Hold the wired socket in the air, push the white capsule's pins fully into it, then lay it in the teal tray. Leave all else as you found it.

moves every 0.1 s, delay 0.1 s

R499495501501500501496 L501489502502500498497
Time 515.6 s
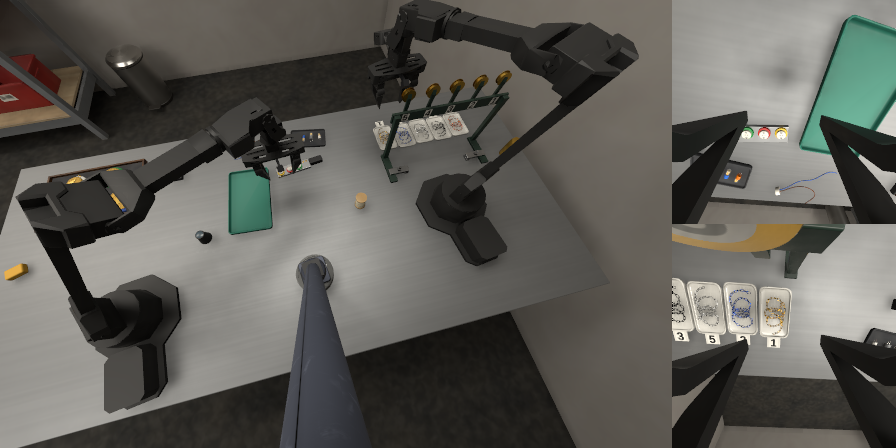C568 R540623397501600499406501465066 L462636343499600499406498465066

R496493506502501501500 L499488506503502498500
R491491514502502501493 L495486512505506497494
R481488520503503501500 L488485522508512496500
R469486522504504502494 L482485532510516496495
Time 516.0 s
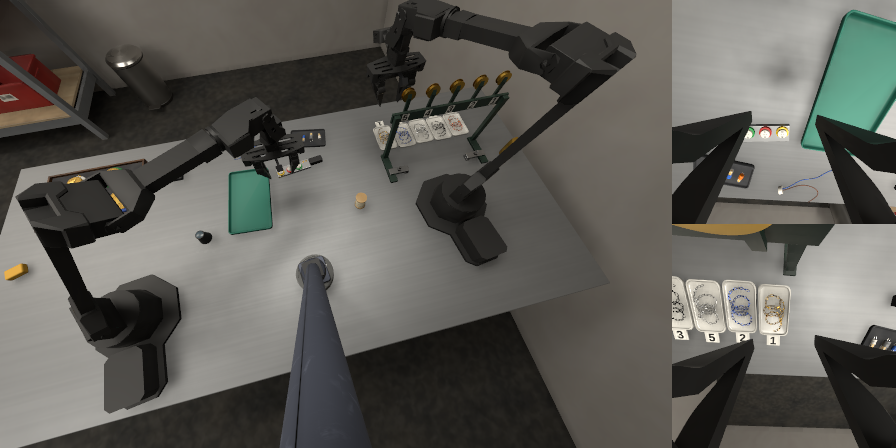C568 R538622400501600499406501466055 L461636345499600500404499472058

R458486517505505502500 L477483538512519496500
R450488509505504502493 L476480540513520495495
R446491501506504502500 L478483539513521495500
R444494496506504502493 L479487538512521495494
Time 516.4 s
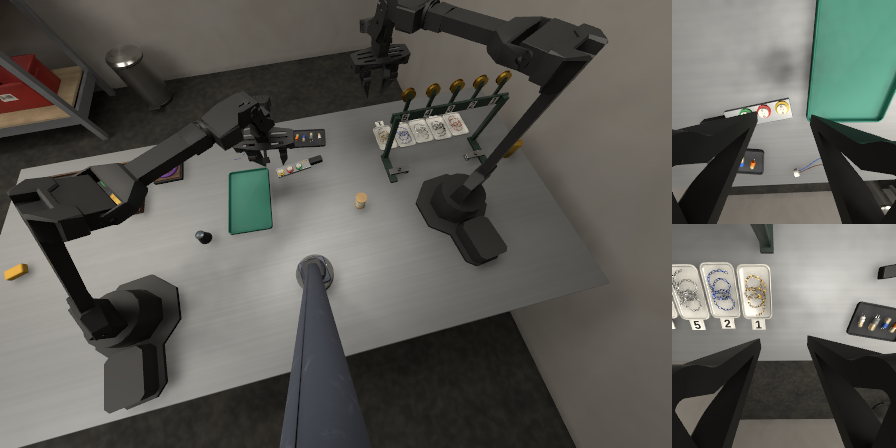C568 R525620404500600503404501473042 L453637357503600509400503496048

R444497493506504502500 L481490538512521495500
R445499491506504503493 L482490540512521495495
R447503490506504503500 L483490541512521495500
R448507489506505503493 L483492541512521496495
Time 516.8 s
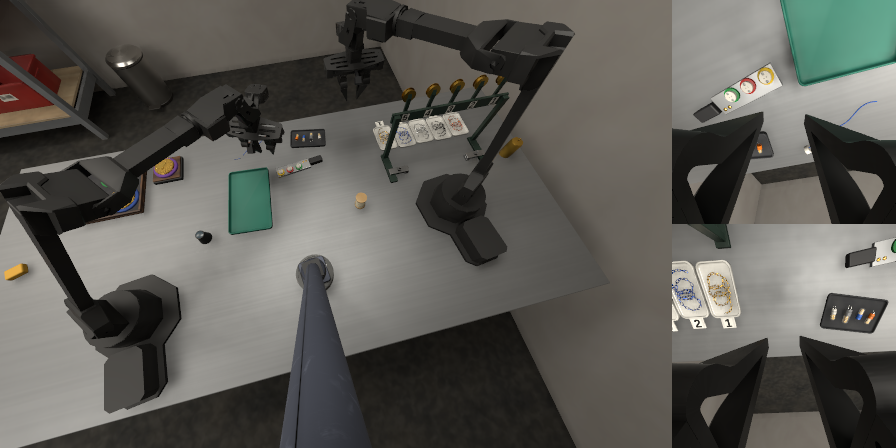C568 R508622400500600508402502479029 L447638368510598518403506523038

R450512488506505503500 L484496542511520496500
R452517489506504503500 L485498542512520496500
R457524491505504503500 L486500541511521495500
R464531493505504503500 L487501542512521495500
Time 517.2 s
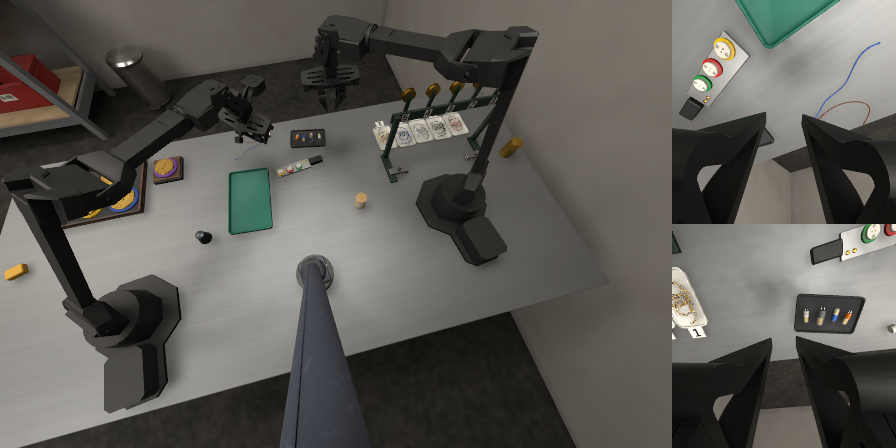C568 R494629395500599512401502485022 L442640380518595524412505547033

R472535497505505503500 L489503540511520495500
R480536500505504502500 L492505536511518496500
R488532502504503501500 L497505529509515496500
R494525503503502501500 L501502521508511497500
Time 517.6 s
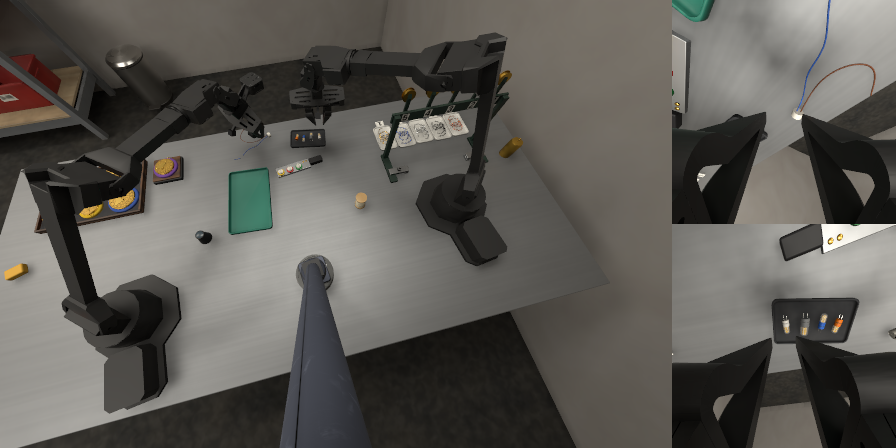C568 R487642395500599517400501490022 L438645391526592527425502567033

R497515503 L504498514506507497500
hold
hold
L502489506
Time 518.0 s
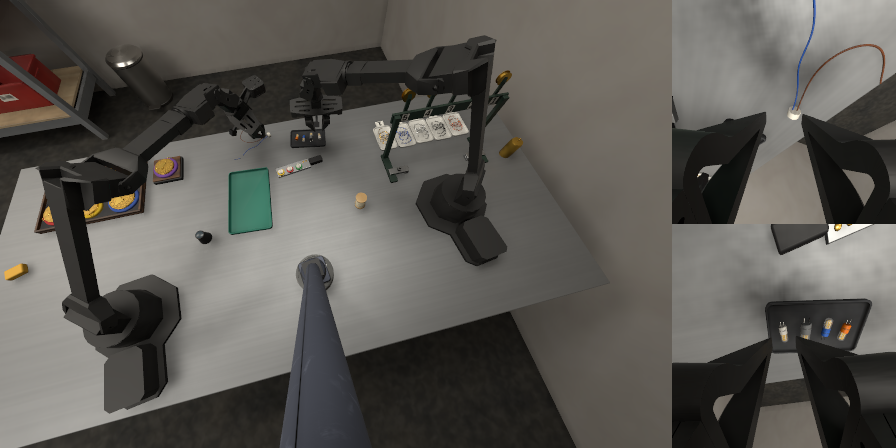C568 R486646395499598518400501491022 L438647393529591528430501571033

hold
R499501503501499501500 L502491509504502498500
R499506507500497501500 L503496514504506497500
R499513511500494501500 L504502520505510496500
R500519514500492502500 L504508524505513495500
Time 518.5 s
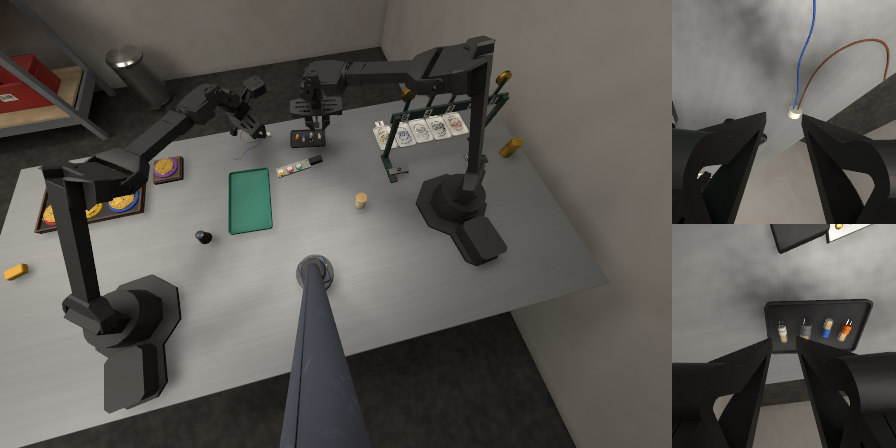C568 R486647395499598518401501490022 L439648394531591528432500573033

R500520514500493502500 L504509522505513495500
R500517510500494502500 L504506518505510496500
R499510506 L504499512504507497500
hold
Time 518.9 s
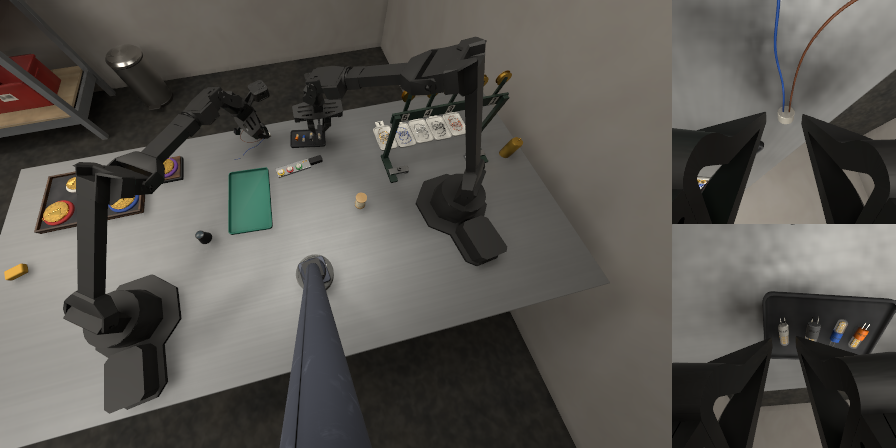C568 R486654399497599517402500481022 L440655400538589526444500583033

L504490505
hold
hold
hold
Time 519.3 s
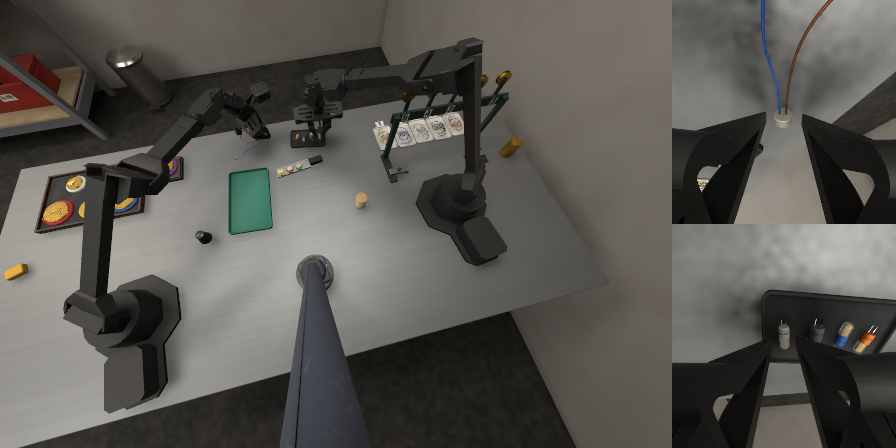C568 R486656399497599517402500480022 L440656400539588525446500584033

hold
R498500502500500500500 L504492504502501499500
R497503503499500499500 L507495504502502500500
L507495504
R495497504 L507493503502502500500
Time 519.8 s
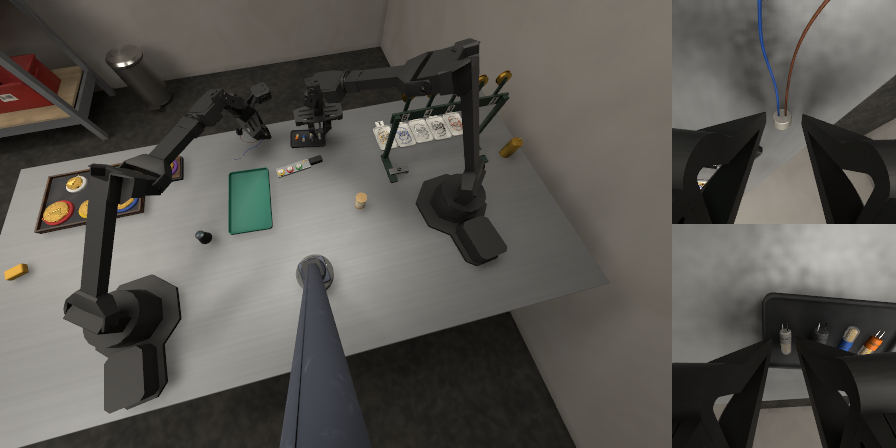C568 R486658399498599516402502480022 L441657401539589525447500585033

hold
R496493504501500502500
hold
R497493504501500502478 L503489503502501499468
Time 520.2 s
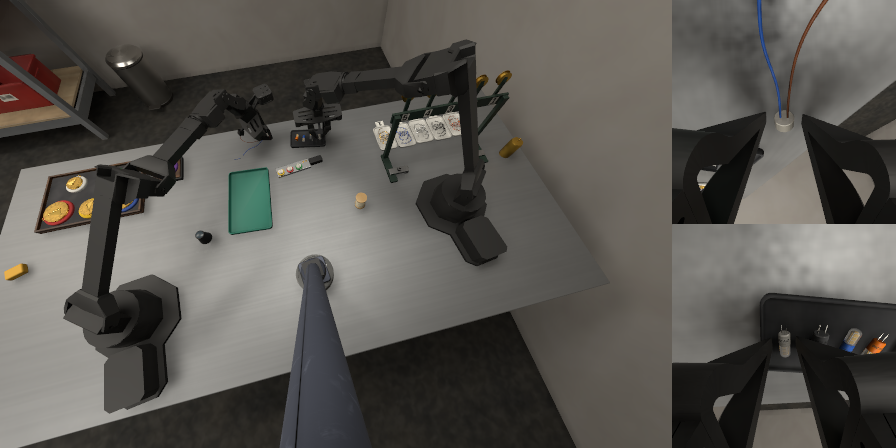C568 R486658399499599515402502480022 L441658401539589524447500585033

hold
hold
hold
hold
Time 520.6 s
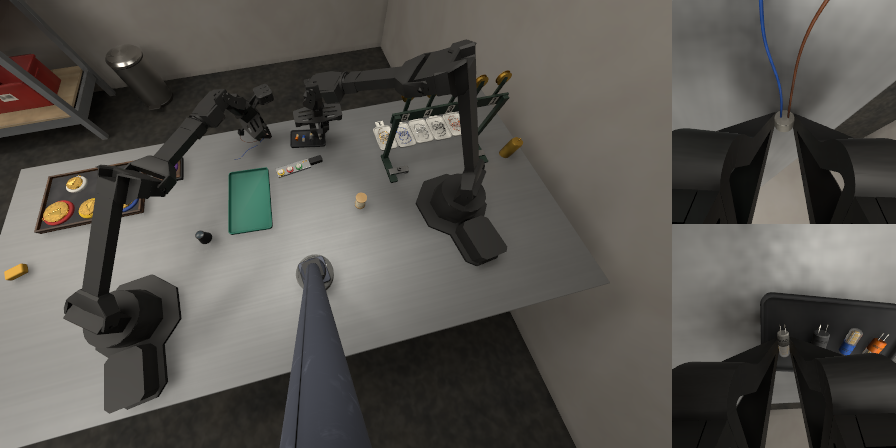C568 R486658399499599515402502480009 L442658401539589524448500585016

hold
R496482503 L501478502503500499500
R495470503502500504500 L500466501503499497500
R494457502501500511500 L499453498500495492500
R490445500501501519500 L499438495497490485500
R489437499500502526500 L498429492495486479500
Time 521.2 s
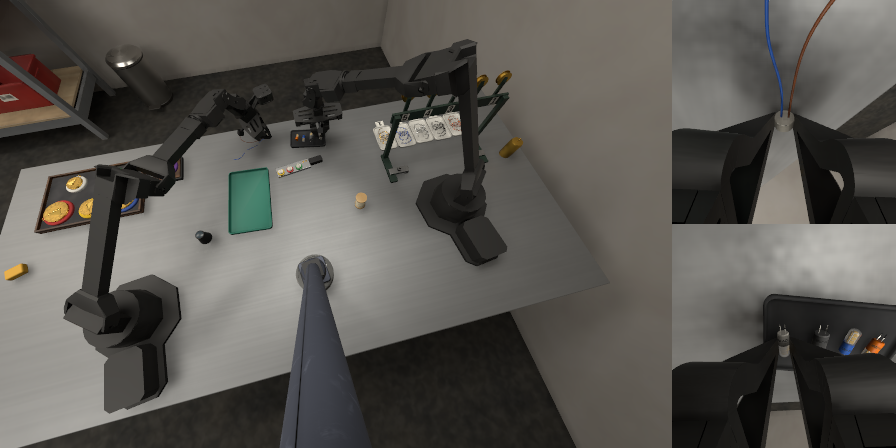C568 R486654399496599514402499479009 L442655399541588522446504584016

R488439497499502529500 L498428489494484475500
R485441496498502531500 L498431485493482472500
R482442494498503532500 L499434482492482472500
R479443492498503532500 L501436480491481471500
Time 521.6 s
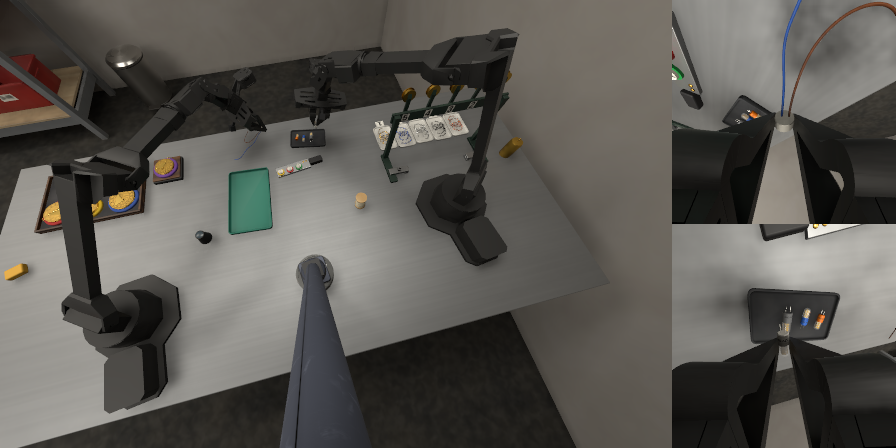C568 R482640397469594511406471481009 L441641394558579521436529571016

R478444490498503532500 L502438479491482472500
R476445489498503532500 L503439477491482472500
R475446489497503533500 L502441476491482472500
R474447488497503533500 L503442475491481472500
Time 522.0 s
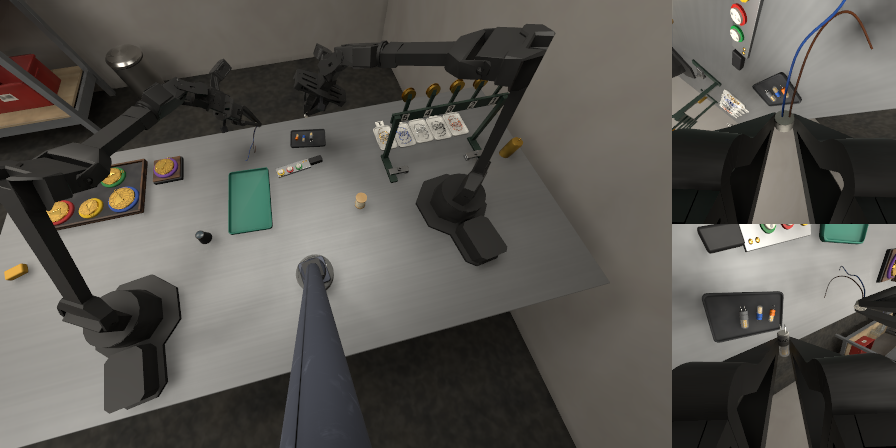C568 R475627394441580509420442484009 L441629387574562524436557552016

R473449488497504532500 L503444475491481472500
R471454488496504531500 L505445474491481472500
R468459486495504530500 L507446472491482472500
R466462484494504530500 L510448471491482472500
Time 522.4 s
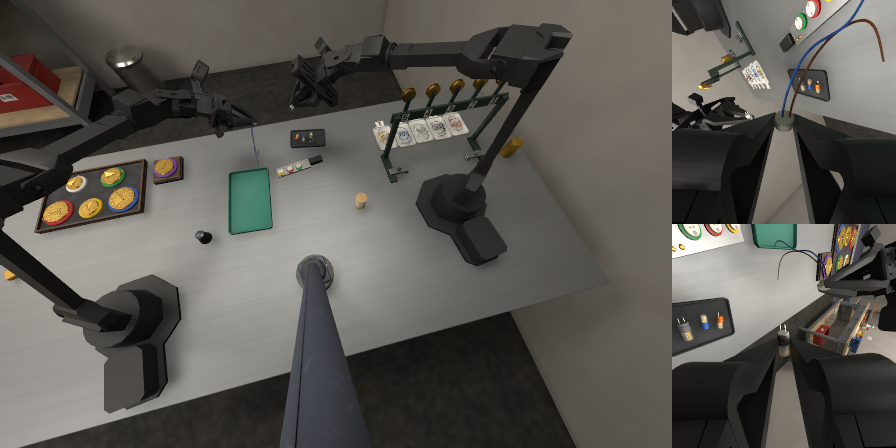C568 R466616390418557507442419487009 L443617379584543533448580529016

R465466484493504530500 L514449471490483472500
R465471485492504528500 L517453475491484473500
R467476487492504526500 L518460481491485476500
R473481490493503521500 L517474490493488482500
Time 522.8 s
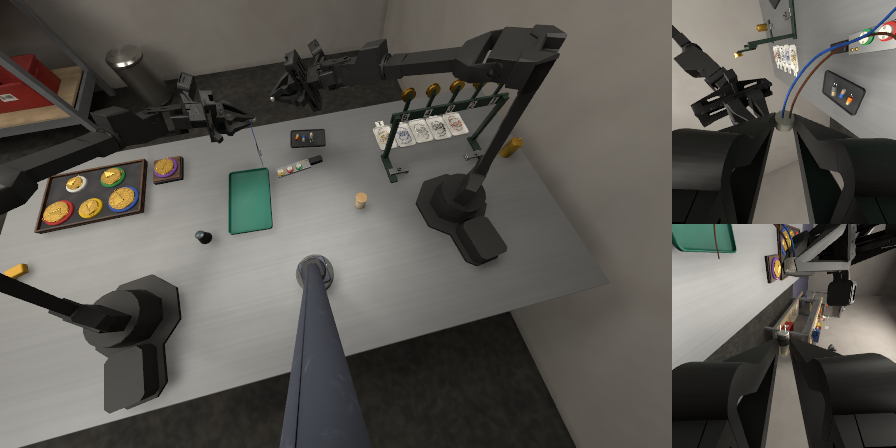C568 R455607385405530507470405491009 L447607371586524545469595509016

R480485492494502516500 L514487496494491487500
R487487497496501511500 L509491500497494492500
R493488499498501507500
L501493500
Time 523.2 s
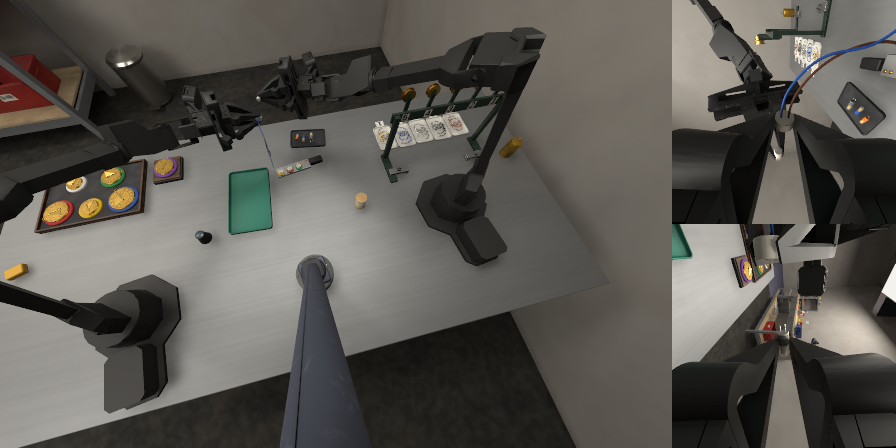C568 R449605382402516508484401497009 L452605369584516551482598499016

hold
hold
hold
hold
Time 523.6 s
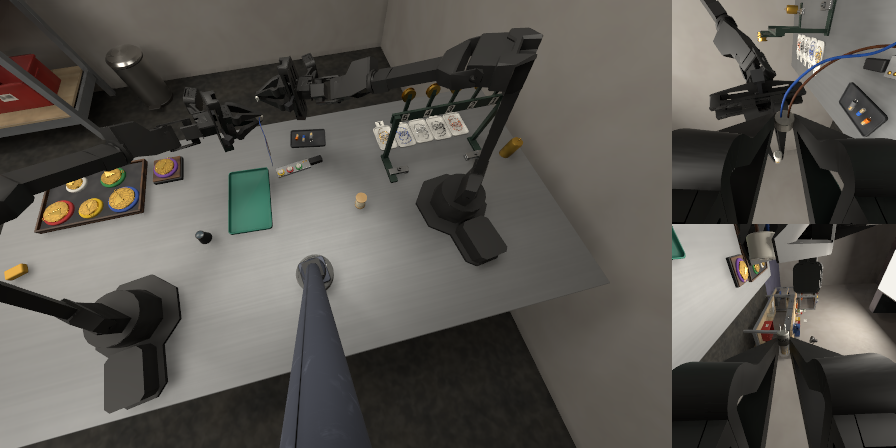C568 R449605383402515509485401498009 L452605369584516552483598498016

hold
hold
R500485494501499504500 L499489504502500498500
R503482490 L498486509503500498500
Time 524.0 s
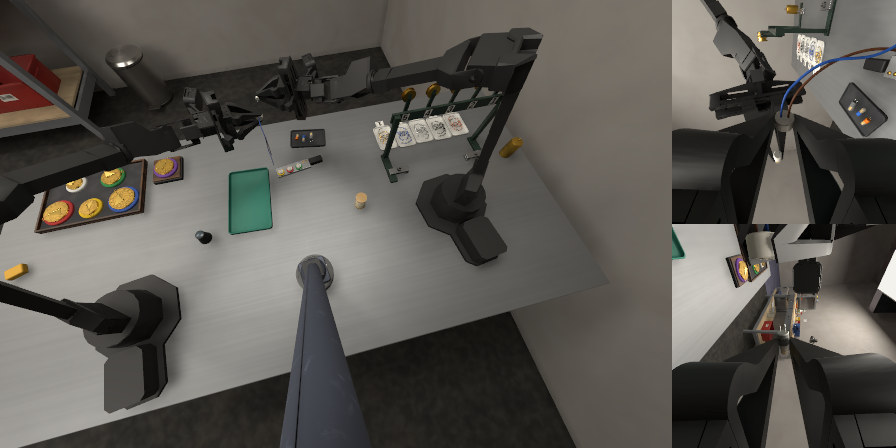C568 R449605383402515509485401498009 L452605369584516552483598498016

R503482487501499505500 L498485512
R503481487 L498485512503500498500
L498487509503500498500
R502479494
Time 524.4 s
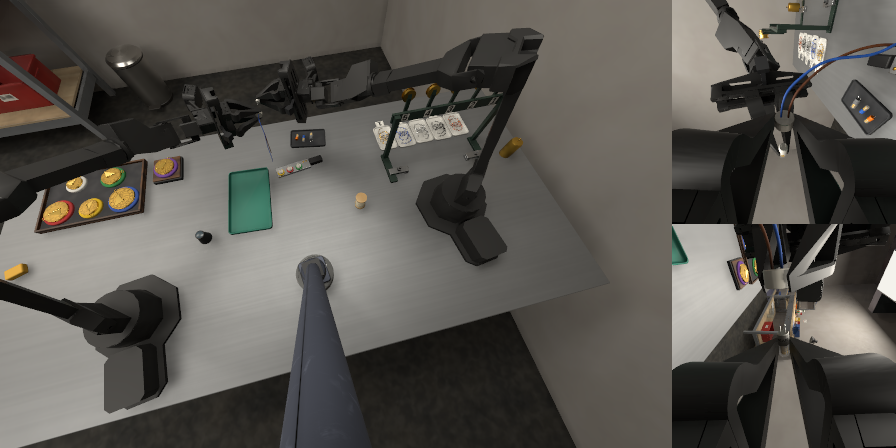C568 R449606381401514508485401498009 L451604371584515552483599498016

R502481497 L500487502
R501483498 L500485500
R500483498
R500484498501500503500
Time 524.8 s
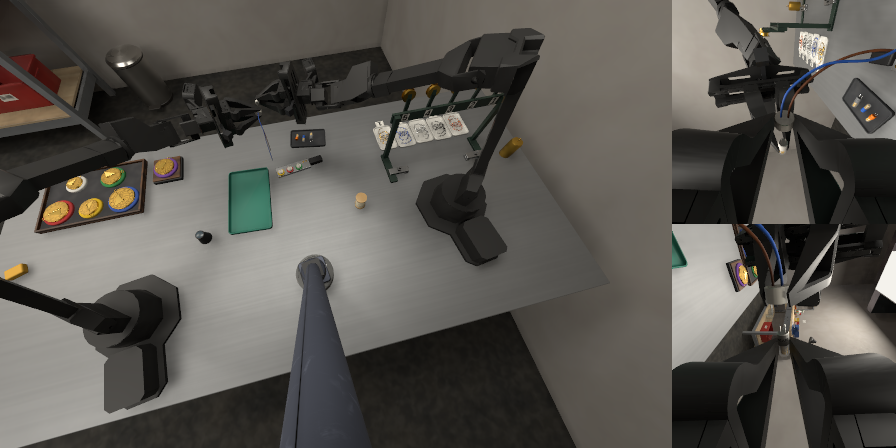C568 R449605380401513508486401498009 L451604372584515552484599498016

hold
L500484500504500498500
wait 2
R502482496501500505500 L499486503503499497500
R504480494501501506500 L498487506503499496500
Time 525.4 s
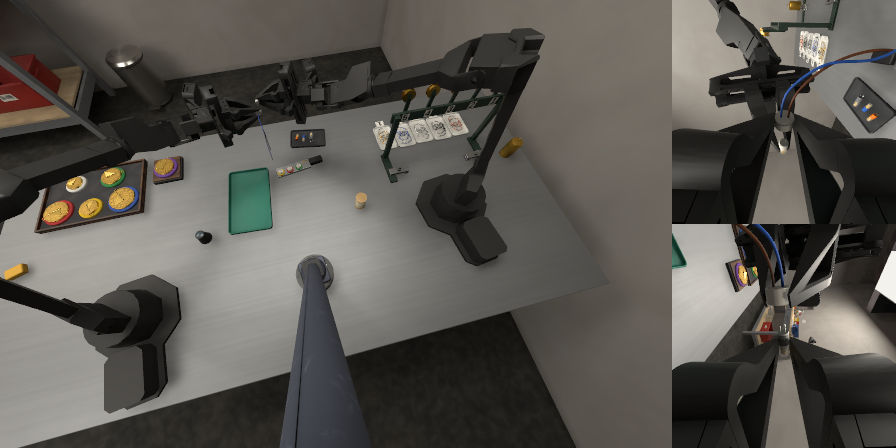C568 R449605380401514508486401499009 L451604372584514552484599499016

R504480493 L498488507503499496500
R503479493501500506500
R502480495 L499487503
R501483497 L499485501
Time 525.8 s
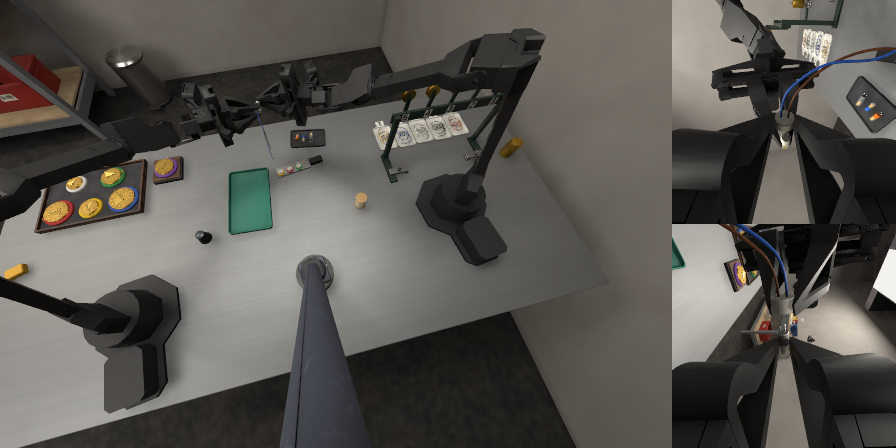C568 R449605379401512509488401499009 L450604373584512553486599499016

R501485498 L499484500503500498500
R501486498501500503500
hold
hold
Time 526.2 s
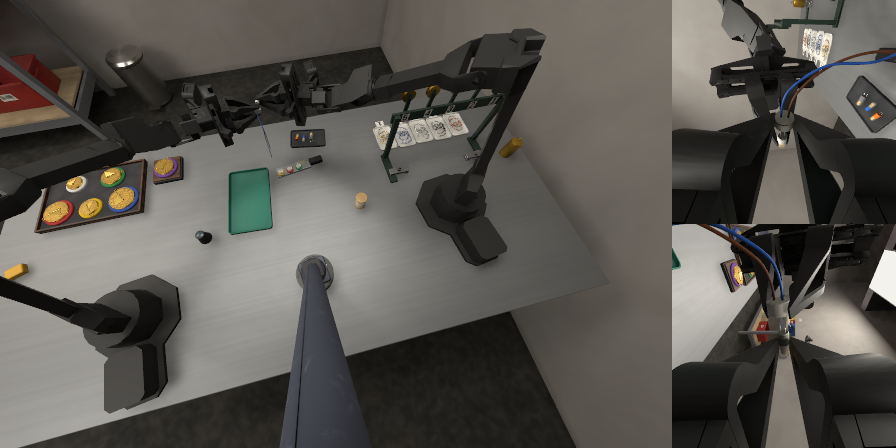C568 R449605379401510509490401499009 L450603373584512553486599499016

hold
R500488498502500502500 L498487502503499499500
R500489497502500501500 L498489503502498500500
L497488504
R500489496 L497487503503498499500
R500489496
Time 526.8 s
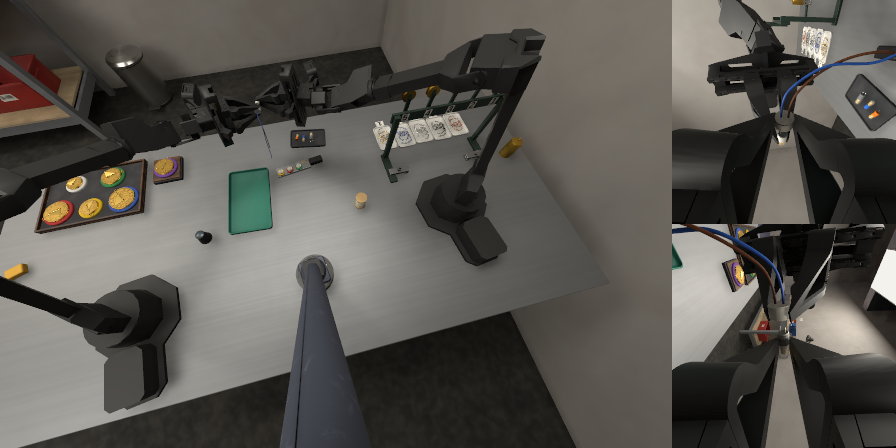C568 R449605378401511510489401499009 L450604374583513554486599498016

L498485502
R500489495502499502500 L497486502
R500489494 L496486503502498499500
R499489491502498502500 L494486504
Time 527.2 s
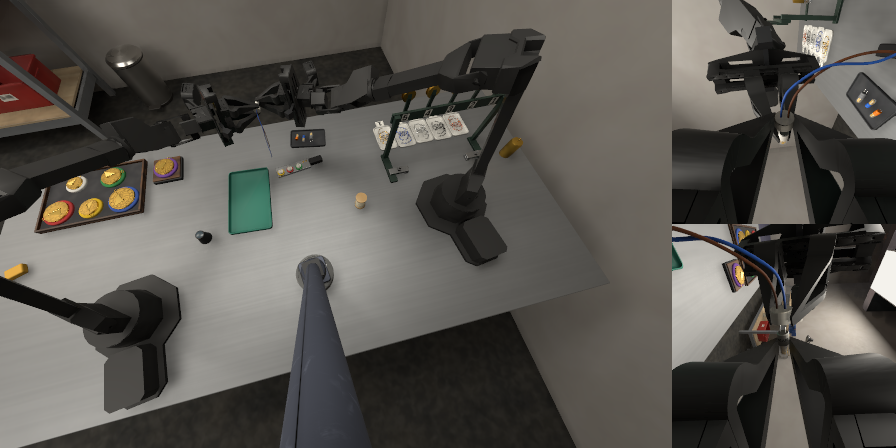C568 R449605378401511509489401498009 L449604374583512555486599499016

R498488487502497502500 L493485505502497498500
R496488482502496502500 L491485507503497498500
R495488477502494502500 L488484509503496498500
R495488476 L487484509
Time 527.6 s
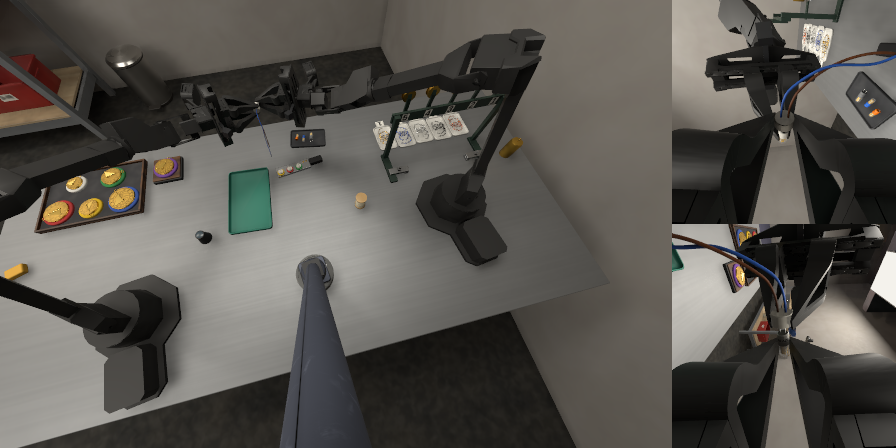C568 R449605378401511509488401498009 L449604375582513555486599498016

hold
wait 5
R499487490502498503500 L494486503503498499500
R502486501501501503500 L500487498503501500500
R502487503
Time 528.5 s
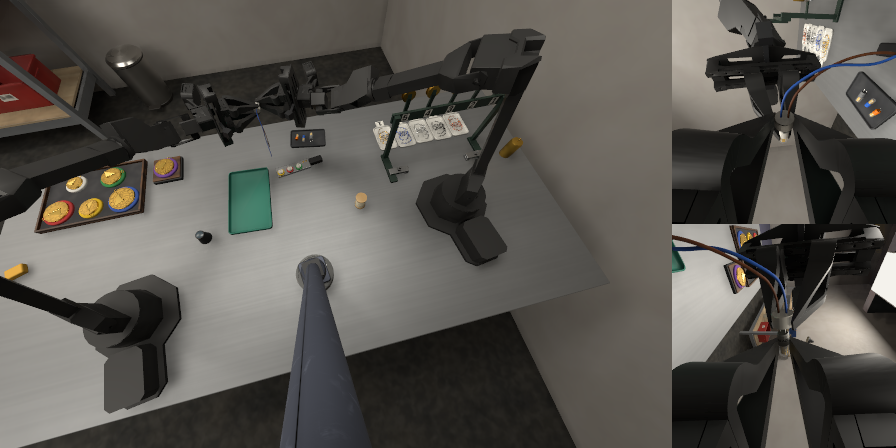C568 R449605378401511509488401497009 L449604374582513555486599498016

R502488501500501502500 L499486499503500499500
R501488500
R501488499 L498484500
R500487497501499502500 L497485501
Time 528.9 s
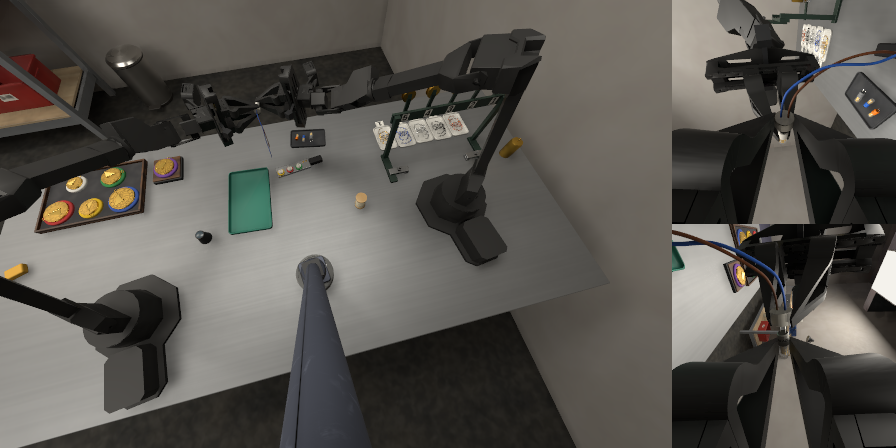C568 R449606378401512510488401498009 L450604374582513555485599498016

R500487494 L496485502503499499500
R499486491502498503500 L495485503503498498500
R497486488502497503500 L494485504
R496486483503496503500 L490484506502497498500
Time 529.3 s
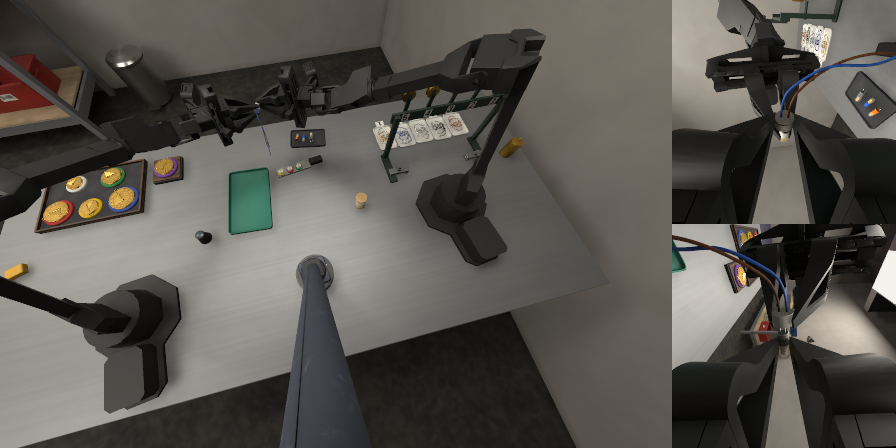C568 R449606378401512509488401498009 L449604375582513555486599499016

R495486477503494503500 L488485508502496498500
R495486476 L487485509
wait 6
R497485489501498503500 L495486503503499499500
R500483500499501504500 L501486498503501500500
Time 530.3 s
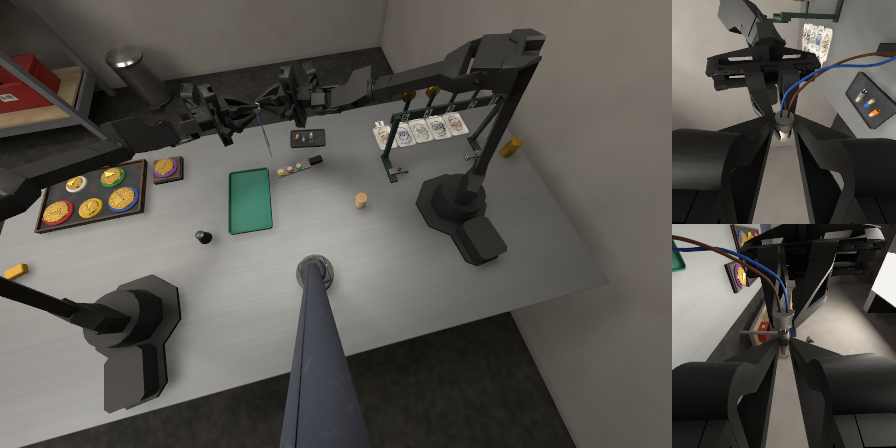C568 R449606378401512509488401497009 L449604375582513555486599498016

R500484501 L501486498504501500500
R500486500500501503500 L500485499
R500487499 L500484500504500499500
R500487498 L499485500
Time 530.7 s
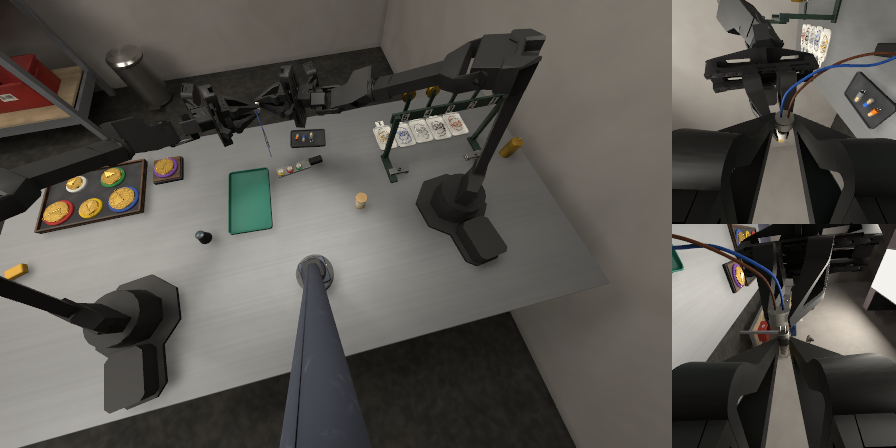C568 R449605378401511510489401499009 L449604374582513555485599498016

R499487496501499502500 L498485501
R499487493501498502500 L497485502503499498500
R498487491502498502500 L495485503503498498500
R497486488503497503500 L493485504
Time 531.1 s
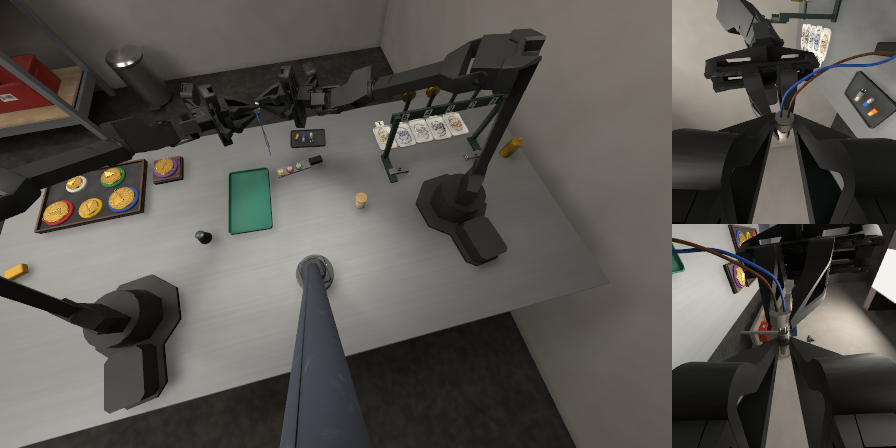C568 R449606378401512509488401499009 L449604374582513555485599498016

R496486482503495503500 L490485506502497498500
R495486477503494503500 L488485508502496498500
L487485509
R495486477
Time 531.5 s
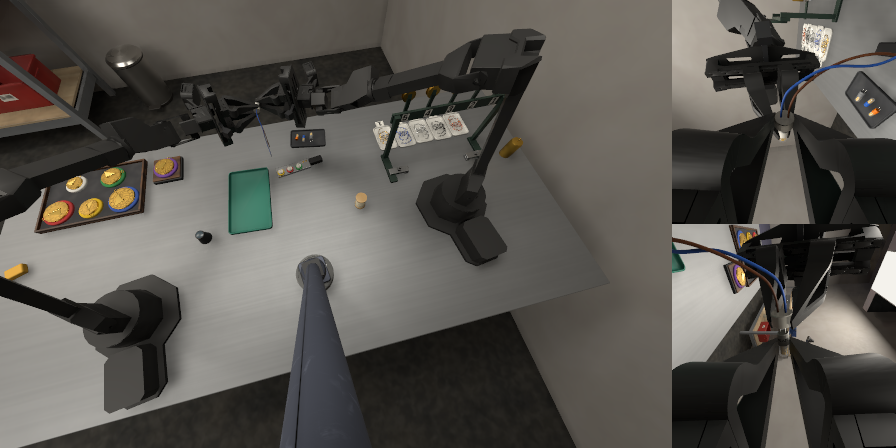C568 R449606377401511509488401498009 L449604375582513555486599498016

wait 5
R493486471503493503500 L483485512502494498500
R492486465504492503500 L480485514502493497500
R491487458504490502500 L476485517502492497500
R490487451505488502500 L472485519502491497500
R488487444505487502500 L469484522501490497500
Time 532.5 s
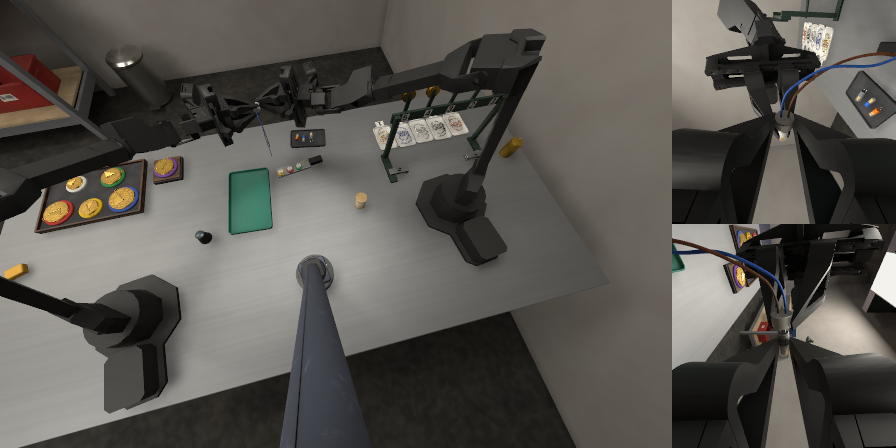C568 R449606378401511509488401498009 L449604375582513556486599498016

R486487437506485502500 L465484525501489496500
R485487430506484503500 L460483527501488496500
R484488425506483503500 L457482529501487496500
R484488424506482503500 L456483529
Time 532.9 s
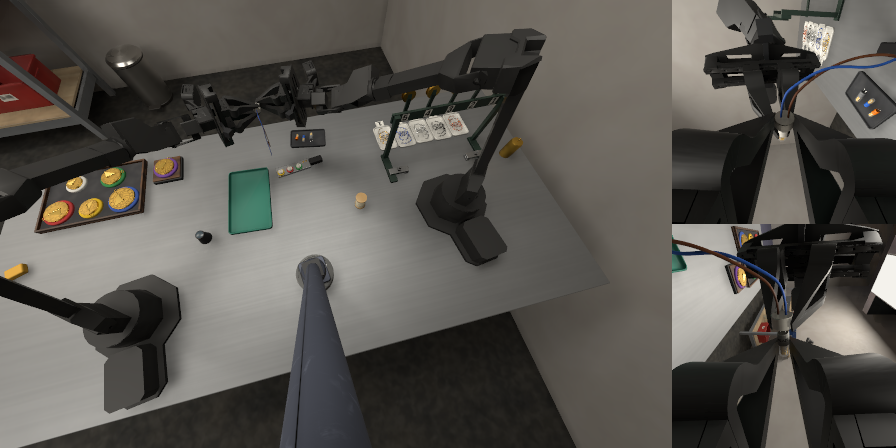C568 R449605377401512508488401496009 L449604375581513557487599497016

R484489424
L457483528
R485489427503484502500
hold
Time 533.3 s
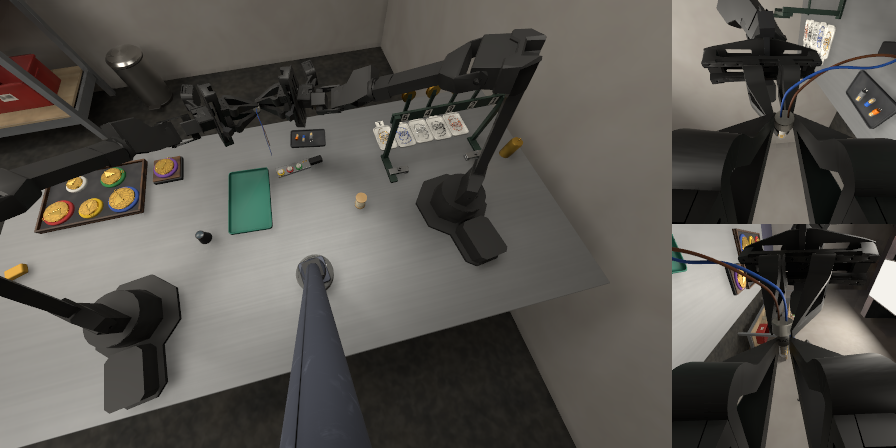C568 R449605376401511507488401495009 L449604375581513557487599496016

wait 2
R486489438503487502500 L465483523503491498500
R488489450502490502500 L472483518503493498500
R491488463501494502500 L480484512504496499500
R494488476499497502500 L488484506504498500500
R497487489499500503500 L496485500505501500500
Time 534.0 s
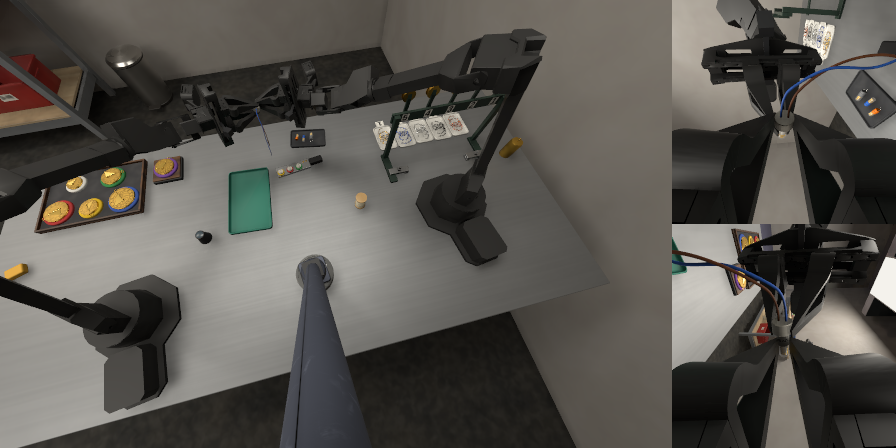C568 R449605376401512508488401497009 L449604375581513557487599496016

R500485501498502503500 L503485495505503500500
R501485504 L505485494505503500500
R501485504 L505486495
R500485500501500503500 L502485498504501500500
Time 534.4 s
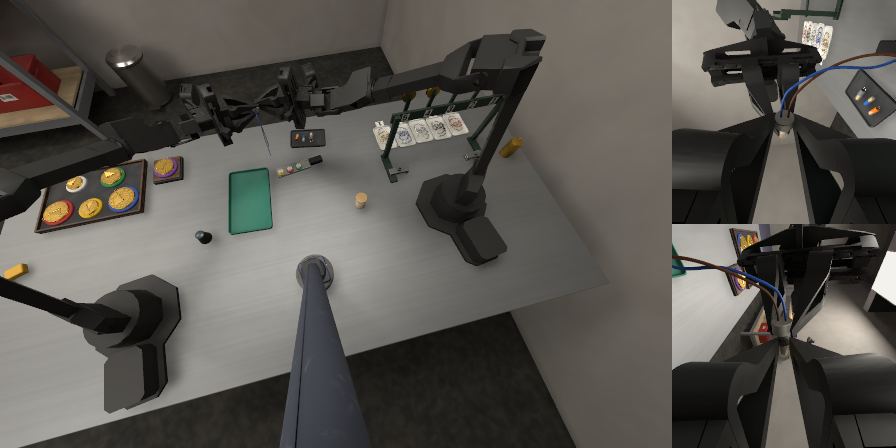C568 R449606376401512508488401499009 L449604375582513556486599498016

R498484496502499503500 L499485500503500499500
R498484495
hold
L498484501
hold
R498484495501499504513
hold
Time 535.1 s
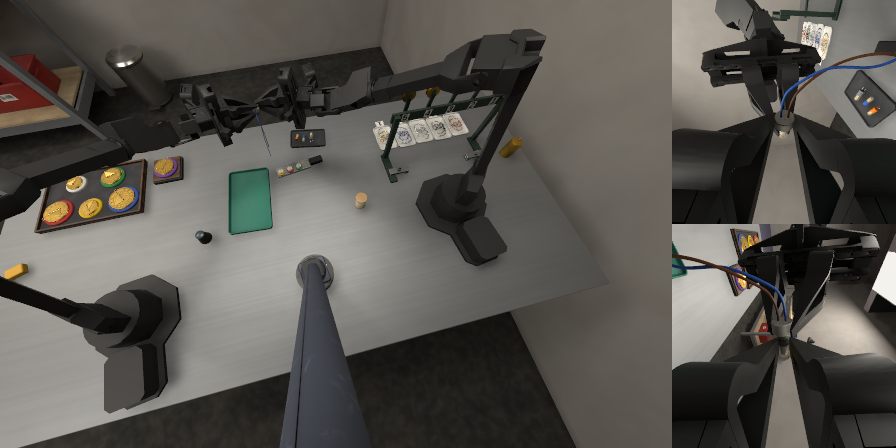C568 R449606376401512508488401499013 L449604375582513556486599498016

hold
R499485496502499503500 L499484501
R500485497 L498484500
R507485499503500500500 L495483495
R515484500504500497504 L490482488503499501500
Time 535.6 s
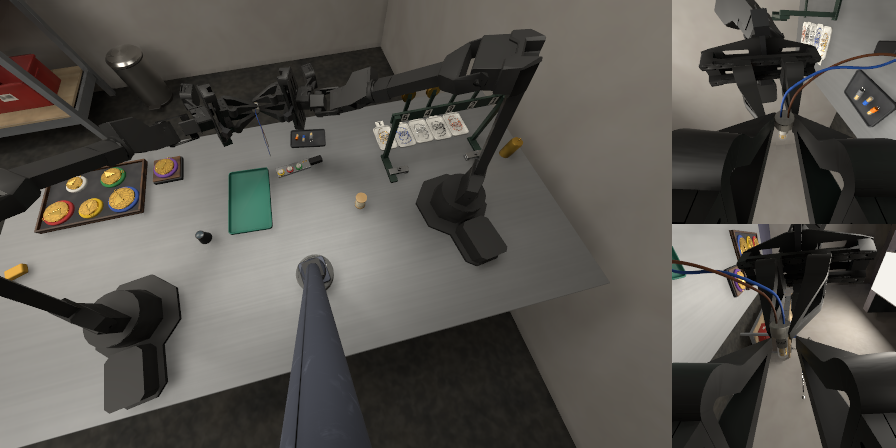C568 R449606376401512508488401499022 L449604375582513556485599497016

R527480503505501492500 L485485477502499510500
R535474508507501490511 L482489467501499520500
R538469512508501489500 L482497461500498528500
R535467514510501489510 L483503458500498533500
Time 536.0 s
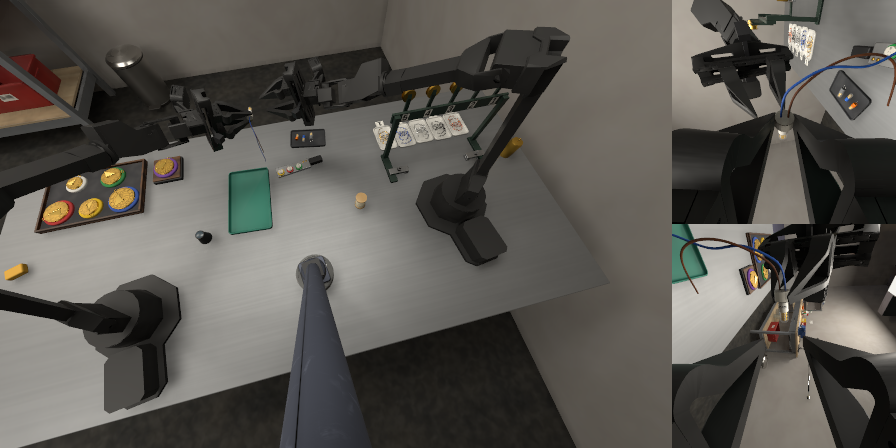C568 R457604377403524509475403497036 L443606367577529556469595493016

R529467513510501491500 L487507459500499533500
R523469511510500492500 L488508462501500532500
R517470510510499494500 L488510466502501532500
R512469510509499496500 L488513469502501532500
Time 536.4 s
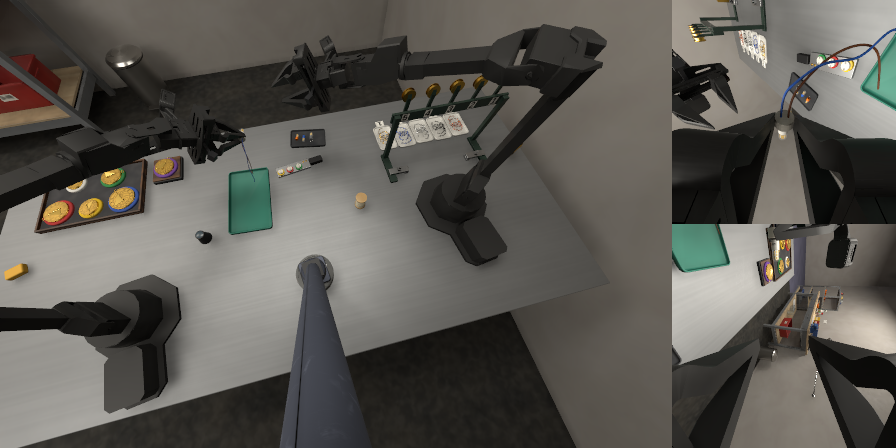C568 R465600380407536511463407493045 L440613354561557554439578486016

R510470509508499498500 L489517471502501533500
R508471507507499500500 L490524475501502535500
R506473505506499501500 L490531478499503538500
L489537483498502539500
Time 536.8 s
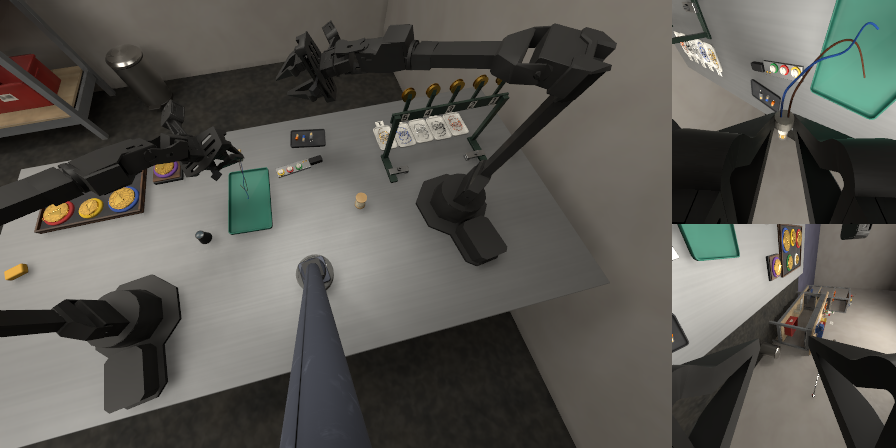C568 R467598383409541512458410489045 L437621346540575552419555482016

R502477502 L489541490498501539500
L491540497499501536500
L493539502499501531500
L494539506499501521500
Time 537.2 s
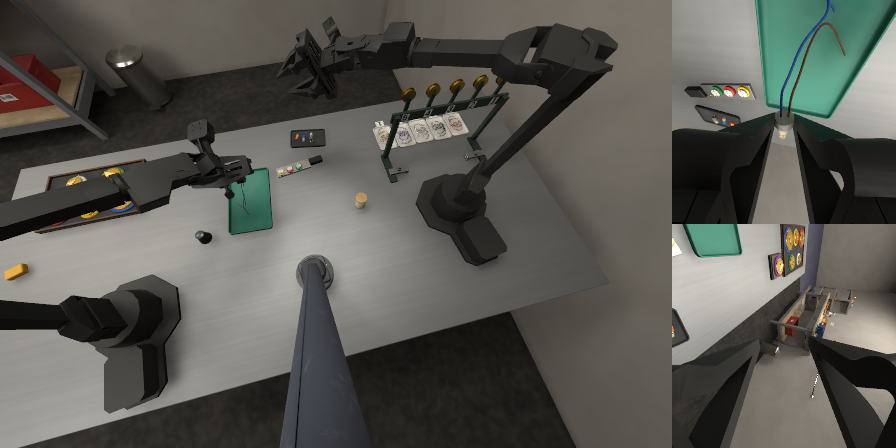C568 R468597383410542512457411487045 L433639341501588547403511481016

L495537508
L496532510501500504500
L497526510
L497520508
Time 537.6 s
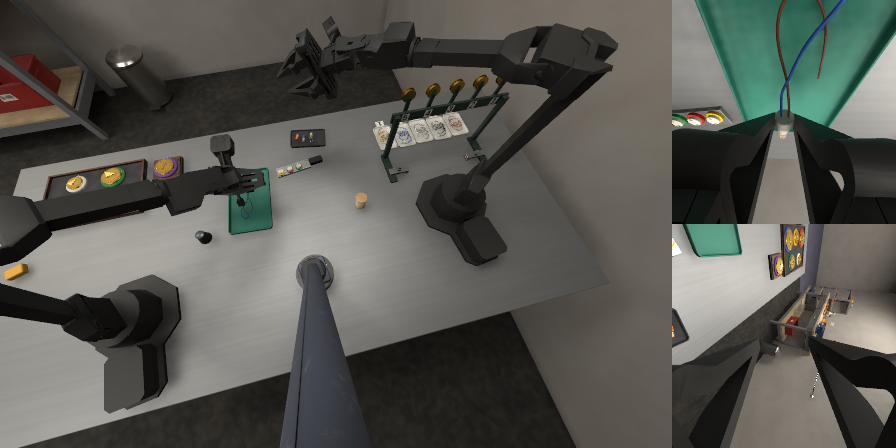C568 R468597383410542512457411487045 L432651343492588546402501481016

R501478501 L498513507
L499508505
L499505503
L499504502
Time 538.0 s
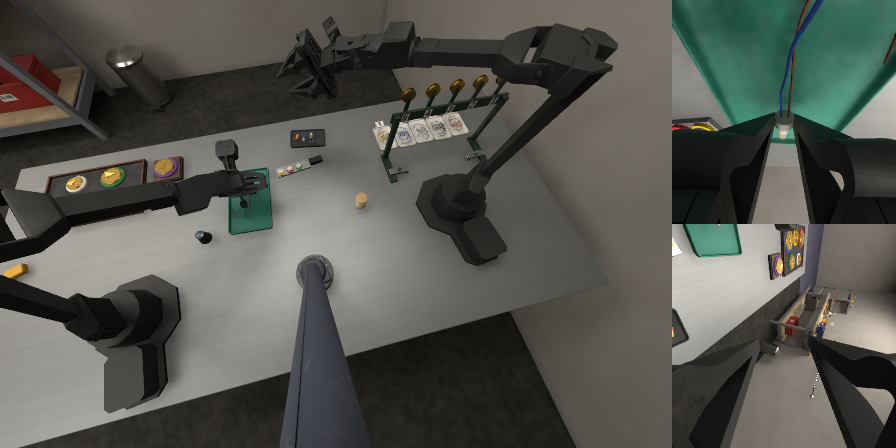C568 R468597383410542512457411487045 L431655344492588546402501481016

L499503502
L499502502
L499502502
hold
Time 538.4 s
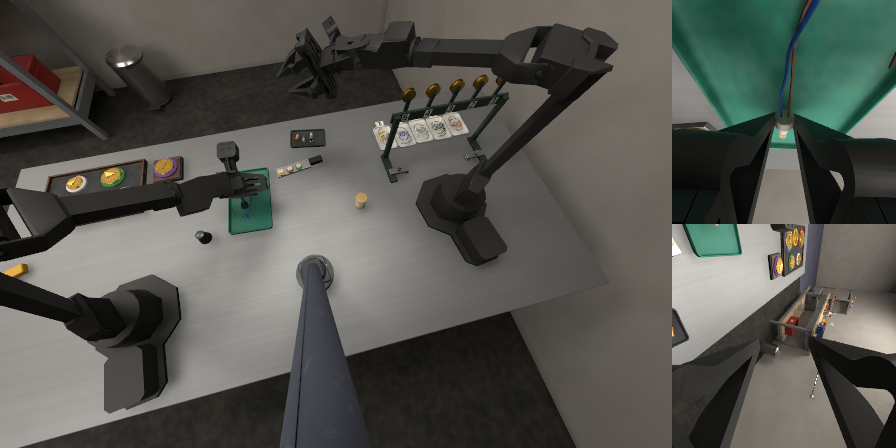C568 R468597383410542512457411487045 L431656344492588546402501481016

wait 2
L500497502
L501494503
L503491503502500499512
L503490503
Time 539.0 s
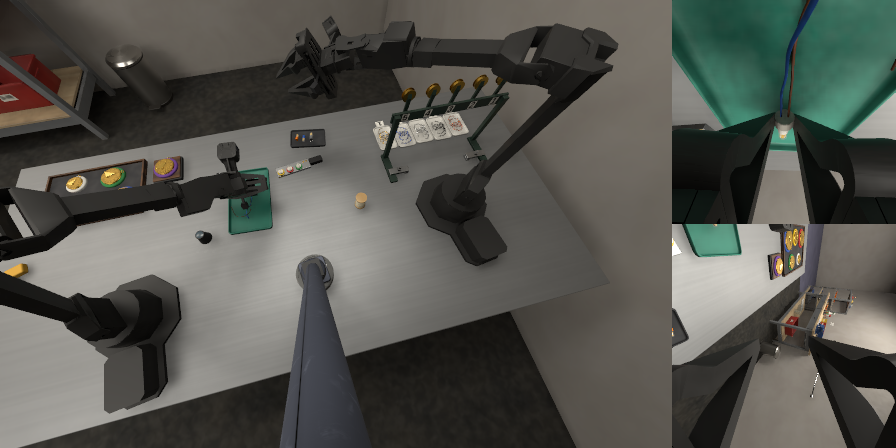C568 R468597383410542512457411487045 L431657344492588546402501481017

L503489504502500498500
hold
L504488504
L503481504
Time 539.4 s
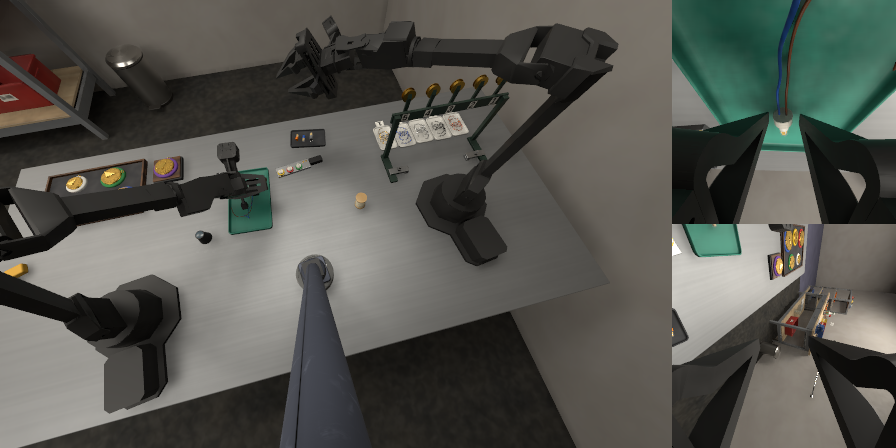C568 R468597383410542512457411487045 L431657344492588546402501481028

L502470504503500498506
L499453503
L495438501504499496516
L489432497504499496500
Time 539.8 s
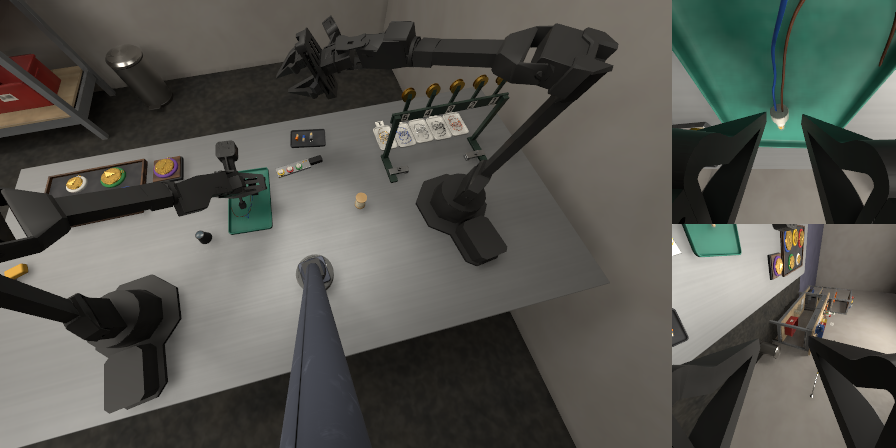C568 R468597383410542512457411487045 L430652343491589545402499482038

L482432493
L479437489503499497500
L477446486
L480459486
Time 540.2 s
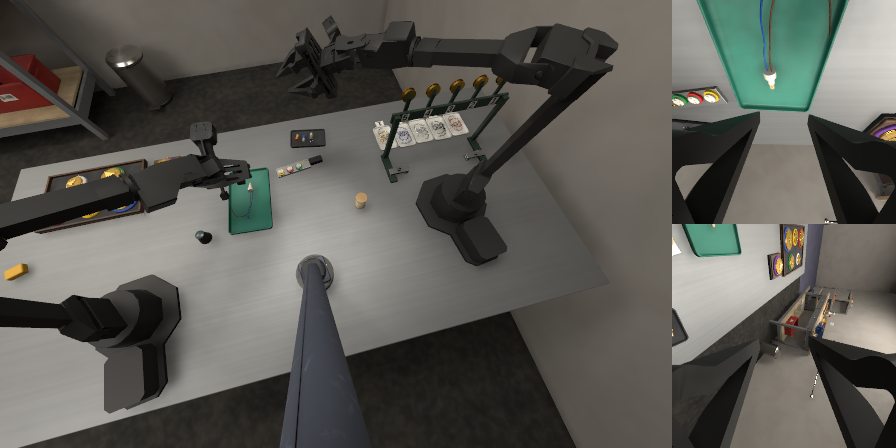C568 R468597383410542512457411487045 L425634340493588547402502482044

L485469489
L491479493
hold
L497490499
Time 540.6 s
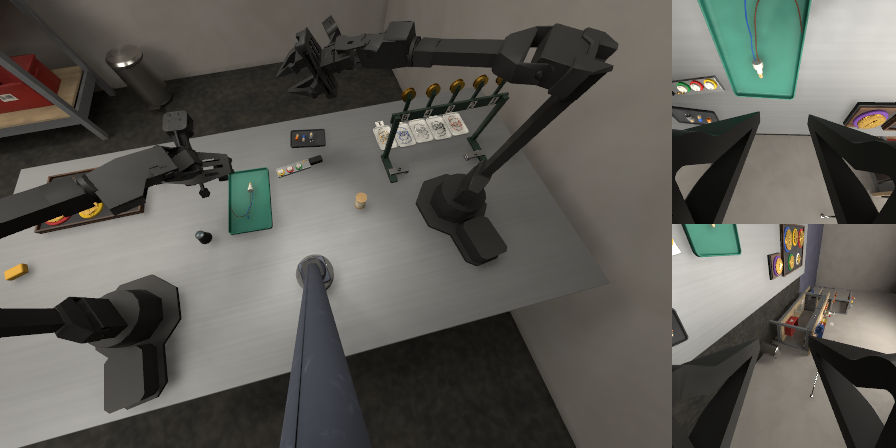C568 R468597383410541512457411487045 L421626337493588547402502481044

hold
L498491500
hold
hold
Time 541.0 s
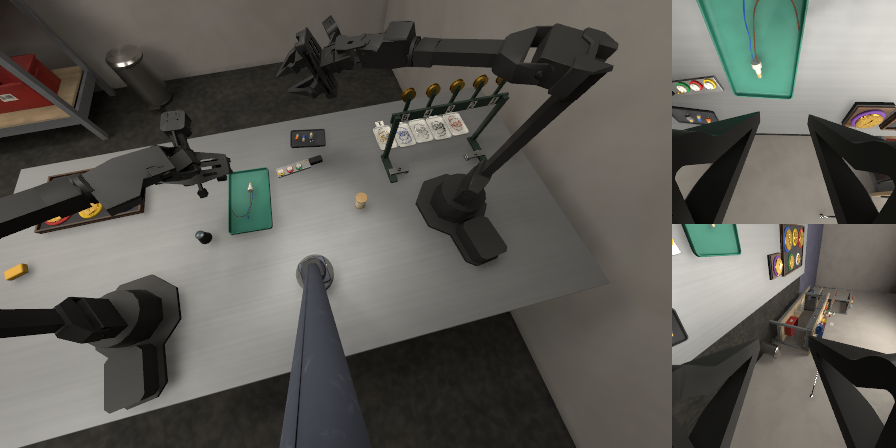C568 R468597383410541512457411487045 L420626337493588547402502481044

hold
hold
hold
hold
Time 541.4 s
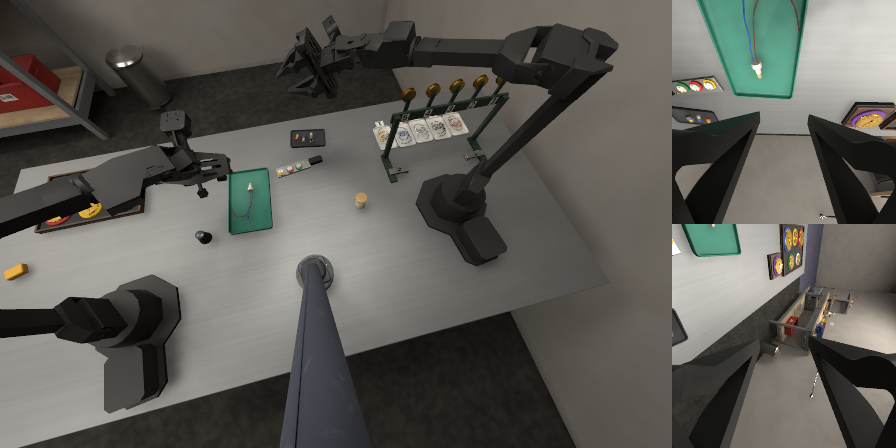C568 R468597383410541512457411487045 L420626337493588547402502481044

done
